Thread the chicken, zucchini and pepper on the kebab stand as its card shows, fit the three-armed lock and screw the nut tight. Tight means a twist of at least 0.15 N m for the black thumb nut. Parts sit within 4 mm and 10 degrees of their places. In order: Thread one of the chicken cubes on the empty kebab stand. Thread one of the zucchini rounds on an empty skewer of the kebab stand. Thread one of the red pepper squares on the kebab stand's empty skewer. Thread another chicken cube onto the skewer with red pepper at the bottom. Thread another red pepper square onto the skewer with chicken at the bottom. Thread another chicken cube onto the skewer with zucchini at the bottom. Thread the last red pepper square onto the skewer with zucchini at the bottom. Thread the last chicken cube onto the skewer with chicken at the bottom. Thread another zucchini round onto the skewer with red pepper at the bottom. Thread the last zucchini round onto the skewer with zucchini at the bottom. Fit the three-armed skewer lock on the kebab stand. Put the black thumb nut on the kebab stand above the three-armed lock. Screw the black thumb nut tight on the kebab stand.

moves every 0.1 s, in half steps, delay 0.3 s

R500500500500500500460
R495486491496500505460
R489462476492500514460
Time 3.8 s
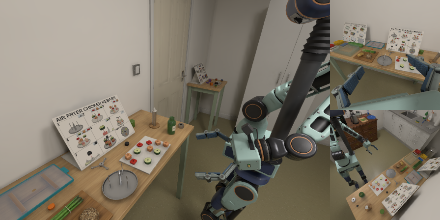C527 R527593352410535526515470594138e648512369

R488436461487500521460
R488416449483498528466
R492404452480496529500
R497398454481496531500
R506396458482496530500
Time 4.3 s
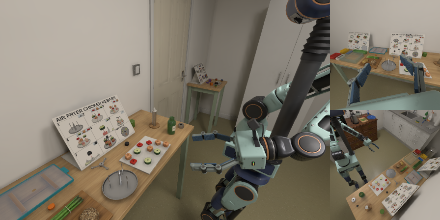C527 R525583346406527523518479596094e650514369

R513394461484494529500
R517392465486492528500
R522392470485492527500
R527396474487494526500
R530392476487494526500
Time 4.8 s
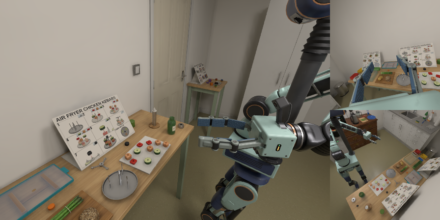C527 R526554334401504516516501599081e659518371

R533392482488494523500
R536396487491492521500
R540394489491492521500e520496532
R542396493490494519500e516494532
R542398497491494516500e515496531
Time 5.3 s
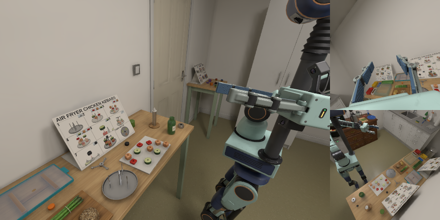C527 R534525328402485510508516598081e666519378

R546398500493494516500
R546400504493496513500
R547400506492496511500
R547404511492496511500
R550402516493496508500
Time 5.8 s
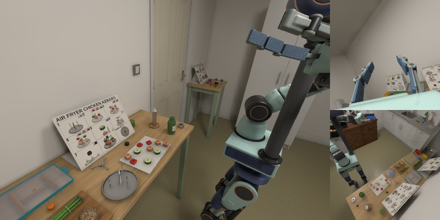C527 R546496327404471506499524597081e671517388

R552402519494496506500
R550404525493496504500
R548408528494498501500
R548410533495498498500
R547410543493498495500
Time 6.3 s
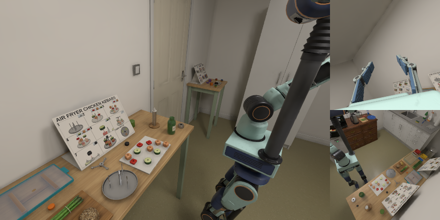C527 R560469331406466504493530595081e671513399

R542414552492500490500
R539418563493500483500
R532428574492500477500
R517442584491502471500
R499460590491506466500
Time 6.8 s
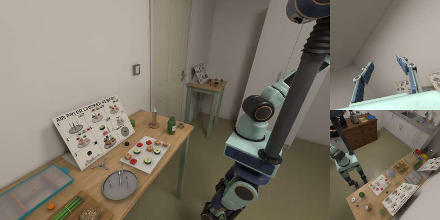C527 R573445343404473504493537593081e667507411

R482480595491506464500
R467498594490506465500
R455512596491508466500
R445526590493510472500
R440536586494510476500
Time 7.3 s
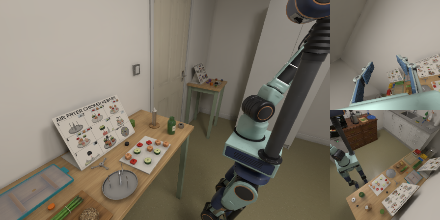C527 R574433367400504506507544589081e654498418

R435544581494508481500
R435548577496508484500
R433552574498508488500
R435556568498508492500
R435560568498506497500
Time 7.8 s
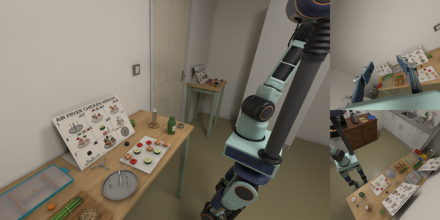C527 R558442391405528511524546585081e646495426

R437562567499506498500
R436566565499506498500
R437570560501506497500
R439572559502506499500
R442572557501508502500
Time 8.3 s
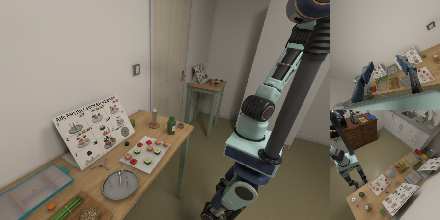C527 R538460412407534517532546583081e651499437

R441578555500508500500
R442580553500506500500
R444580552502506499500
R447582550502506499500
R447584545501506497500
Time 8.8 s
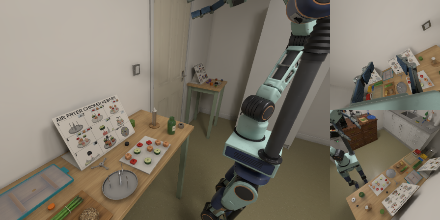C527 R523478426409534522537546581081e654501440

R449588544501506497500
R448590542501506497500
R452590541500506496500
R451594539500506496500
R451596536501506493500
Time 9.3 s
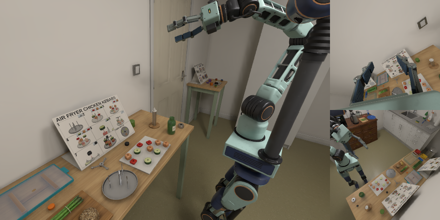C527 R508501439411536527542544579081e653500438

R455596534501506493500
R457598533501506493500
R458598528500506491500
R459602525500506491500
R459604525500504491500
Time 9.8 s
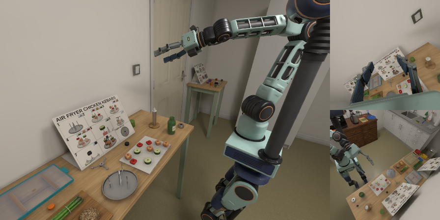C527 R493530450415542533550541576081e640493428

R462606521500504488500
R464606518499504487500
R467606514499504487500
R469608510499504487500
R473610506499504487500
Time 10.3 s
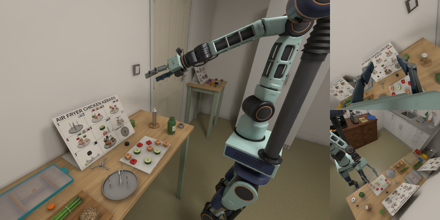C527 R483555456421549537557536574081e622489421

R475606500501504486500
R479608495500502484500
R484610491499502482500e410524490
R490610485499500482500
R494606476501498481500
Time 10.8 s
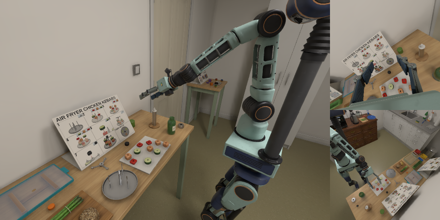C527 R475584458430560539564528572081e596490421

R502606471501498481500
R507606464501498481500
R514598456503496480500
R521594447503494480500
R526584444502492483500
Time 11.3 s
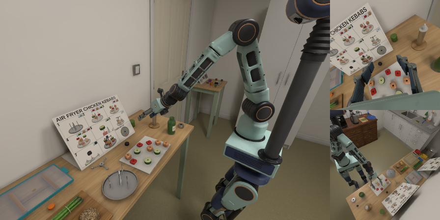C527 R473615452441571539568516572081e573498419

R530572447503492485500
R528550455502494487500
R522534465501494490500
R512518480
R505508493
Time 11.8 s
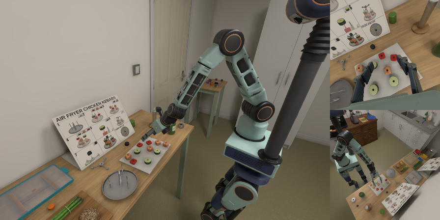C527 R479638438451578539565503576081e559507413

hold
hold
R498502501500500500470
R496516502500496500500
R495530503499494498500
R493540504499494498500e472524499
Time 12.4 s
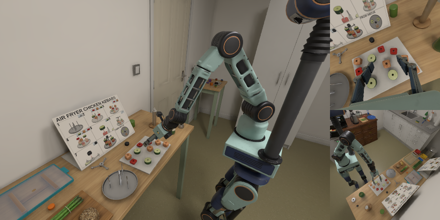C527 R482641435453580538563500577081e556509411

R493542504500494500500
R498538501
R500528500
R500514500
R500506500
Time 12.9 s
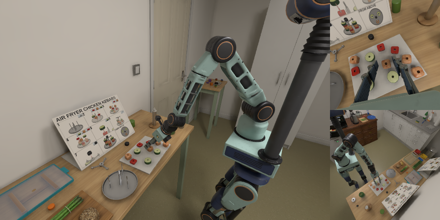C527 R480649435452580536560500580051e550514412

hold
hold
R500500500500500500477
hold
hold
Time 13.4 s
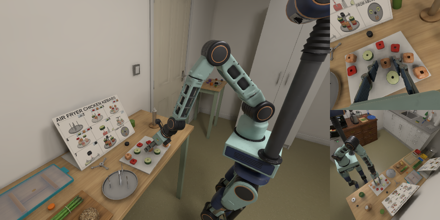C527 R480653435452580536559500580051e548517413

hold
hold
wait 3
R500496500
R500480500
R500462496
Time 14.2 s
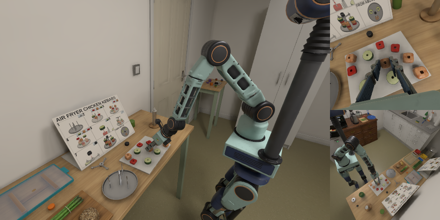C527 R480653435452580536559500580033e548517413

R494448476
R485442451502498499500
R478450428502496499500
R474460412
R472468404500496500500
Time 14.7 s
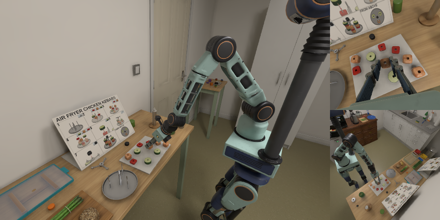C527 R480646433452580535559500581033e553512411

R472474404500496500500
R470476405500496500500
R470474405500494500500
R471474406
R473476405499496503500
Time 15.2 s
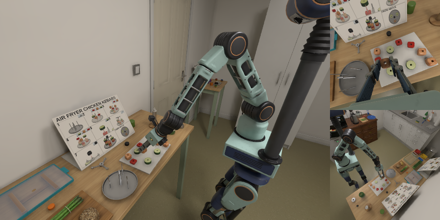C527 R473635410451580534556500583033e557509403

R472478408499494503500
R475480418
R479484429500496500500
R482494443
R488502461
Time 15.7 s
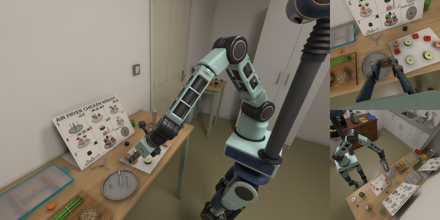C527 R465628384449580532553500585033e555514397

R493508479498498501500
R498506492
R499502498
hold
hold
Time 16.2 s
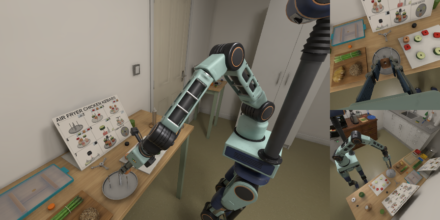C527 R461627370449580531551499586033e551518392

R500512500
R500522500
R500526500
R500526500
R500528500
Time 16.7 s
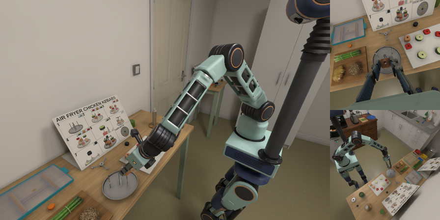C527 R461630370448580530551500586033e551520391

R499534498
R501546497
R502558499501500502500
R500562500e487534473
R500558500e486534475
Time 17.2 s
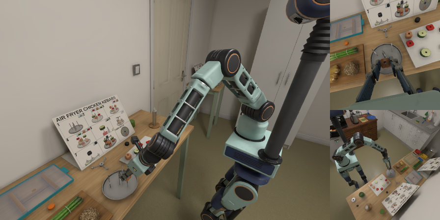C527 R461638369449580530551500586033e548523390

R500546500e489526483
R500532500e492518490
R503516501
hold
hold
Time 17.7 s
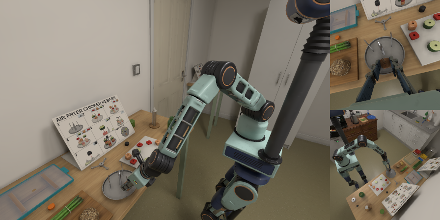C527 R461652369448580531551500586033e544532384

hold
R500500500500500500514
R500500500500500500512
hold
hold
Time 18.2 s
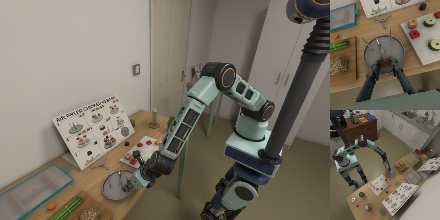C527 R461654369448580531551500586033e544533383

R499496498
R503480496
R509460495
R518436495
R523418496
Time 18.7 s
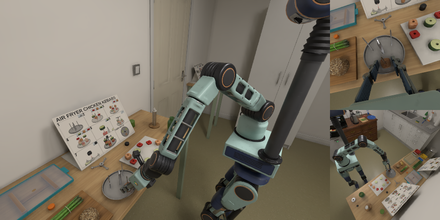C527 R461653369448580531551500586045e544533383

R531418519499496498500
R536438549499492498500
R534472575500488500500
R530510591502486499513
R527530599502484499500
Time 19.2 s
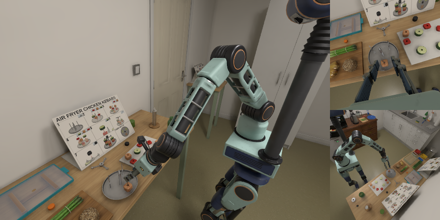C527 R467634371447580529549500587045e552520389

R527536599499484498500
R526534588499486498500
R525534582500488500500
R519532567500488500500
R515528551499490498500
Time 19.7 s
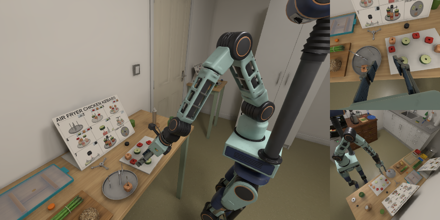C527 R476639398443580520534500594058e559509400

R509524534
R505520518500498500500
R502514508
hold
hold
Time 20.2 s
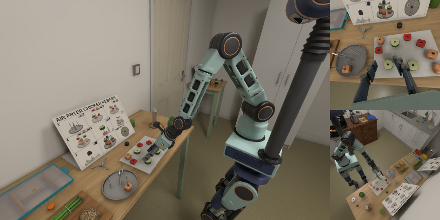C527 R479646411442580517528500596058e555510410

hold
R500516500500498500500
R501532502
R501536502
R500528500
R502516499e485514510
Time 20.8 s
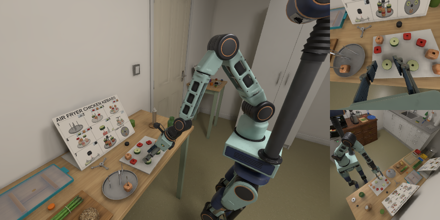C527 R480648412442580516527500596058e552512412

R500506500e492506514
Re498502508
hold
hold
R500500500503500501477
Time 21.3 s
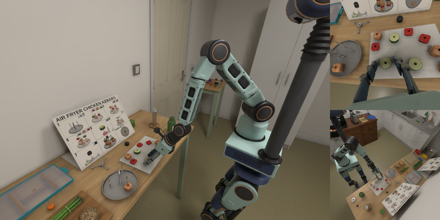C527 R480655412442580516527500596058e547517414

hold
R499500498500500500500
hold
hold
hold
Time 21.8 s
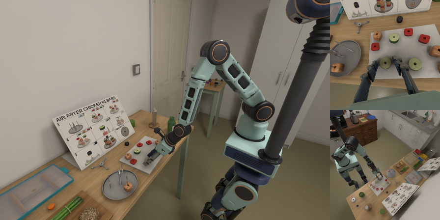C527 R480655412442580517527499596050e547517414

R500496500
R500482500
R500464500
R496442493500498500500
R487428484501494502500
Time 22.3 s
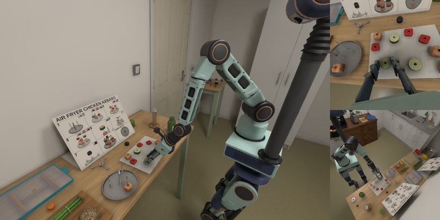C527 R480653412442580517527500596039e548515414

R470432466501488506500
R452444451503482510500
R440458437503476510500
R437470432500474509500
R435476428498474505500
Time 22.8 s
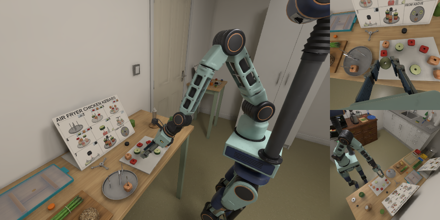C527 R475638406439578513520500598039e558507412

R433478429499474503500
R432478430499474498500
R434480434500474496500
R437484436501476493500e501534394
R443490438501480493500e500544393
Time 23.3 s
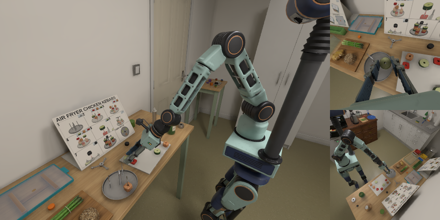C527 R456629386434575496494500600039e556510405

R454500450502484495500
R466514468503488496500
R481522486
R492522493500498500500
R499512498
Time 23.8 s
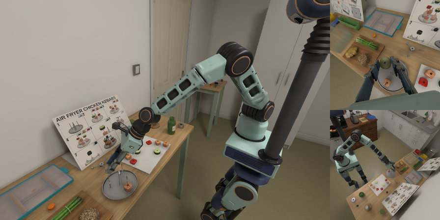C527 R443628372441579486477500597039e555519385

hold
hold
hold
R499508503
R502516504
R501520502
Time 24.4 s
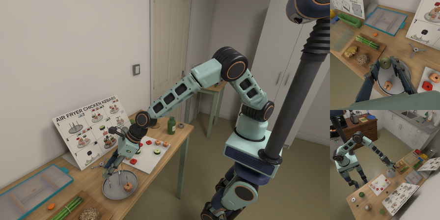C527 R441631370442580485475499597039e551523384

R501522502
R500532500499500498500
R500544500
R500552500
R502554499498498501500
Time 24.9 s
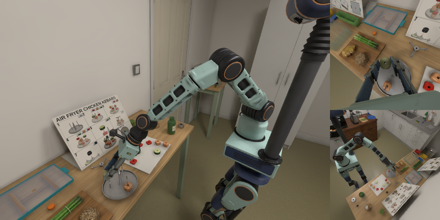C527 R441635371442580485475499597039e549524386

R502552499
R500546500
R499536498
R500522500
hold
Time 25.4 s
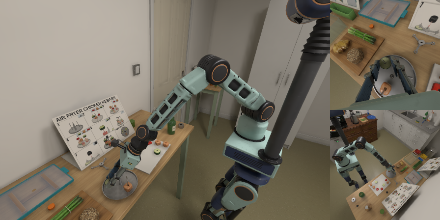C527 R441649371442580485475500597039e541530394

R500502500
hold
hold
R500500500500500500515
R500500500500500500512
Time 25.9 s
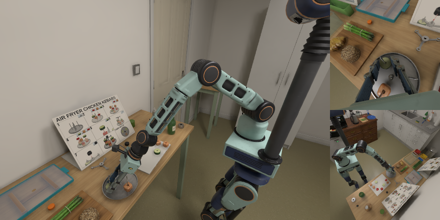C527 R441655371442580484474500597039e537533400

hold
hold
R500498500
R501480502
R499458503
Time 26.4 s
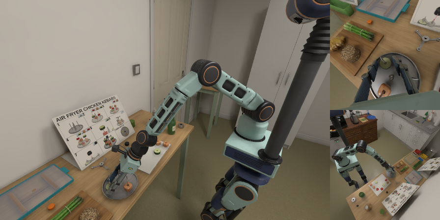C527 R441655371442580484474500597051e537534399

R500432504
R502414508502500499500
R507410528503494496500
R513422552503486494500
R518454582502480492500
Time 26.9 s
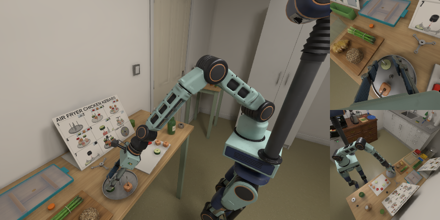C527 R441644371442580484474501597051e546526390

R524486597502476492500
R528508601502474492500
R528514601503472494500
R529516603503472496500
R528516601499474498500
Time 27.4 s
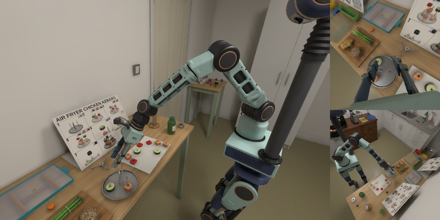C527 R445630387449583478461500592051e550517400

R529518603497474499500
R530518600497472499500
R530516600496474502500e490520572
R529518598496474505500e490524572
R526522593494476506500e488532573
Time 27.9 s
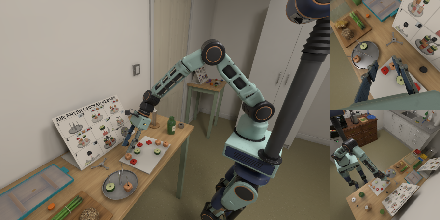C527 R453634415457584468439500579051e547517423

R523526583493478504500
R519532567495484503500
R514536547496488502500
R506532524498494501500
R501524511498498501500
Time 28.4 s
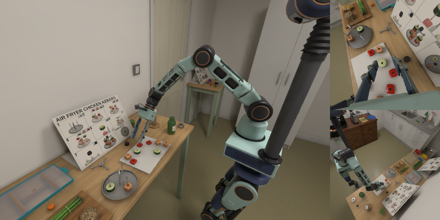C527 R461640441464581455422500563051e544525442

R501514502
hold
hold
hold
R499504503500496500500
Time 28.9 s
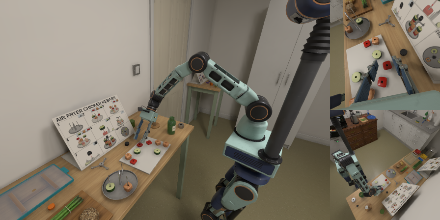C527 R463647448465580450418500558051e542532450

R500510504500490500500
R500522504500490500500
R499530503503492501500
R500530500
R500524500
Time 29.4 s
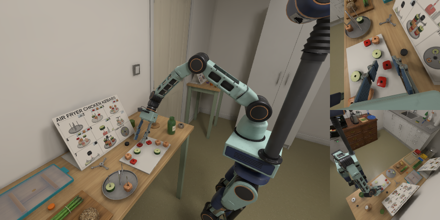C527 R463648448467580449416500555051e541533450

R501514502
hold
R500500500
R500500500500500500476
hold
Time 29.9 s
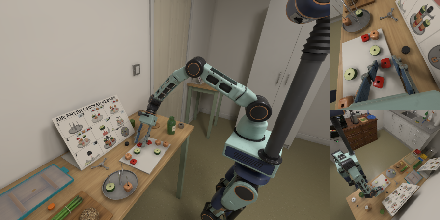C527 R463655449469580449414499552051e539538452

hold
hold
hold
hold
R500498500
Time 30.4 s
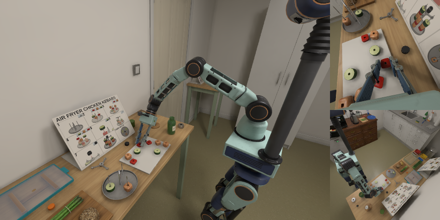C527 R463655449469580449414499552033e539538452

R499480498
R499460494
R494446469
R488444441
R482452418
R482464405
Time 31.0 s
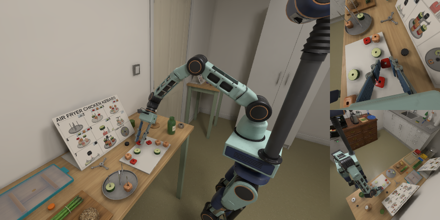C527 R462649448468580449415499552033e540535451

R481470399
R479474400
R479474395
R481474399500498500500
R481474403e501490444
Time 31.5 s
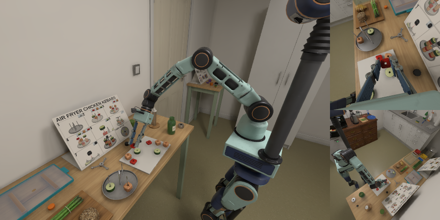C527 R457637420469580449414500552033e542524435

R481478412
R485486424
R489492440
R491500459
R494508476
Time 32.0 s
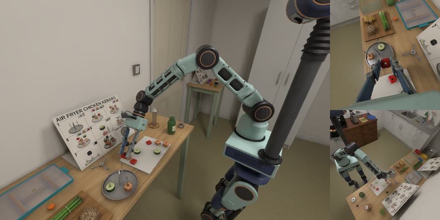C527 R452631397470580449414500551033e543522424

R498508488498500501500
hold
hold
hold
R500508504
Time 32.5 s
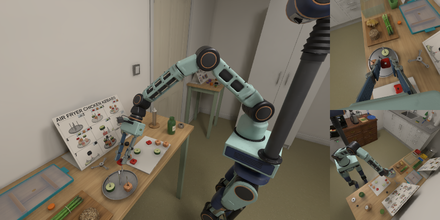C527 R451632388469580448414500551033e542523419

R499518507502498499500
R498522505
R498522501500500500500
R500530500
R500542500
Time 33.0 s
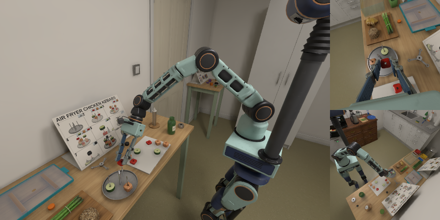C527 R450634389470580449414500550033e541524420

R500550500
R500556500
R500552500
R499546498
R500536500
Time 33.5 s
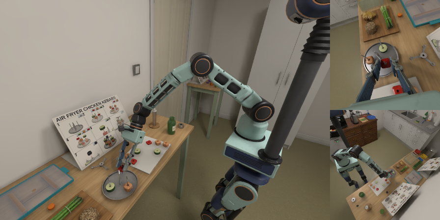C527 R450645389470580448414500550033e537529421

R501524502
R501510502
hold
hold
R500500500500500500514
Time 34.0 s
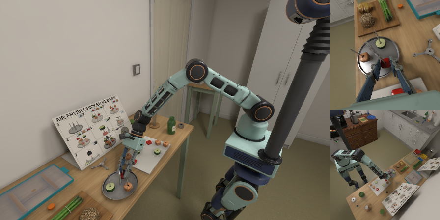C527 R450655390470580448414500550033e533536423

R500498500500500500512
R504482507
R508464514499500498500
R510448526501502497500
R510442531504508498500
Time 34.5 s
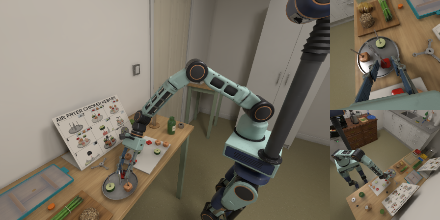C527 R450654390470580448414500551045e533536423

R506456527507518496500
R502478517511528491500
R500488512512532489500
R498488513510534490500
R497490515510536492500
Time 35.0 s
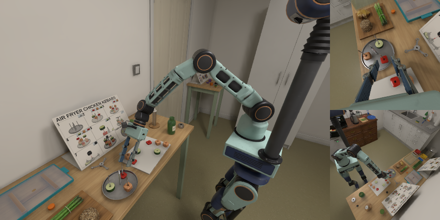C527 R453642396467583454419500559045e539526423

R499494514508536493500
R499494514506536494500
R498494517503536498500
R499496519501536502500
R499498519499536503500
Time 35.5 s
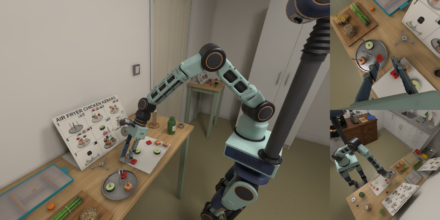C527 R452639400461589475446501584045e545520408

R501498518498536505500
R500498516499536507507
R500498516499534510500
R501500513500534512500
R501502518500536512500
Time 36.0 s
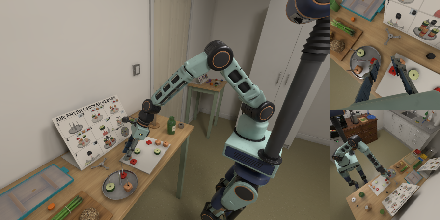C527 R452639405452587489478501598047e548518403

R501500513500534512500
R500502516502534512500
R502502515504534511500e498500508
R501502513502534508500e498508483
R500504512501534506500e496512468
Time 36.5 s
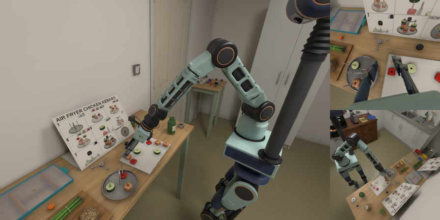C527 R452639409442581504507501600052e550516403

R497506515503536505500e492516473
R496504518502536503500
R497506515500536500500
R497508515501536497500
R497512515501534497500
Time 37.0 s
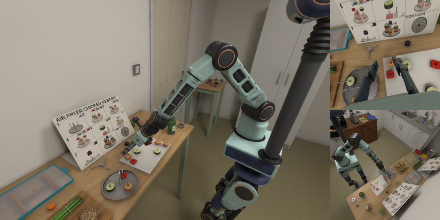C527 R452640414442577527543501590052e548519400

R496512514498530497500
R499514510496528497500
R499516510496522497500
R498520505499512498500
R497520504500506500500
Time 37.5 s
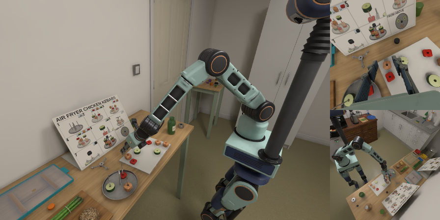C527 R451642417454579541567500574052e543524401

hold
R500504500
hold
hold
R499514494499496498500
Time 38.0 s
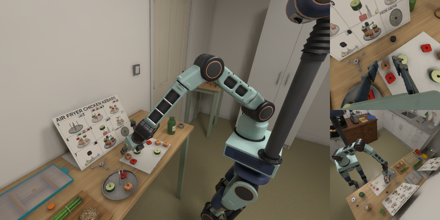C527 R450646418459580544573500568052e540529401

R500526491499494498500
R499530494
R501524497
R500516500
R500508500
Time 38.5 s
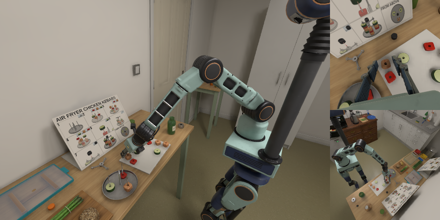C527 R450651417458580543571500570052e538531400

hold
hold
R501498502500500500476
hold
hold
hold
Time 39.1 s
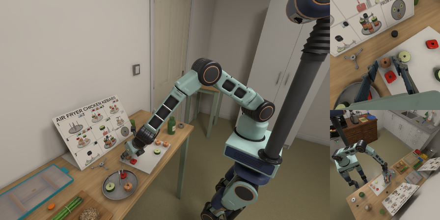C527 R450653417458580543571500570052e538533400

hold
hold
R499496498
R499480498
R500460496500496500500
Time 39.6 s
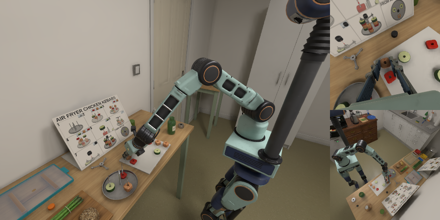C527 R451653417458580543571500570033e538532400

R501450486500484500500
R502450474500472500500
R501462470500466500500
R500470470500464500500
R501478472499462498500
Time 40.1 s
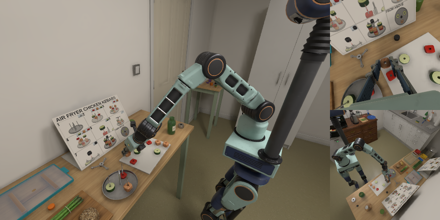C527 R451644415454580539565500576032e541527401

R500482475499462498500
R501484477500462500500
R502486478500462500500e517480506
R502488478500462500500
R502490478499462498500
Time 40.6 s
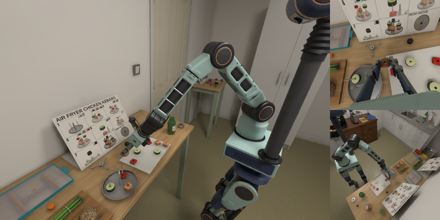C527 R451637406443580519532500595033e549517405

R498490480497462499500
R499490482498462501500e508492507
R499490482498464501500e504494516
R499492482499466498500
R499492487499464498500
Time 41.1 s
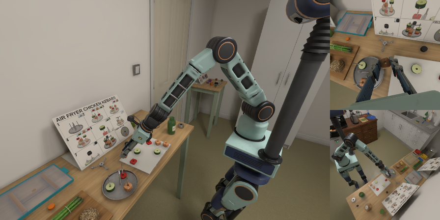C527 R451634401440580498496500600032e552513408

R501492481500462500500
R499490487500464500500
R499492487497462499500
R498494485497462499500
R497494486500462500500
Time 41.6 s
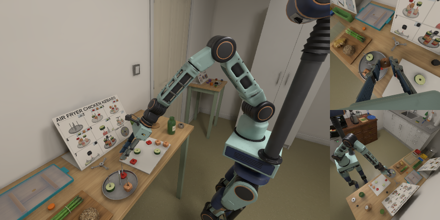C527 R451632397444580480465499594033e552513411

R497494486500462500500
R498496485498462501500
R498496488498466501500
R498496488498466501500
R499498489500470500500
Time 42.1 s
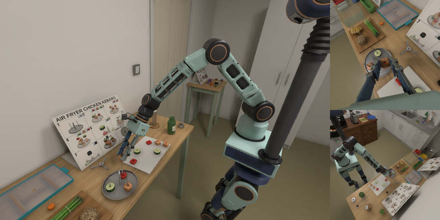C527 R451630392456580459431500573033e547516416

R500502491500476500500
R499504494500484500500
R500506496498490501500
R499504498498494501500
hold
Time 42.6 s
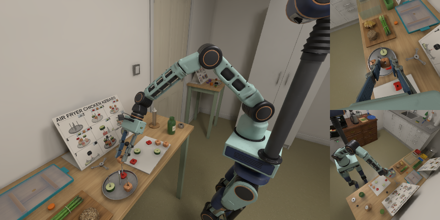C527 R451630390467580450416500554032e544521419

hold
R502510499
R501520497502502499500
R499526498
R500528500
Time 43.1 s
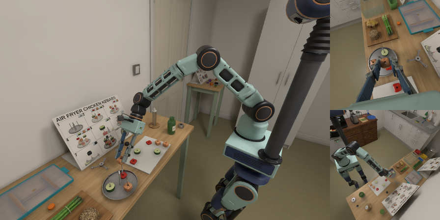C527 R451631390469580448414500551032e542523420

R499540503
R501552502
R500558500
R500554500
R500542500
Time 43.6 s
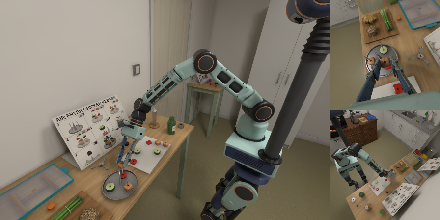C527 R450641390469580449414500551032e538528420

R500528500
hold
R500502500
R500500500499500498500
hold
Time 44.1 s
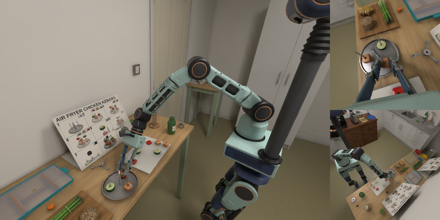C527 R450651389469580449414500552032e535533422

hold
R500500500500500500514
R500496500500500500512
R501484502
R505470509501498502500
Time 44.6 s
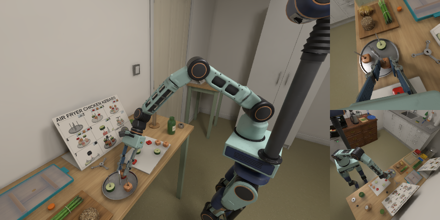C527 R450651389470580449414501552032e534534422

R513466532501496502500
R522474556500492500507
R526486568497490499500
R527496570497490499500
R523504558500492500500
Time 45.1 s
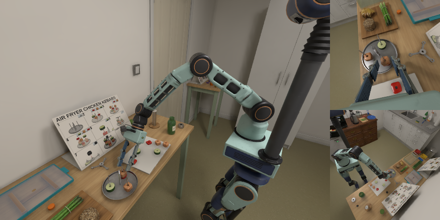C527 R452645394470580449413499550045e537530423

R519508547500492500500
R511512528
R505514518
R503510505
hold
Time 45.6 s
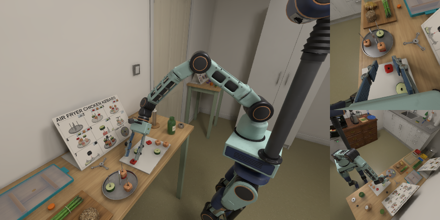C527 R458645410474580446410500543052e539529433

hold
hold
R498516505
R499532510500498500500
R500538509
R500530504
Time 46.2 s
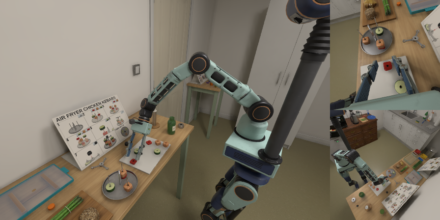C527 R459647411474580446409500542052e538530435

R500518500
hold
R500502500
R502500499500500500476
hold
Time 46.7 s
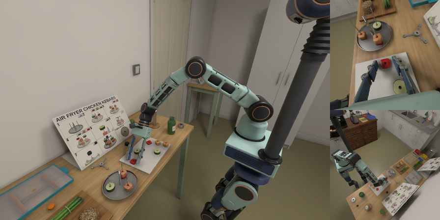C527 R459655413475580445409500542052e535536437

R500500500
hold
hold
hold
R500496500
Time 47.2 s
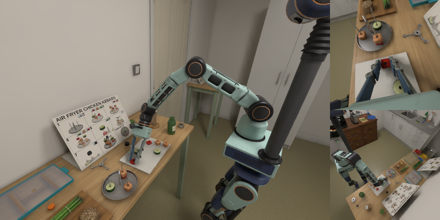C527 R459655413475580445409500542033e535536437

R500480500500502500500
R503460501500506500500
R508452502500516500500
R514452504500528500500
R517458506500534500500e540440482
R521464509501536497500e542444481
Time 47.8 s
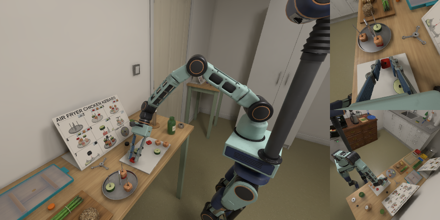C527 R459649413472580446411500545033e539529436

R523468508501538497500e545448486
R524468510500538500500e548450487
R526468511500538500500e548452487
R526468511502538499500
R526468511502536499500
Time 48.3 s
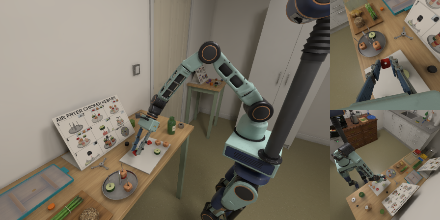C527 R464639415458580457428500570033e548517433

R528468510502532499500
R528470510500528500500
R524476507499522498500
R520482507499516498500
R514488504500510500500
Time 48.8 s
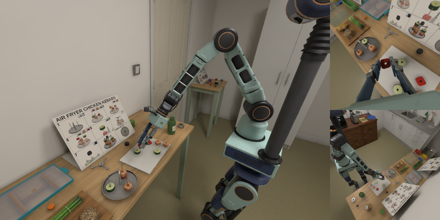C527 R471630418446580474457500590033e562504429

R506494503
R503500501502502499500
R498500501
R498500501500500500500
R500500500
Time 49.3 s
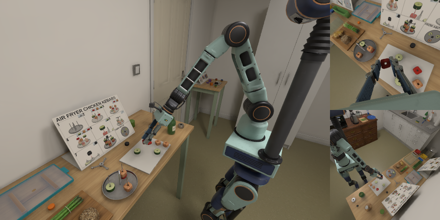C527 R476625419443580481469500595033e569500427

hold
hold
B500502500
B499506500
B498512500
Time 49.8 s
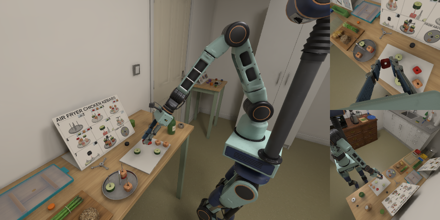C527 R476625419443580482470500595033e569500427

B497516500
B497520500
B496524500
B496528499
B495531499
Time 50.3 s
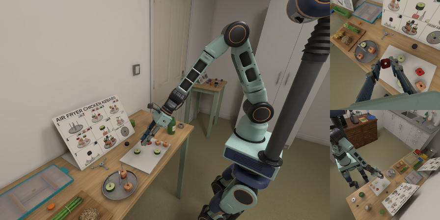C527 R474625415443580482470500595033e567500423

B495532500
B494534500
B494536500
B494537499
B494537499
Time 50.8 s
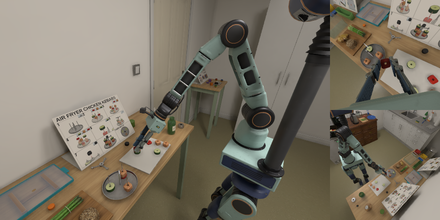C527 R466625402443580482470500595033e559500410

B494536500
B494536500
B495534500
B495532500
B495530499
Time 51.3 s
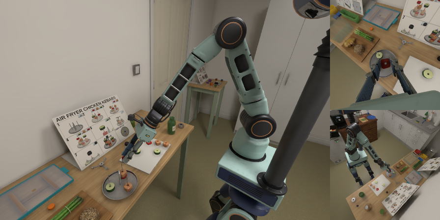C527 R456625384443580482470500595033e549500392

B496526499
B496523500
B497519500
B498514500
B499510500
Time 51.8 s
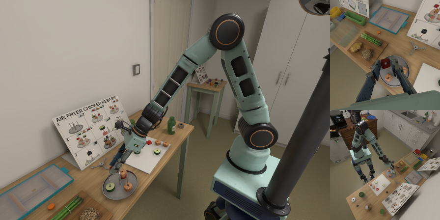C527 R447625370443580482470500595033e540500377

B499506500
hold
hold
hold
hold
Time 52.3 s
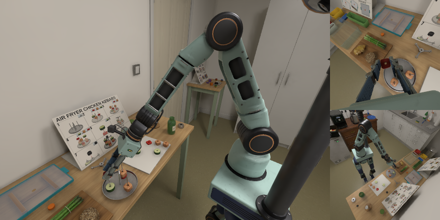C527 R443626363443580482470500595033e536500371

hold
R503500501502506499500
R506502503501514497500
R511502503502524495500
R515502506503530494500
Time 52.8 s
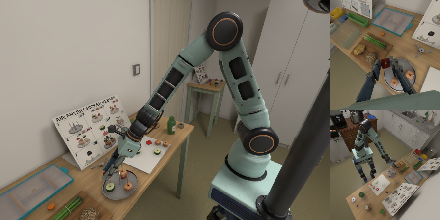C527 R443625364443580483471500596033e537500370

R519504505502534492500
R522506506501536493500
R521506509502538495500
R521506509503538496500
R525506511503538496500
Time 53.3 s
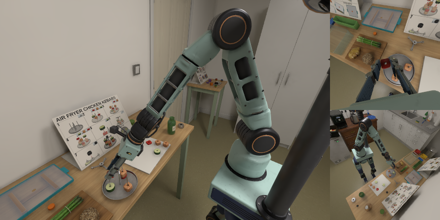C527 R446626364444583496493500600033e538499365

R527508512502538499500
R529510511502536503500
R528508509505534509500
R525508509505526509500
R523510508507520508500
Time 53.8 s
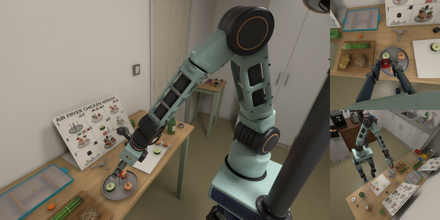C527 R453628367449585515528500596033e541499346

R517514509506514506500
R511512503503510505500
R505508502502504503500
hold
hold
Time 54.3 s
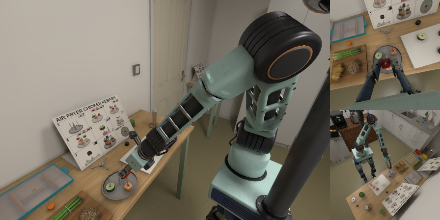C527 R460631369449581529549500587033e544507321

hold
R498510501
R498518501499500498500e486516487
R497520499
R500522500
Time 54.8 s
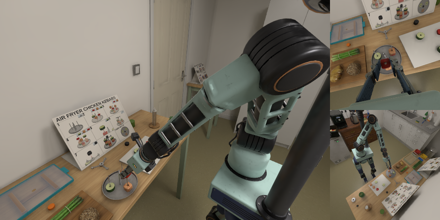C527 R461633369448580531551500586033e544510317

R500532500
R500542500
R500546500
R501544502
R501534502
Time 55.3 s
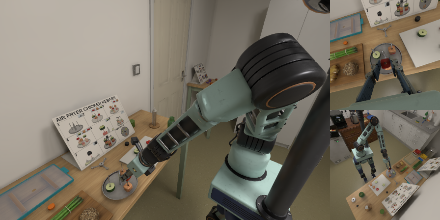C527 R460639369448580530551500586033e540516312

R500524500
R500514500
hold
hold
hold
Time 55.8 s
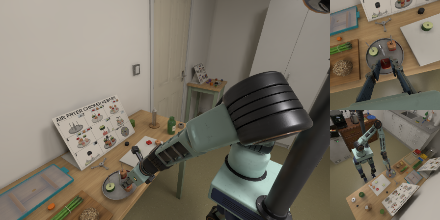C527 R460649369448580530550500586033e534528304

R500500500500500500515
R500500500500500500512
hold
hold
R502496499
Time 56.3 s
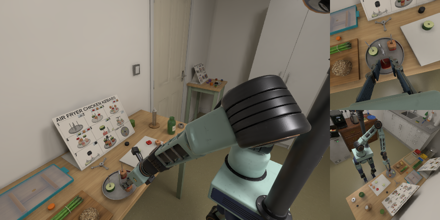C527 R460650369448580530551500586033e534529304

R507482496
R515464494
R524440498
R531430510501502497500
R538446543499506494500
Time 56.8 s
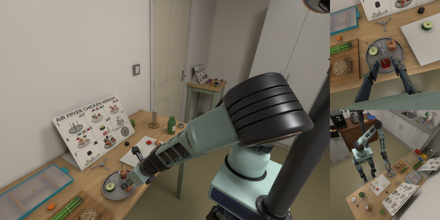C527 R461648369448580530550500586045e536527304

R538468577495512491507
R532494594493514492500
R529508601493514492500
R528512599495514491500
R527512602495514491500
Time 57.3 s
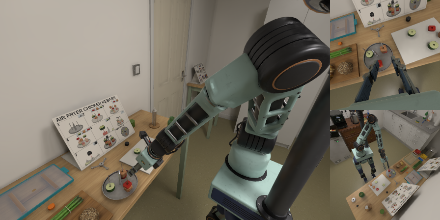C527 R470634377453582531554500584045e544508320

R527514602497514495500
R529514601496514497500
R529512596499514498500
R529512601500514500500e458520544
R528514599501514502500e454528537
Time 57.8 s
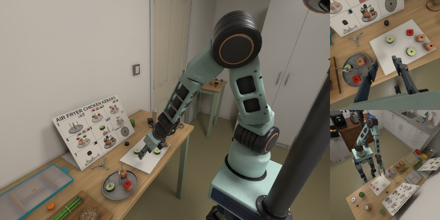C527 R478638408463587533566499575052e531505346

R529514596503514501500e454532537
R527512593504512503500
R525512585504512503500
R522514572504510503500
R517516555504508503500
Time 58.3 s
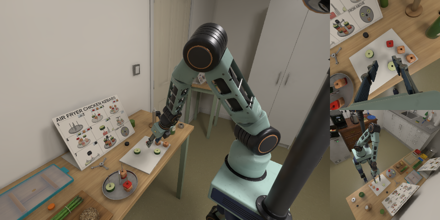C527 R485641433467587537574500567052e522510357

R511516535504506503500
R506516519
hold
hold
R500500500
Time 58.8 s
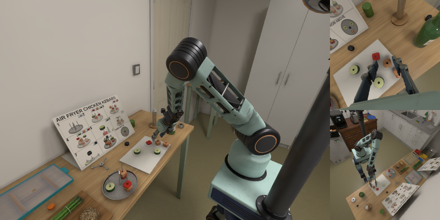C527 R490645451468585542579500561052e512519365

hold
R500502500
R498514497
R500528496500502500500
R499532498
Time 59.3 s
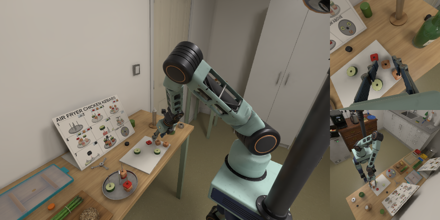C527 R491646452468585542580500561052e511521365

R499526498
R502514499
R502506499
hold
hold
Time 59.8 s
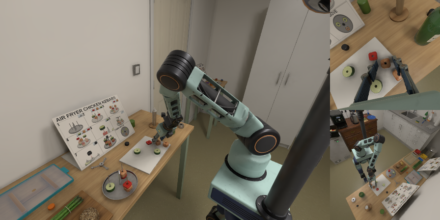C527 R491653451469585542580500560052e506527365

R500500500500500500476
hold
hold
hold
hold
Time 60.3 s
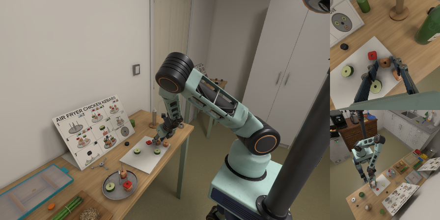C527 R491653451469585542580500560042e505528365

hold
R500496500
R500478500
R494460494500502500500
R482448471495506496500
R470448450492510493500e588406515
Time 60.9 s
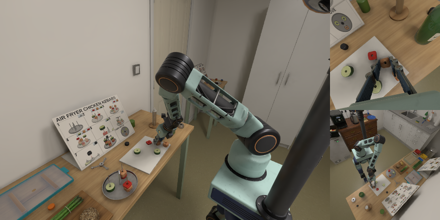C527 R491653451469585542580500560033e507526364

R470460455493510495500e579426527
R476482470496508497500e559454545
R480496477496508497500e555466570
R480490477495506498500e558470575
R483488478496506500500e546480557
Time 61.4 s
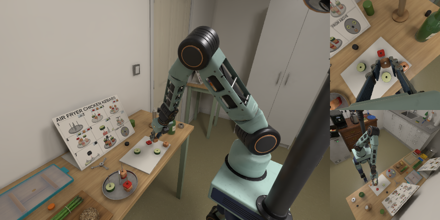C527 R486641443474588541584499555033e522509367

R484492475496506500500e528490534
R481492470495506498500
R467488450493514495500
R451482424491524496500
R443480410493530495500
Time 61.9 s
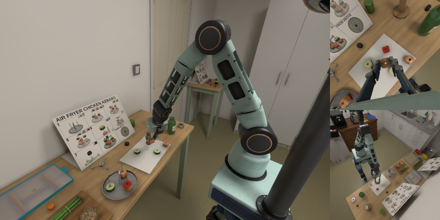C527 R481639437478589540587500549032e534503381

R441480407494534497500
R445480409497536499500
R445480409500536500500
R446480411503536501500
R450482418505538502500
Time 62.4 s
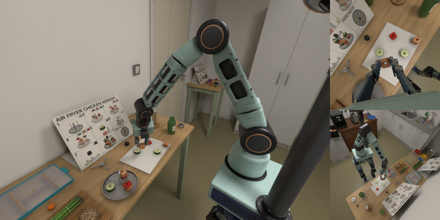C527 R468634417490592537596499527032e532504380

R452482422509538500500
R454482425511536499500
R455484429511536499500
R457488432511534499500
R458492434511534499500
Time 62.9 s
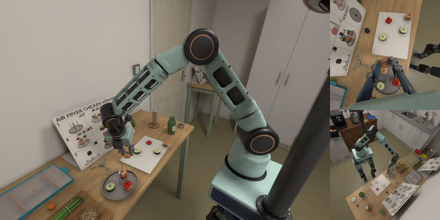C527 R454628393504591541600499492032e520511368

R462498441511532499500e447570475
R469508453510528497500e452574483
R476518465508522498500
R486524478504512500500
R494524490502504499500
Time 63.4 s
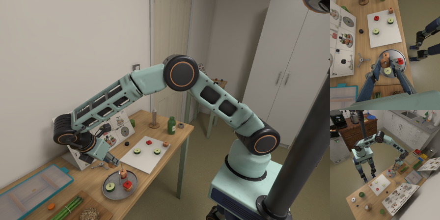C527 R442625374521587545591499459032e506527358

R499516498500502500500
hold
hold
hold
R497510504
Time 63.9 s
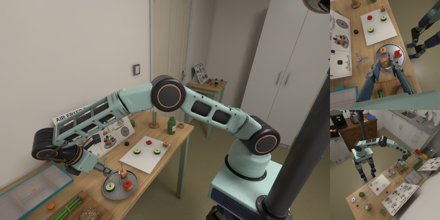C527 R439630369528585546586500449032e499539354

R497520506e492512511
R496526505e491516517
R499526503498502501500
R500536500
R500548500
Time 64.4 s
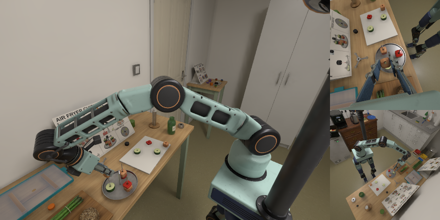C527 R439632369528585546586500449032e499540355

R500556500
R500552500501498502500
R500540500
R501528497
R501514497
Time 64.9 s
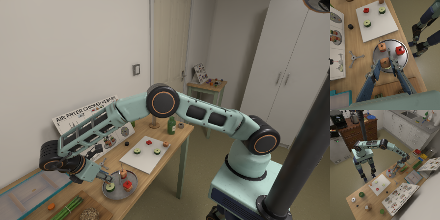C527 R439645370528585545585499448032e495548357

hold
R500500500
hold
R500500500500500500514
R500500500500500500512
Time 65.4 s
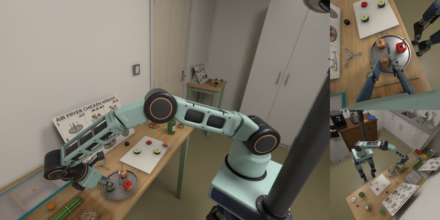C527 R439650369527585545586500449032e495550356

hold
hold
R500496500
R500480500
R500460500
R500438504499502498500
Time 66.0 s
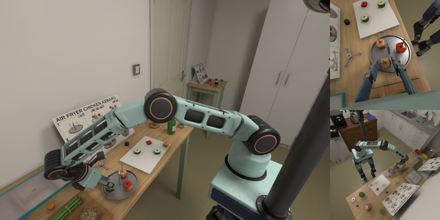C527 R439650369527585545586500449045e495550356

R501420511499502498507
R504422537500504500500
R508440564500508500497
R512472587502512499500
R516502599501512497500
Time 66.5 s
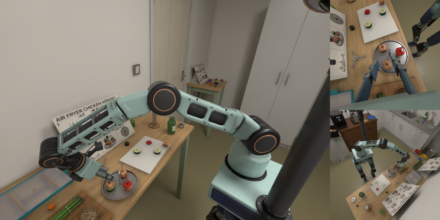C527 R439635371527585545586500448052e499540359

R520516601499512498505
R523518599500512500500
R528518595501512502500
R533518596500512500500
R537518594500512500500
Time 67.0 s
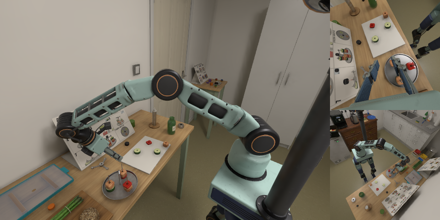C527 R443631393532585542580499440046e500537370

R540520592500512500500
R545520589500512500500
R550518589502512499500
R551516584500512500500
R555518582500512500500
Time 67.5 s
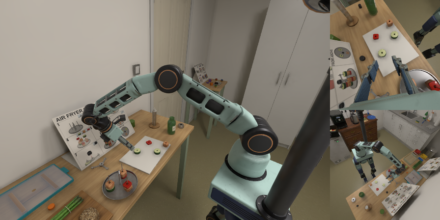C527 R452637419536585538573499431051e503536384

R556518579500510500500e517496534
R551516567500510500500
R544516553501508502500
R536518544501506502500
R523518528502504499500
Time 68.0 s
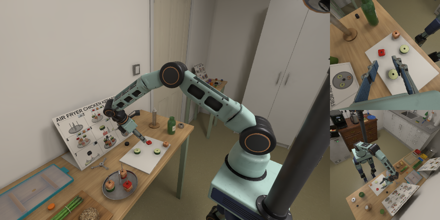C527 R468642445541585533564499423051e508535397

R511518515
R503510505
hold
R500500500
hold
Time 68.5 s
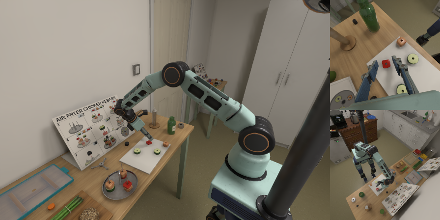C527 R475647453543585532560500420051e509536401

R500502500500502500500
R500506500500506500500
R498514501498508501500
R498524501498506501500e497520515
R500532500500504500500e498526522
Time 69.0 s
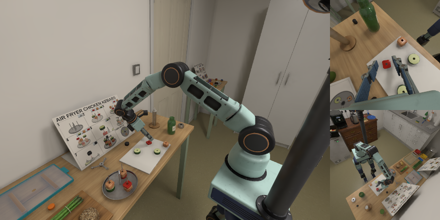C527 R475647453543585532560500420051e509537401

R500532500
R500524500501502502500
R499512498
hold
R500500500
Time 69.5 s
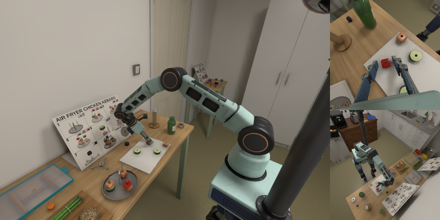C527 R475654454544585529556499417051e508543405

R500500500500500500477
hold
hold
hold
hold
hold
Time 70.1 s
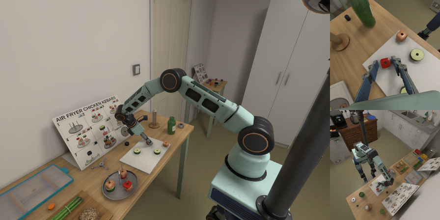C527 R475655454544585529555500417037e508543405

R500496500
R500480500
R497462495500498500500
R488448475500496500500
R479444450500492500500
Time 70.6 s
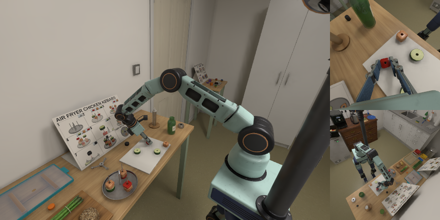C527 R475655454544585529555500417033e508543405

R469454428501488497500
R464466415501488497500
R459474406499486498500
R460478408500486500500
R459480406500486500500
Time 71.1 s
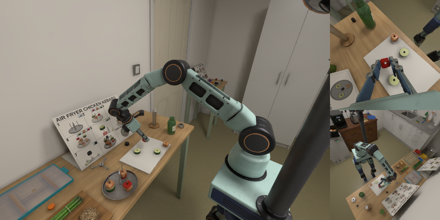C527 R469642441542585533561500421033e510534398

R461480405500486500500
R459478406500486500500
R459478406500486500500
R459480406499486498500
R460482408499486498500
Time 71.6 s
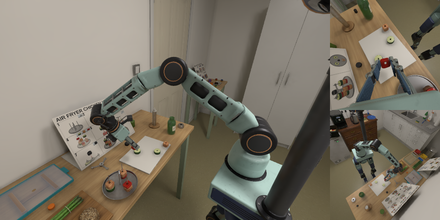C527 R457635412536585539573501431033e506530382

R460482408498486501500
R460482408498486501500
R461484410500486500500
R467492420500488500500
R472506433500490500500
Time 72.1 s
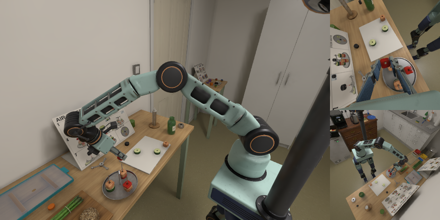C527 R447630389531585542580500441033e503532372

R479518450500492500500
R487524473
R494522490
R499514498
hold
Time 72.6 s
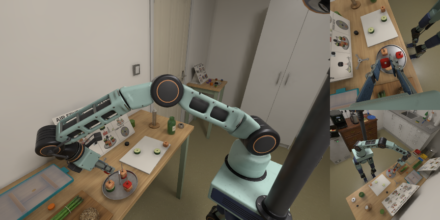C527 R439631370528585545586499449033e499539361

hold
hold
R500508500501498502500
R502518499
R502524499
R500528500
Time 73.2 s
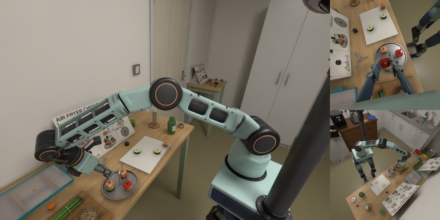C527 R438633370527585545586500449033e498541360

R500538500
R500542500
R500536500
R499524498
R500512500
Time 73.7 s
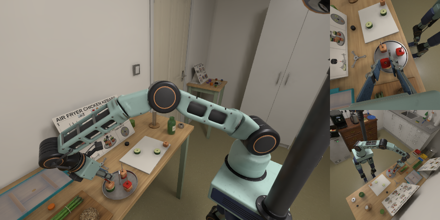C527 R439642370527585546586500449033e496546359

R500504500
hold
hold
R500500500500500500515
R500498500500500500511
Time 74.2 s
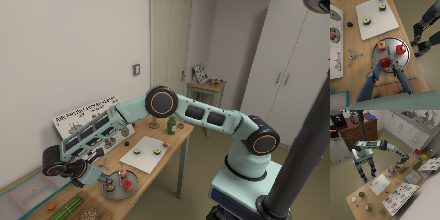C527 R439646369526585546586500449033e495548359

R500480500
R501458502
R508436509
R517428522499500498508
R537444546
R556470567501500497500
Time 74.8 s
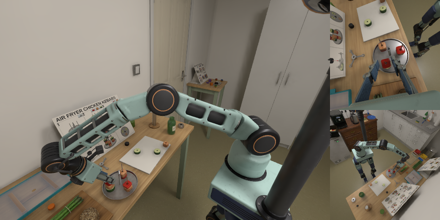C527 R439640370526585546586501450044e498542360

R565494578503500498500
R566508580503500498500
R566516582
R566516580501500497500
R566516580503500496500
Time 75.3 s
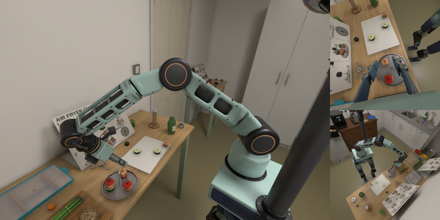C527 R452631386527584547587501450052e507525370

R565518578
R566518580503500498500
R565516578
R565516578
R566516580502500499500
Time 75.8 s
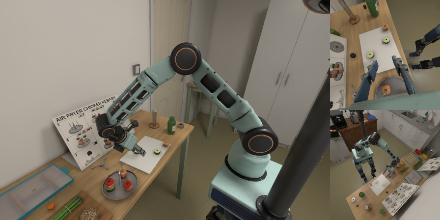C527 R468635406528583548587500450052e514519378

R566518580503500498500
R566518580
R560516574
R556516567502500499500
R548518558
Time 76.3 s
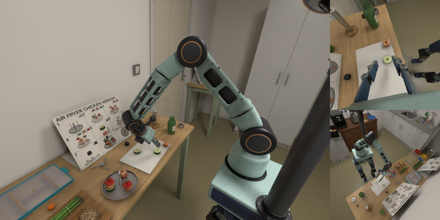C527 R486640428529581551587500450052e520515385

R536518544502500499500
R523518528
R513516516502500499500
R505510504
hold
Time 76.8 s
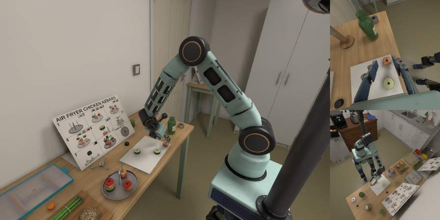C527 R500645445529581551587500450052e523514392

R500500500
hold
hold
R500502500500504500500
R499508498500510500500
R499518498500510500500
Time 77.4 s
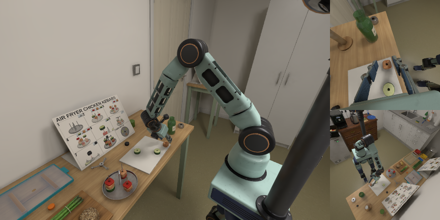C527 R502647447530580552587500450052e522516393

R500524500500508500500
R502524499
R500520500500502500500
R500512500
hold
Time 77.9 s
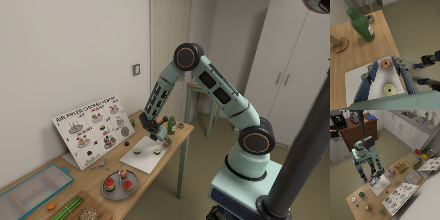C527 R502652447534580550583500444052e519520395

R500500500
R500500500500500500476
hold
hold
hold
hold
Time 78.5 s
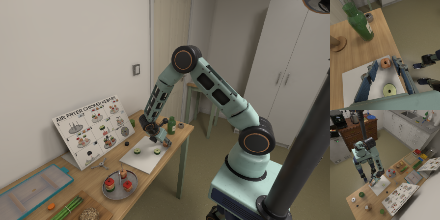C527 R502653447534580550583500444045e518521395

hold
R500496500
R499480498
R497460495500496500500
R489450476500486500500
R478448457500476500500
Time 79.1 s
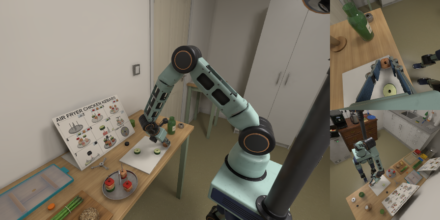C527 R502653447534580550583500444033e518521395

R471460445501468497500
R469474440501464497500
R466484439500462500500
R466488439500464500500
R468490438499464498500
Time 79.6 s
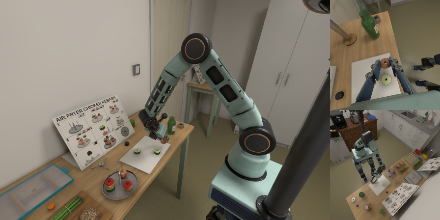C527 R498641439525580555591500458033e525511387

R468490438497464499500
R468488438498464501500
R469488440500464500500
R465490437500462500500
R465490437498462501500
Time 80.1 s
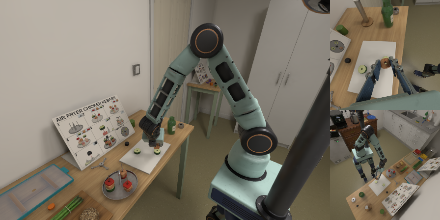C527 R489638422505580560600499493033e529506377

R468490438498464501500
R468488438500464500500
R469490440500464500500
R466490439500462500500
R466488439499462498500
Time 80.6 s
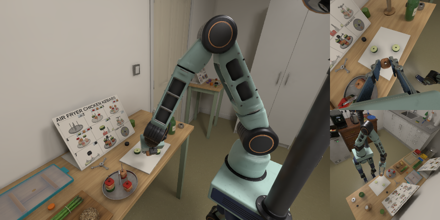C527 R480635404483580558596500528033e533502370

R466488439497462499500
R466490439498462501500
R469490440498464501500
R469492440500464500500
R471494448500468500500
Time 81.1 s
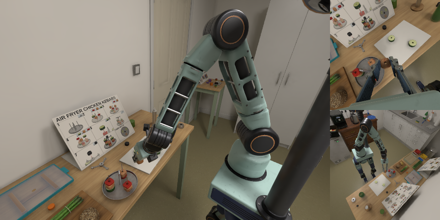C527 R470631387465580548580499560033e537499366

R475498455498472501500
R479500463498478501500
R486506476500484500500
R491510484500490500500
R496508493
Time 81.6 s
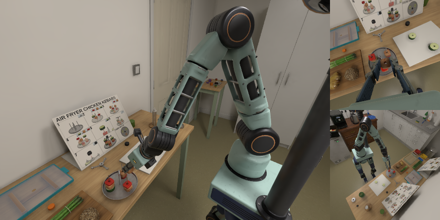C527 R462630372451580535558499581033e539499364

R499502498498498501500
hold
R501498502500500500500
hold
R500500500
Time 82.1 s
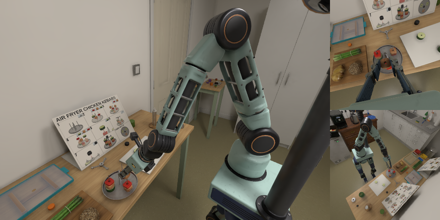C527 R460631368448580530551500586033e537499364

R498502501
R500510504
R500518509500502500500
R502524508
R501530502
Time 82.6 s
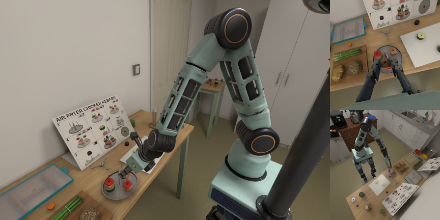C527 R460631369448580530551500586033e537499364

R500540500
R499548498
R499542498
R502528499
R500514500
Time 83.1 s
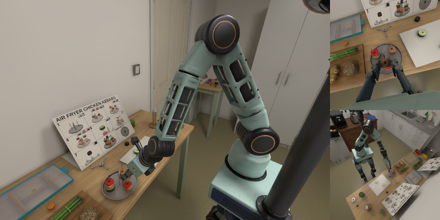C527 R460639370449580531552500586033e530504366

R500506500
hold
hold
hold
R500500500500500500514
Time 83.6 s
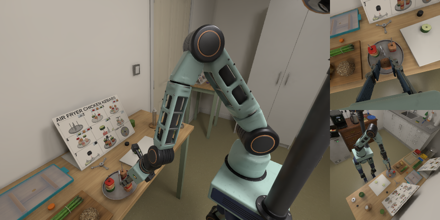C527 R460646370449580531552500586033e523508367

R500500500500500500512
hold
hold
R500496500
R500482500
R499462503
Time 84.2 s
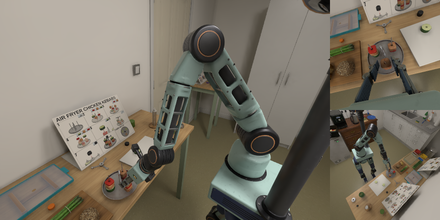C527 R460646370449580531552500586045e523509367

R500440512500498500500
R499432526498494497500
R497450557496486493500
R499480583495480491500
R498506599495476491500
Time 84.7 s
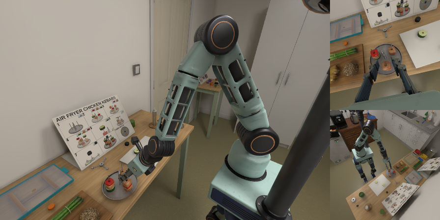C527 R460636371448580530550500586045e531503366

R499518597497476495513
R501524591498478497500
R501526589499478498500
R500526590499476503500
R500524590499476507500
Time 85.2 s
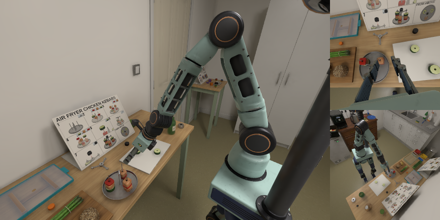C527 R460634395449584518532500595047e540499378

R500524590500478509500
R499524581500480509500
R500524569500482509500
R503524558500486509500
R501520538499492507500
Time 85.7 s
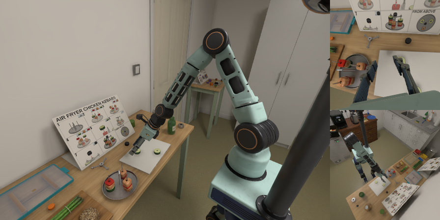C527 R461641420444583507511500599058e547509410

R500518521500496504500
R500512509501498502500
hold
R500502500
hold
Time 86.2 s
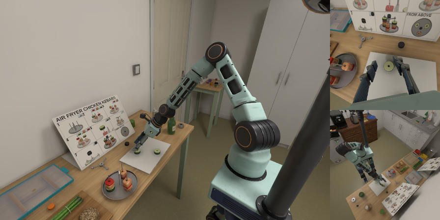C527 R461647431440580501502500600058e557521429

hold
R504506503
R511514508
R511524508499498498500
R506530503
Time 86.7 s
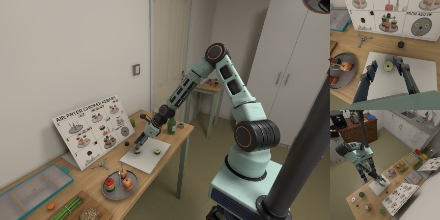C527 R461647431439580501502500600058e557522430

R501528502
R500520500
R501512502
R500506500
hold
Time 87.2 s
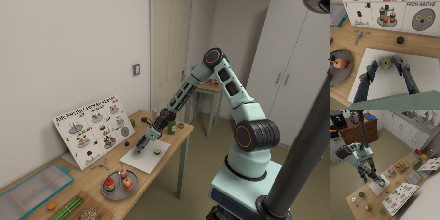C527 R463654433440580500501500600058e557527434

hold
R500500500500500500477
hold
hold
hold
hold
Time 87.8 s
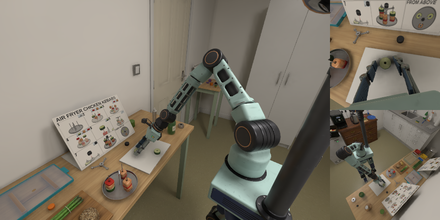C527 R463655433440580500501500600057e557528435

hold
R500494500
R500474500
R498456492500496500500
R492442470500486500500
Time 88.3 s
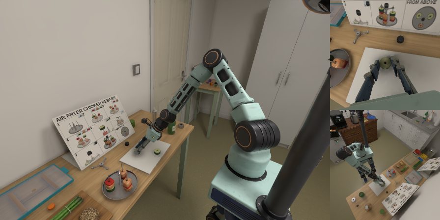C527 R463655433440580500501500600039e557528435

R487440448500474500500
R482450435500466500500
R479464429498462501500
R479472429498462501500e502508508
R480474427498462501500
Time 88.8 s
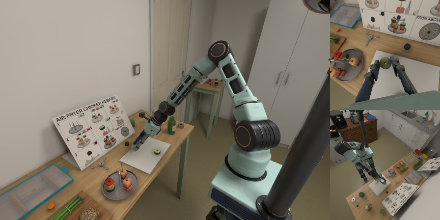C527 R460641423441580491484500599039e560519428

R480474427498462501500
R478476428500462500500
R480480431500464500500
R483484436498466501500
R485488449498472501500
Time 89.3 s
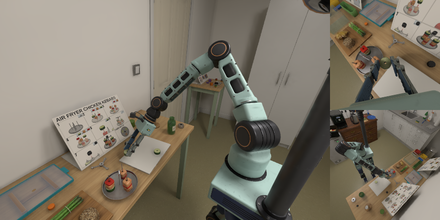C527 R455634405447580472453500588039e559520429

R488494458500478500500
R492502470500486500500
R494506485498492501500
R499506494
hold
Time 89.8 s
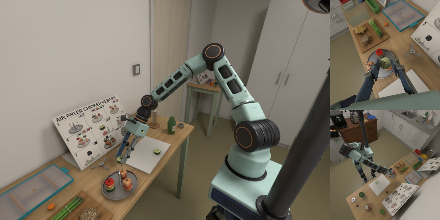C527 R451631390457580459431500573039e552523429

hold
R501508506
R503516510
R503520510e500514512
R503522505503500501500e497514511
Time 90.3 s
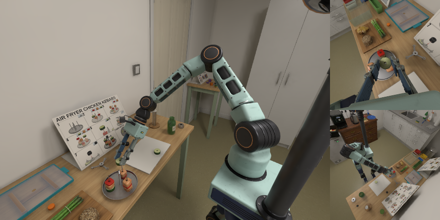C527 R450632389457580457430501571039e551525429

R501528502
R500534500
R500540500
R500542500
R500534500
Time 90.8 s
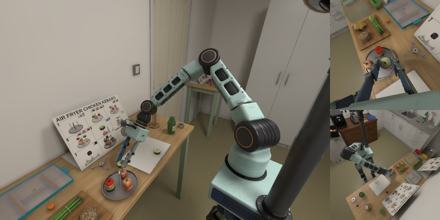C527 R451639390457580458430500571039e550528432

R500522500
R500510500
hold
R500500500
hold
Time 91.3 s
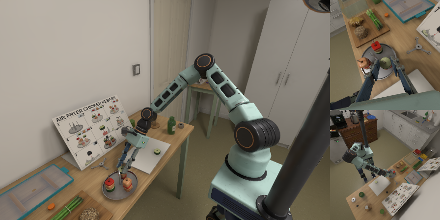C527 R451647390457580458430500571039e546534434

R500500500500500500514
R500500500500500500512
R501496502
R508486509
R517474518
R535466533499506498500
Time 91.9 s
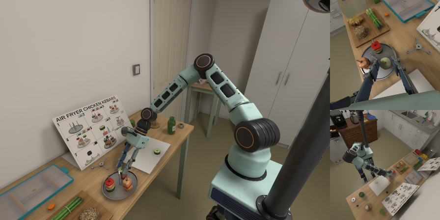C527 R451647390457580458430500571051e546534434

R548466549497514499500
R560478563498520501500
R566496569500524500507
R567506570500526500500e580490508
R568510572500528500500e580496508
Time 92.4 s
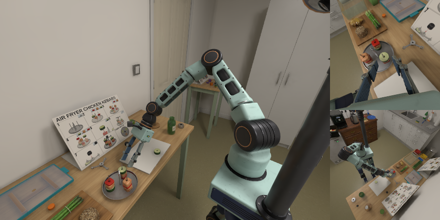C527 R458641398455580460434500575051e556528435

R568512572500528500500
R567512570499528498500
R564512565499526498500
R556512558500522500500
R545514548500518500500
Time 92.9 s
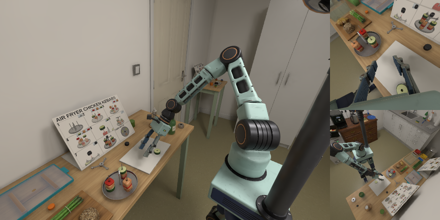C527 R479642419446580474457500590058e582525436

R535516538500516500500
R523518524500510500500
R511516512500504500500
R504508507
hold
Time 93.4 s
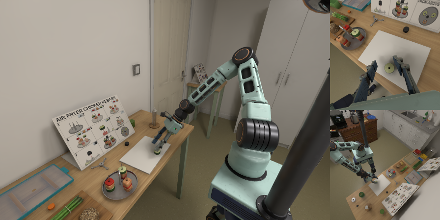C527 R491645432442580484474500596058e592526436

R502500499
hold
R500504500
R501518502501502497500
R503532501
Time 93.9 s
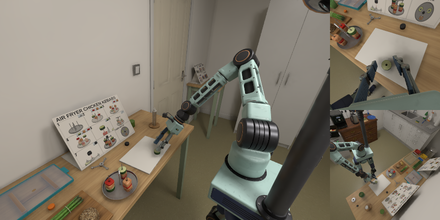C527 R493647434441579485475500597058e593527437

R502534499
R500530500
R500518500
hold
hold
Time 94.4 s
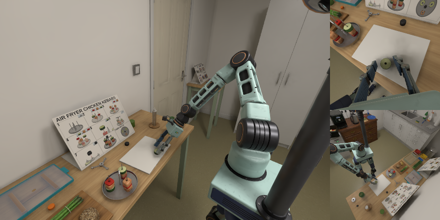C527 R493653434442580486476500597058e591530439

R500500500500500500477
hold
hold
hold
hold
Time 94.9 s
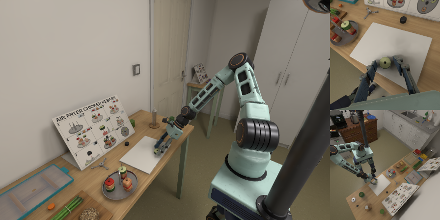C527 R493655434442580486476500597056e590532440

hold
R500496500
R500480500
R498460497
R483444478
R464440456
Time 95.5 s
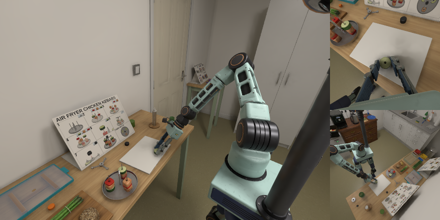C527 R493655434442580486476500597039e590532440

R447450438
R439462424
R434470420
R434474418
R434476420
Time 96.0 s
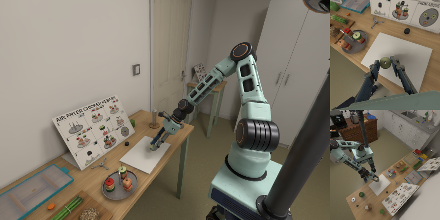C527 R484641423442580486476500597039e581518430

R434476420
R434476418
R434476418
R434476420
R435476422
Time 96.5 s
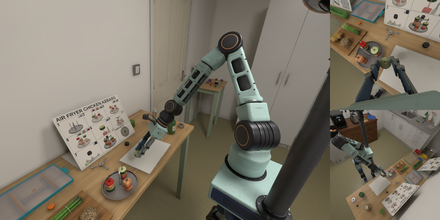C527 R468634403442580486476500597039e564511421

R437480425502500499500
R442486429
R452500440
R463514454
R478522473
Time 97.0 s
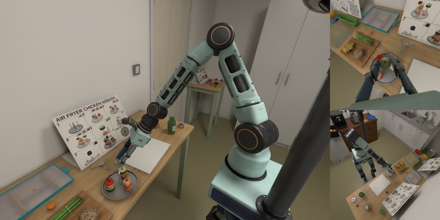C527 R449628381442580486476500597039e545505402

R492522491e479514503
R499514498e490510506
Re497504504
hold
hold
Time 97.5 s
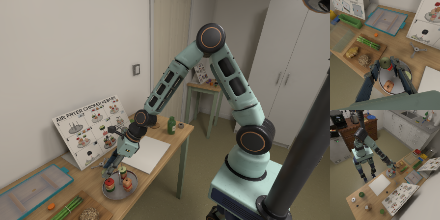C527 R441631370442580486476500597039e535507394

R501508506
R502516512498498501500
R501520511
R501522506e489514513
R501530502e482518508
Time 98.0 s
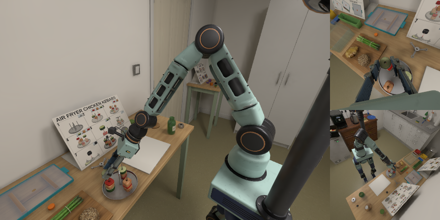C527 R441632371442580486476500597039e534508395

R502536499e477524513
R501534502e480522513
R500524500e485518511
R500512500e492510507
hold
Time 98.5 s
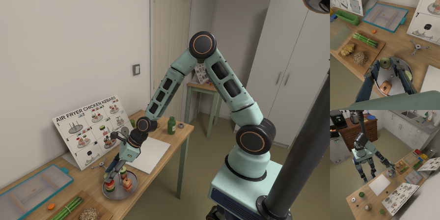C527 R441640372442580485475500597039e530513401

hold
hold
R500500500500500500515
R500496500500500500512
R500480500
R498462501501502502500
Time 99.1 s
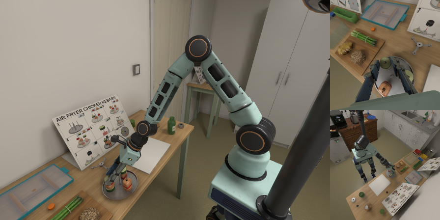C527 R441643372442580485475500597039e528516402

R494450510501510502500
R487450518500520504500
R481468527499528507500
R477492533499534507500
R471506539501536506500
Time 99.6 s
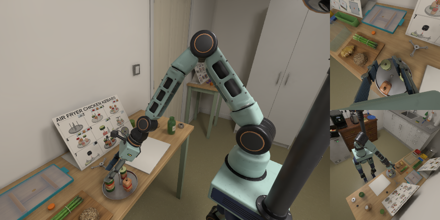C527 R441636373441579487479500598052e532510398

R471514539501536506500
R471522542500536504500
R470526544502536503493
R465530547503538501500
R462532551501536497500e449532450
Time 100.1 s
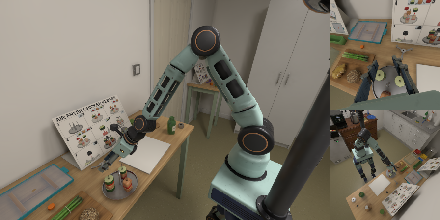C527 R434633382435575506509500600052e529509390

R460536555499534494500e448536449
R460536555498532492500
R464534546498524492500
R470530537499518494500
R481526524498512497500
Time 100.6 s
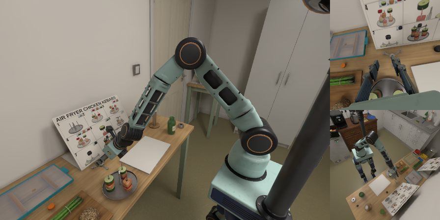C527 R423643397442577528544500590045e513519377

R490520515498506497500
R496512509
hold
hold
hold
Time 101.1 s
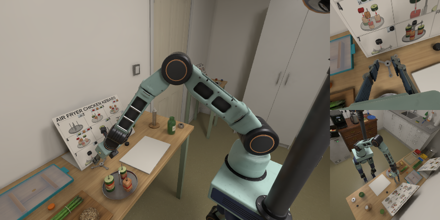C527 R417650405450580533555500583045e507526375

R501516502
R501530506501498502500
R500534504
R501526502
R501516502
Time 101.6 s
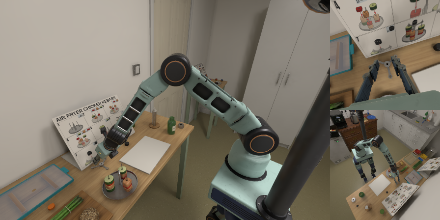C527 R417652405450580533555500584045e506528375

hold
hold
R500500500500500500472
hold
hold
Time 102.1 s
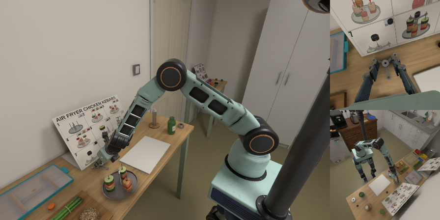C527 R417657406449579533554500584045e504531376

hold
hold
hold
R500496500
R500482500
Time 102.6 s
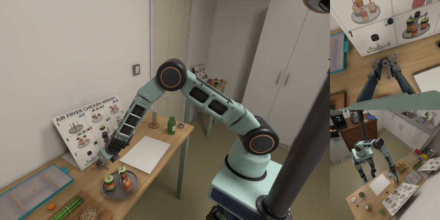C527 R417657406449579533554500584023e504531376

R501464497
R510444490
R523432480
R540434466499498498500
R554442454
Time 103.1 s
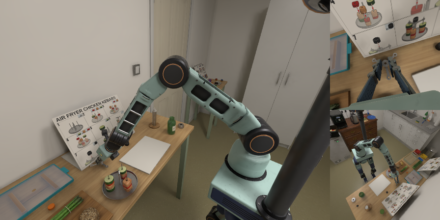C527 R417652406449579533554500584023e506528375

R563448444500498500500
R565454441
R566460442502498499500
R565462445501498497500
R562468447499498498500
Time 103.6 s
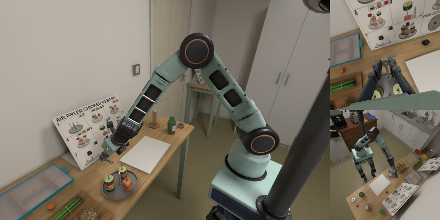C527 R430635394448579532553500585023e519512369

R559476449
R546492458
R536506466
R522518481500498500500
R508520493e490506490
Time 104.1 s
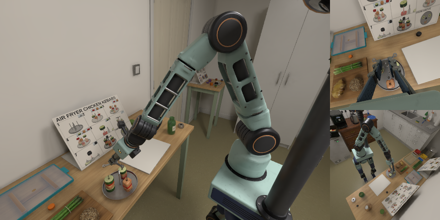C527 R447626379448579531551500586023e535501364

hold
R499504498
hold
hold
R500502500
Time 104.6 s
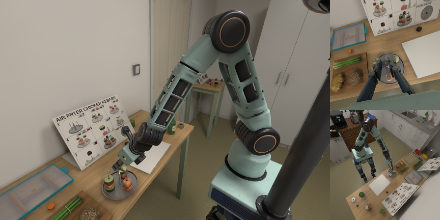C527 R451629376448580531551500586023e535500361

R501506502
R499510503
R498510501499500498500
R499508498
R500510500
R500510500
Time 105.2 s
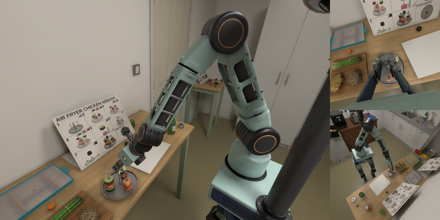C527 R451631376448580531551500586023e534501361

R500510500
R502510499
R500510500
R500510500
R499510498
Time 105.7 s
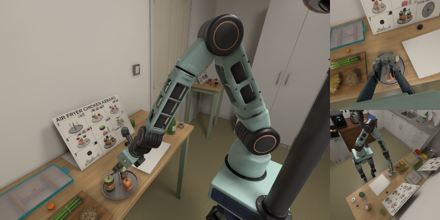C527 R451634376448580530551500586023e531503361

R500510500
R500508500
R500508500
R500510500
R500508500
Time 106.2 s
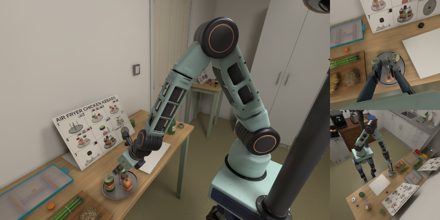C527 R451636376448580530551500586023e529504362

R500500500500500500504
hold
hold
hold
hold
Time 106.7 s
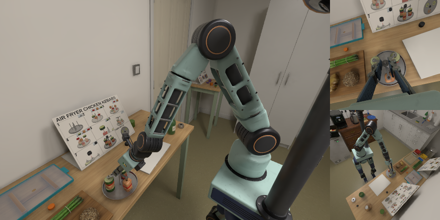C527 R450638376448580530551500586023e528505362

hold
R501500502500500500514
R501500502500500500512
hold
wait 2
R500488500
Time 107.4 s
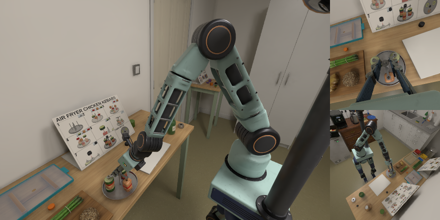C527 R451638376448580530551500586035e528505362

R500470500500500500515
R498462522500496500500
R495466553499490498500
R491486583497484495494
R489506595496480493500
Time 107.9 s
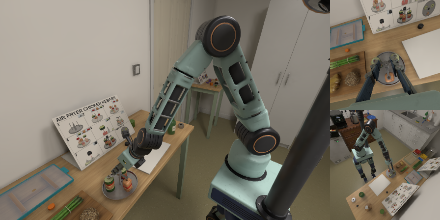C527 R450634376448580530550500586037e530503362

R489522600495480491500
R489526603496480489510
R488528598494480485500
R487526599493480479500
R485526596494480476500e441546505
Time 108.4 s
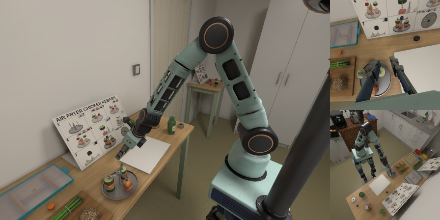C527 R448634400449584520536500593035e533502375

R485524591494482473500e435558516
R487526592494484469500e435568523
R486524581496484468500
R487524576499484469500
R488524564499486473500
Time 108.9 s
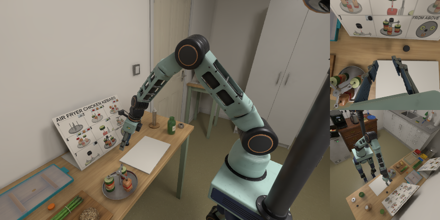C527 R445641427467594506518500598050e520514381

R489522554499490478500
R490520544500492479500
R493520533501494486500
R496520521501496493500
R499512510501498497500
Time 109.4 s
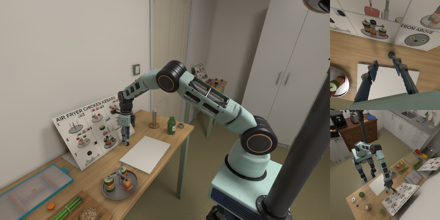C527 R442647446496600500504500600050e503541393

hold
hold
hold
hold
R498514508
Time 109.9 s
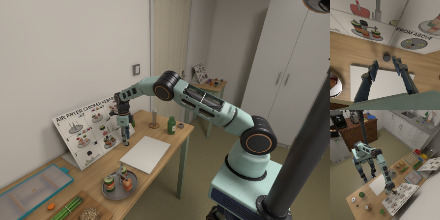C527 R441650449500600500502500600050e502547395

R494526515499500498500
R495530512
R497526504
R502514499
R500506500
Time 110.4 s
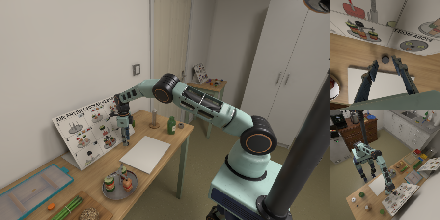C527 R440655451501600500502500600050e501552397

hold
hold
R501500502500500500469
hold
R500500500
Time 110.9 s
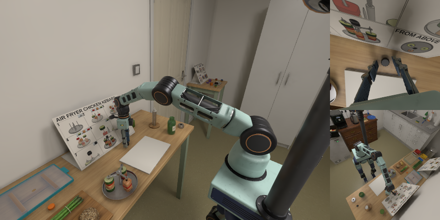C527 R440657451500600500502500600050e500553398

hold
hold
hold
R500496500
R500478500
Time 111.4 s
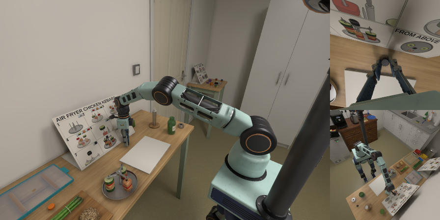C527 R440657451500600500502500600027e500553398

R500458496500498500500
R505442472500492500500
R508438445500482500500
R510444416500474500500
R513458401499470498500
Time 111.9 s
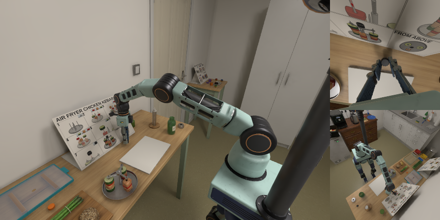C527 R441651450500600500500500600027e501550397

R514470398498468497500
R514474394499468498500
R515476391499466498500
R515474391499466498500
R513476396499466498500
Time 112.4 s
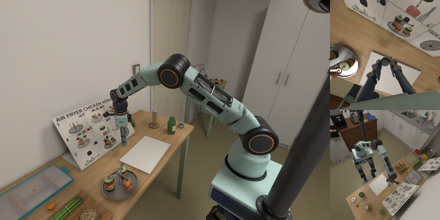C527 R444638426500600500474500597027e506530382

R513476396499468498500
R512478399499470498500
R514480405499470498500
R512486420499474498500
R509494438499480498500
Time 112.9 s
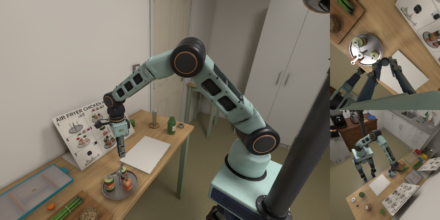C527 R448631394500600501443499582027e516515364

R503502457497488499500
R502508476497492499500
R503508489
R501504497
hold
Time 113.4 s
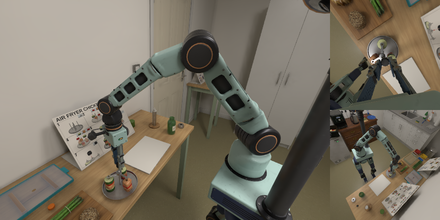C527 R450630379500600500430500571027e520511359

hold
R500500500
R498500497501500502500
R496502493
R498504492
R499508494
R498510497
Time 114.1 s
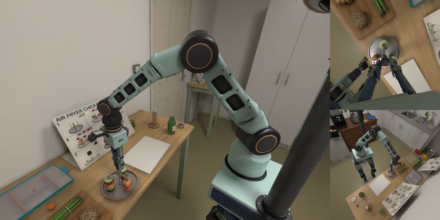C527 R450631378500600500430500571027e520512359

R499510498
R500510500
R500510500
R500510500
R500508500
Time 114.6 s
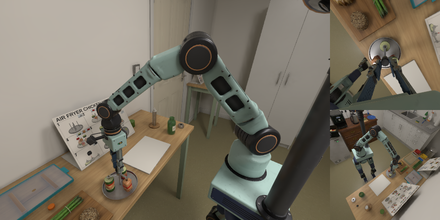C527 R449633376500600500430500571027e519512358

R498508501
R498500501
hold
hold
hold
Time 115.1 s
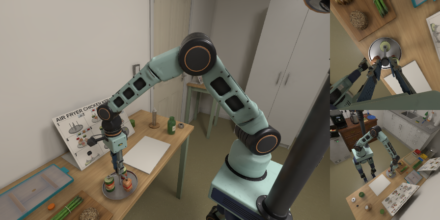C527 R449634376500600500430500571027e518513358

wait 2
R499500503501478502514
R501500502501450502511
R501502502500424500500
R500500500499404498500
R500500500500398500500
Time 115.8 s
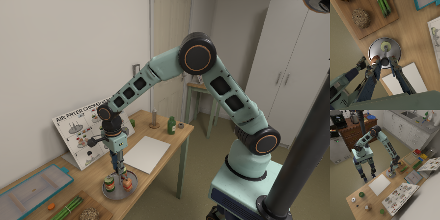C527 R449634377499600500422499562032e518513359

R500500500500398500500
R500500500499396498500
R500500500497396499500
R500500500497396499500
R500500500498398501500
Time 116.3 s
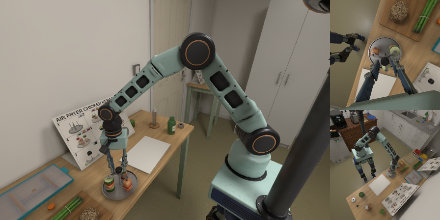C527 R450634377499600501403500477038e519512366

R499500498500398500500
R502500499500396500500
R500500500498394501500
R500500500497396499500
R499500498499398498500
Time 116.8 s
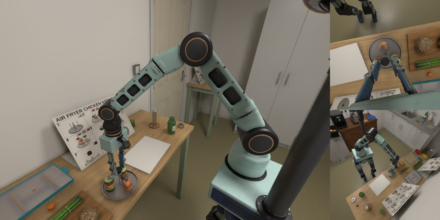C527 R450634377500600500476500403038e520512377

R499500498500396500500
R500500500500396500500
R501500502500394500500
R500500500498398501500
R502500499498402501500
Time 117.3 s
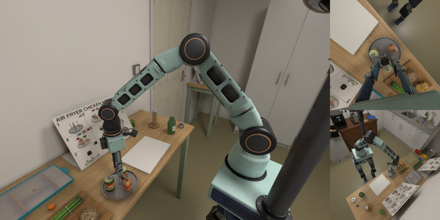C527 R450634377500600500561500420038e521514384

R500500500500418500500
R499500498500442500481
R499500498500490500500
R500502500500536500500
R500502500500576500500
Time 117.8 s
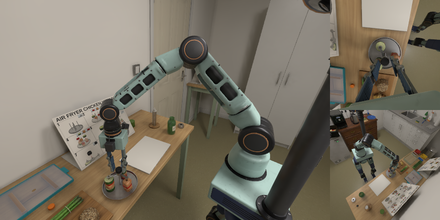C527 R450634377500600500600500495038e521516392

R500504500500602500500
R500504500500608500500
R500506500502610499500
R500506500502612499500
R500506500502610499500
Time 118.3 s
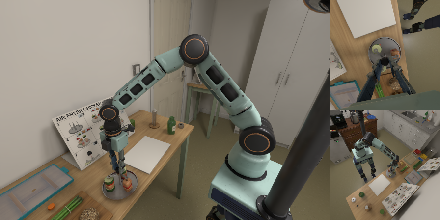C527 R450634377500600499582500443027e521515388

R500506500502610499500
R502506499502608499500
R502506499502612499500
R502506499502610499500
R502506499502610499500
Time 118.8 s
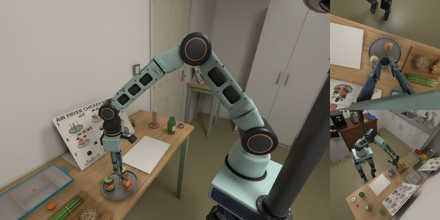C527 R450634377500600499491499400027e520513379

R500506500502610499500
R500506500502612499500
R500504500502606499500
R500502500502588499500
R500502500502560499515
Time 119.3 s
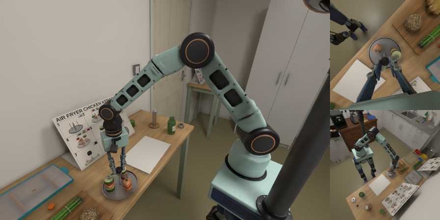C527 R450634377499600499409499458027e520512369

R500502500502510499511
R500500500502464499500
R500500500499426498500
R500500500499400498500
R500500500500390500500
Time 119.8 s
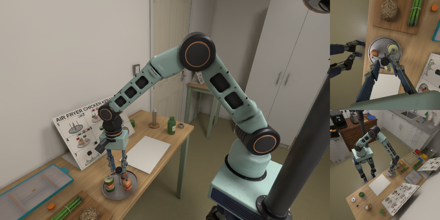C527 R450634377499600500400499504038e519512363

R500500500498390501500
R500500500497390499500
R500500500499392498500
R499500498500392500500
R499500498498390501500
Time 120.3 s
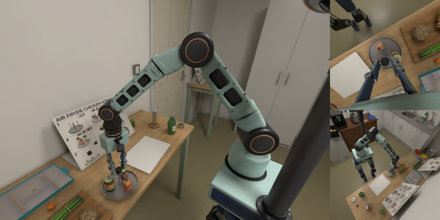C527 R450634377499600500439499421038e520512371

R500500500497392499500
R500500500500392500500
R500500500500390500500
R502500499500390500500
R500500500498390501500
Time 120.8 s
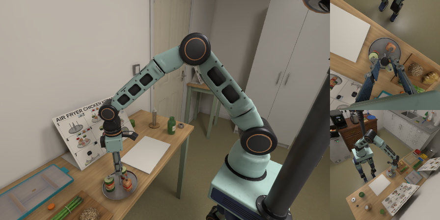C527 R450634377500600500547500412038e521513382

R500500500497394499500
R500500500500412500500
R499500498500440500500
R499500498500466500500
hold
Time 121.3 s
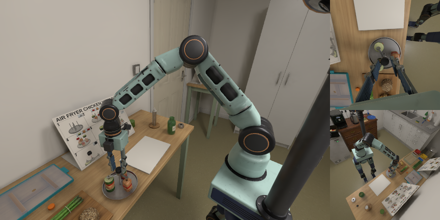C527 R450634377501600500599499483038e521516390

hold
hold
R502500499500524500481
R500500500500552500500
R500502500500578500500
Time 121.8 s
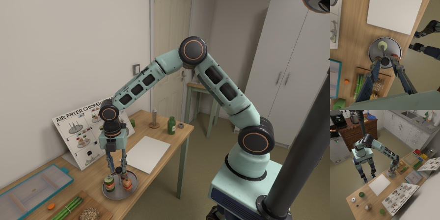C527 R450634377501600500600499505038e521517392

R500502500500600500500
R500504500500606500500
R500504500502610499500e496494472
R500506500502610499500
R500506500502612499500
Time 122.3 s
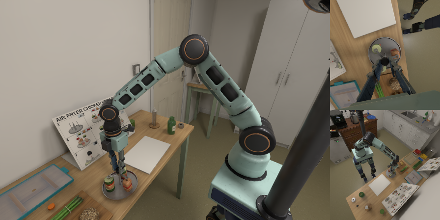C527 R450634377500600499582499442027e521515387

R502506499502610499500
R502506499502612499500
R502506499502608499500
R502506499502612499500
R502506499502608499500
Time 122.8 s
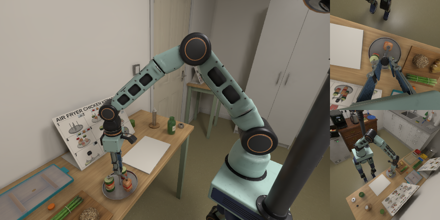C527 R449634377500600499491499400027e520513379

R502506499502610499500
R502504499502610499500
R502504499502608499500
R500502500502588499500
R500500500501560497515
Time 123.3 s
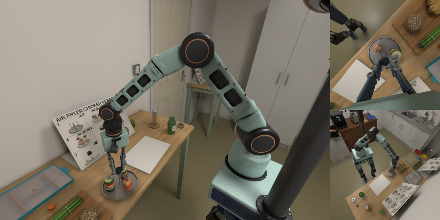C527 R450634377499600499406498467027e520512368

R500500500501510497511
R500500500500462500500
R500500500500424500500
R500500500500400500500
R500500500500390500500
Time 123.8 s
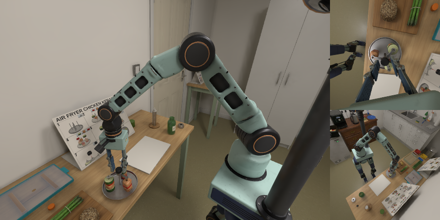C527 R450634377500600500400500504038e519512364

R500500500499388498500
R500500500499388498500
R500500500498392501500
R500500500498390501500
R499500498500392500500
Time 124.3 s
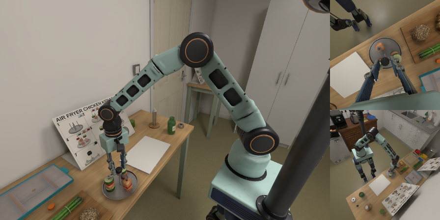C527 R450634377500600500439500421038e520512372

R499500498499392498500
R500500500499392498500
R500500500498390501500
R499500498498390501500
R500500500500390500500
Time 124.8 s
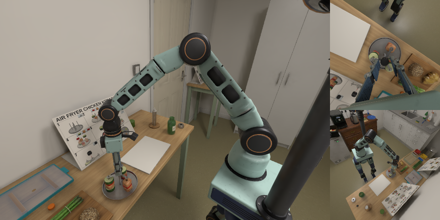C527 R450634377500600500538500407038e520513381

R500500500500394500500
R502500499500412500500
R500500500500442500481
R500500500500490500500
R500502500500538500500
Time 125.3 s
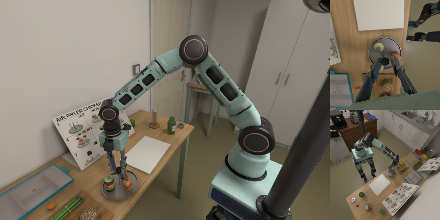C527 R450634377500600500599500489038e521516391

R500502500500576500500
R500504500500598500500
R500504500500608500500
R500506500500610500500
R500506500500612500500
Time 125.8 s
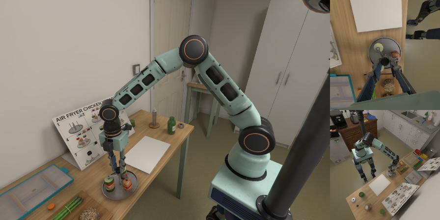C527 R450634377500600500592500461027e521515389

R500506500502612499500
R500506500502610499500
R500506500502612499500
R500506500502612499500
R500506500502610499500
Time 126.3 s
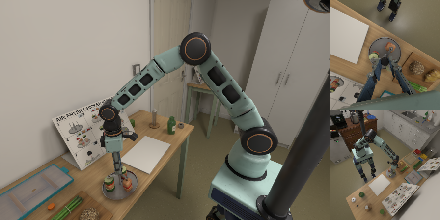C527 R450634377500600499512499401027e520513380

R500506500502610499500
R500506500502612499500
R500506500502610499500
R500504500502602499500
R500504500502570499500
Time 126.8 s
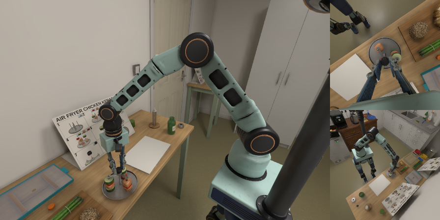C527 R450634377499600499420499440027e520512371

R500504500502538499500
R500502500502522499500
R500502500502518499500
R500502500500518500500
R500502500500512500515
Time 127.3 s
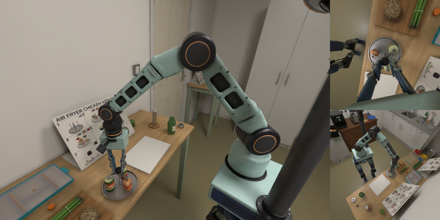C527 R450634377499600500400499503027e519512364

R500502500499486498511
R500502500499456498500
R498500501500424500500
R500498500500402500500
R500500500498394501500
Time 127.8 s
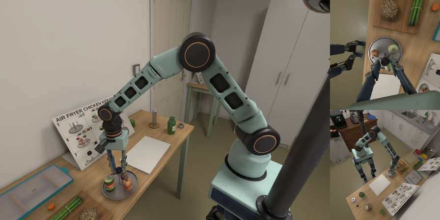C527 R450635377500600500400500504038e519512363

R500500500498390501500
R500500500500390500500
R499500498499390498500
R499500498499392498500
R500500500498390501500
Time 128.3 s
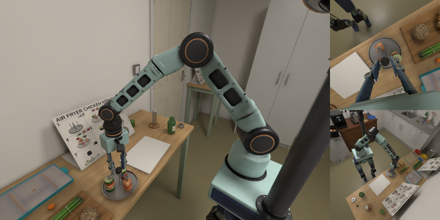C527 R450635377499600500439499420038e520512371

R500500500498388501500
R500500500500390500500
R500500500500390500500
R500500500499390498500
R500500500499388498500
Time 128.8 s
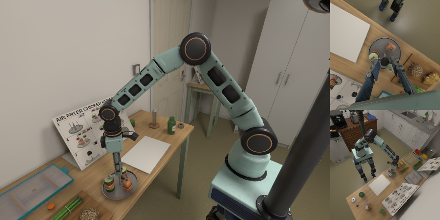C527 R450635377500600500538500408038e520513380

R499500498498394501500
R502500499498412501500
R500500500500438500500e501510527
R498500501500468500500
hold
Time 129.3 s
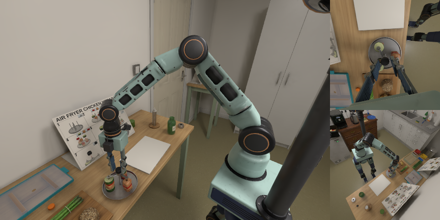C527 R450635377500600500599500484038e521516389

R502500499500500500500
hold
R500500500500504500481
R500502500500524500500
R500502500500548500500
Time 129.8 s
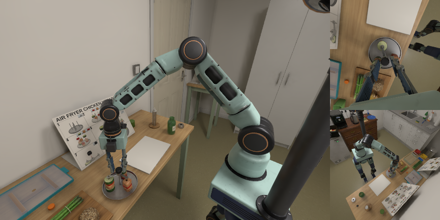C527 R450634377501600500600499505038e521517393

R499502498500576500500
R499502498500600500500
R499504498500610500500
R499506498502610499500
R500506500502610499500
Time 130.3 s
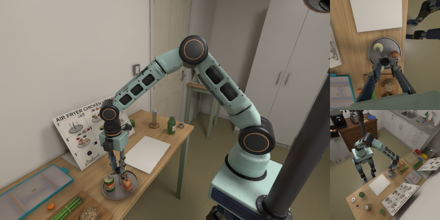C527 R450635377500600500592499461027e521516390

R500506500502610499500
R500506500502610499500
R500506500502610499500
R500506500502610499500
R500506500502610499500
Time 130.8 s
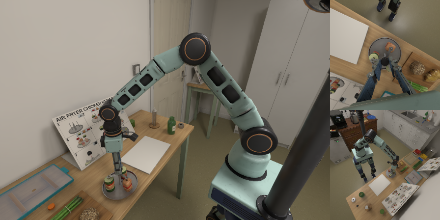C527 R450635377500600499502499400027e520513379

R500506500502610499500
R500506500502612499500
R500504500502612499500
R500504500502608499500
R500502500502588499500
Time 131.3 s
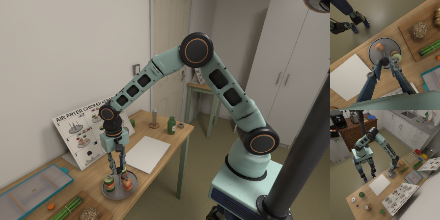C527 R450635377499600499420499440027e520512371

R501500502502558499515
R500500500502510499511
R500500500502464499500
R500500500500424500500
R500500500499400498500
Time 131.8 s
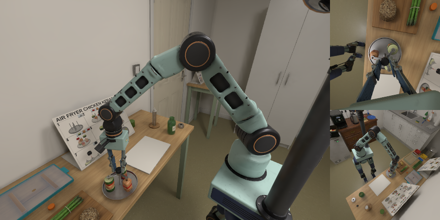C527 R450635377499600500401499511034e519512364

R500500500499390498500
R500500500500392500500
R500500500498390501500
R500500500497388499500
R498500501499392498500
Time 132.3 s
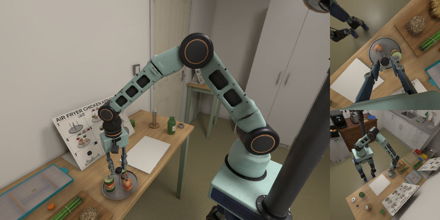C527 R450635377500600500430500428038e520512371

R499500498500392500500
R500500500498392501500
R500500500498392501500
R500500500500392500500
R502502499500388500500
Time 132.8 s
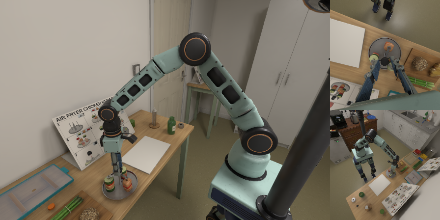C527 R450635377500600500519500402038e520513379

R500500500498390501500
R500500500500396500500
R499500498500414500500
R499500498499442498481
R500500500500490500500
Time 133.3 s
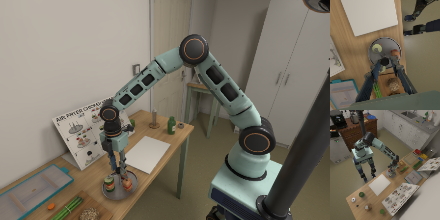C527 R450635377500600500594500466038e521515388

R500502500500536500500
R500502500500576500500
R500502500500600500500
R500504500500608500500
R500506500502612499500
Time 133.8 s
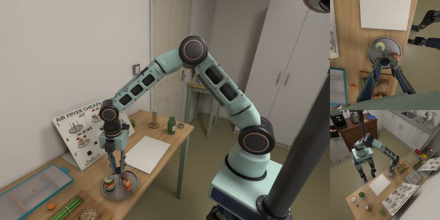C527 R450635377501600500598499479027e521516391

R500506500502610499500
R500506500502610499500
R502506499502608499500
R502506499502610499500
R502506499502610499500
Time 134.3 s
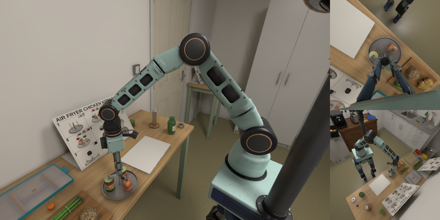C527 R450635377500600499533499405027e520513382

R502506499502612499500
R502506499502610499500
R502506499502604499500
R500506500502580499500
R500506500502552499500
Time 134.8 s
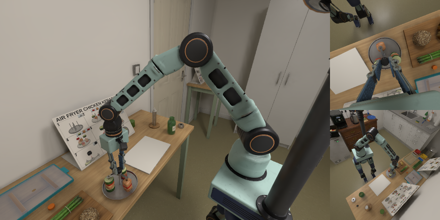C527 R450635377499600499427499432027e520512371

R500504500502540499500
R500504500502536499500
R500504500501536497500
R500504500501538497500
R500502500502544499500
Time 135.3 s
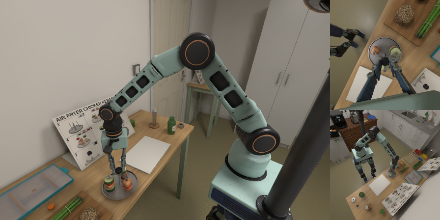C527 R450635377499600500403499476027e519512366

R500502500502542499515
R500500500500506500511
R500500500500462500500
R501500502500424500500
R500500500499400498500
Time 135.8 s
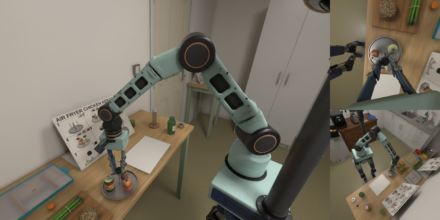C527 R450635377499600500400499509038e519512363

R500500500499392498500
R499500498498390501500
R499500498498390501500
R500500500500390500500
R500500500499392498500
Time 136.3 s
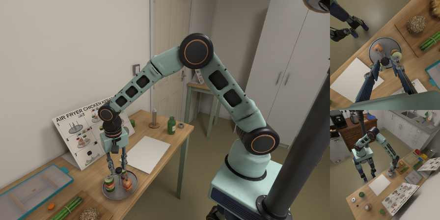C527 R450635377500600500424500435038e519512369

R500500500499392498500
R500500500498390501500
R499500498498388501500
R500500500500390500500
R500500500500390500500
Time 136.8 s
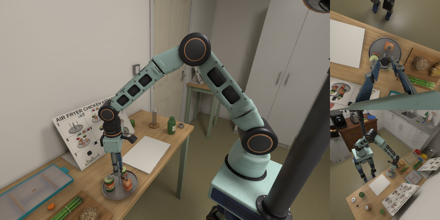C527 R450635377500600500518500402038e520513378

R502500499497390499500
R500500500497394499500
R498500501500414500500e502514533
R499500498501438502500
R502500499500468500500
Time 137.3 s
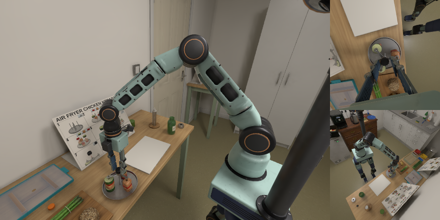C527 R450635377501600499594499466038e521515388

hold
R499502498500500500500
hold
R500500500500504500482
R500500500500524500500
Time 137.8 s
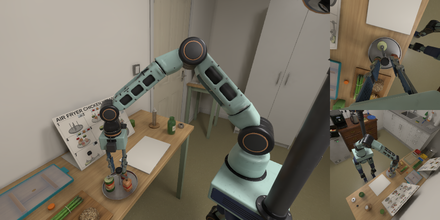C527 R450635377501600500600499504038e521517393

R500500500500548500500
R500502500500576500500
R500504500500600500500
R500506500500610500500
R500506500502610499500
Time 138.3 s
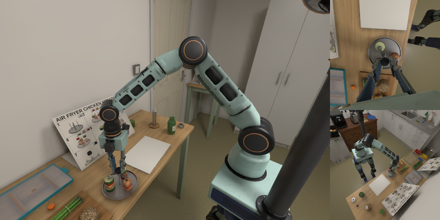C527 R450635377501600500598499479027e521516391

R500508500502608499500
R503508501502606499500
R502508499502580499500
R502508499502550499500
R502508499502538499500
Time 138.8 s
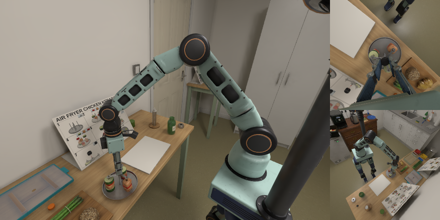C527 R449635377500600499533499405027e520514382

R502508499502536499500
R502508499502536499500
R502508499502542499500
R502508499502566499500
R502508499502594499500
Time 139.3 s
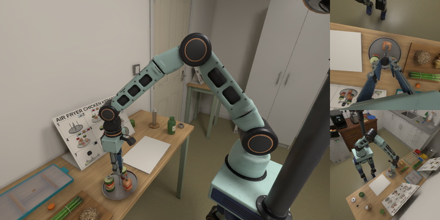C527 R449635377499600499486499401027e520513377

R502508499502608499500
R502508499502608499500
R502508499502600499500
R502508499502584499500
R502508499502552499500
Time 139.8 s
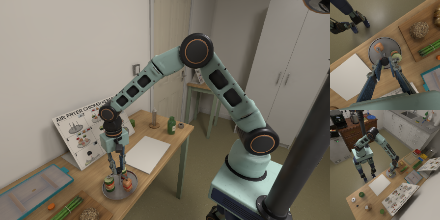C527 R450635377499600499414499448027e519512369

R500508500501528497500
R500508500499518498500
R500500500500492500500
hold
hold
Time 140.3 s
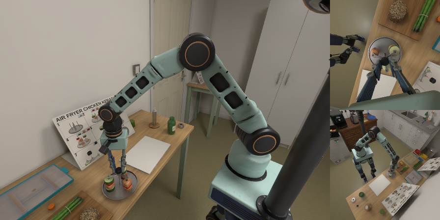C527 R450635377499600500400499491027e519512365

hold
hold
R500502500500518500500
R500502500500538500500
R500502500500542500500
R498502501501538502500
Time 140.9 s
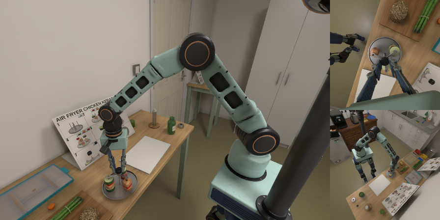C527 R450635377499600500401499487027e519512365

R498502501501522502500
R498502501500508500500
hold
hold
R498502501500502500519
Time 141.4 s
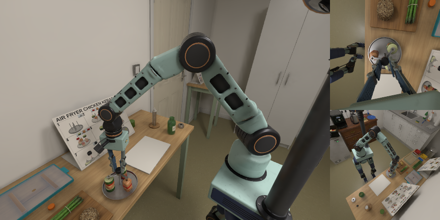C527 R450635377499600500401499516027e519512363

hold
hold
hold
R500498500
R500492500
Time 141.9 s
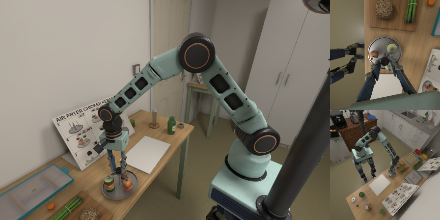C527 R449635377499600500402499518045e519513362

R500482500501500502500
R502470499500500504500
R506460499502500508500
R511452499503500517500
R517448497502500524500
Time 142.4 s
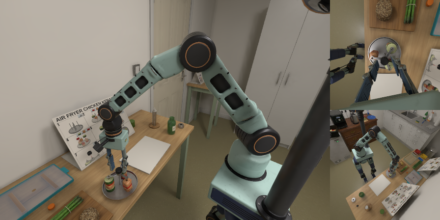C527 R449633377498600500402498518046e520512362

R520448498502498529500
R521452497504498532500
R523460496504500532500
R521466497501500531500
R518474499502500529500
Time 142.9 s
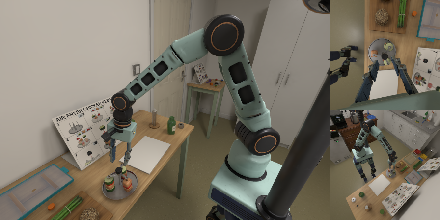C527 R453619377477597503404477517046e541497362

R518480499504500528500
R512488498503500521500
R509494500502500515500
R504498500499500507500
hold
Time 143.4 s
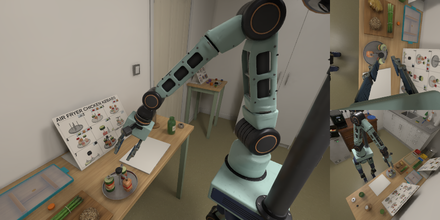C527 R459612376452588505414452516046e556492363

hold
hold
hold
hold
hold
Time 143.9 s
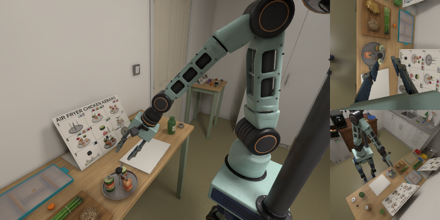C527 R460611376446584506417446516046e559491363

hold
hold
hold
hold
hold
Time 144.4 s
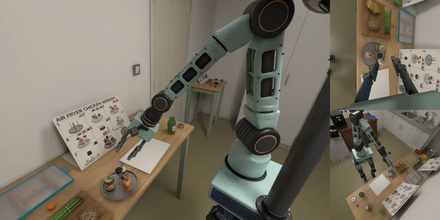C527 R460611376446584506417446516046e559491363

hold
hold
hold
hold
hold
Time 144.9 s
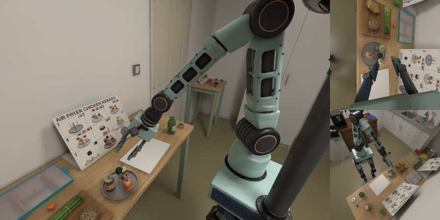C527 R460611376446584506417446516046e559491363

done
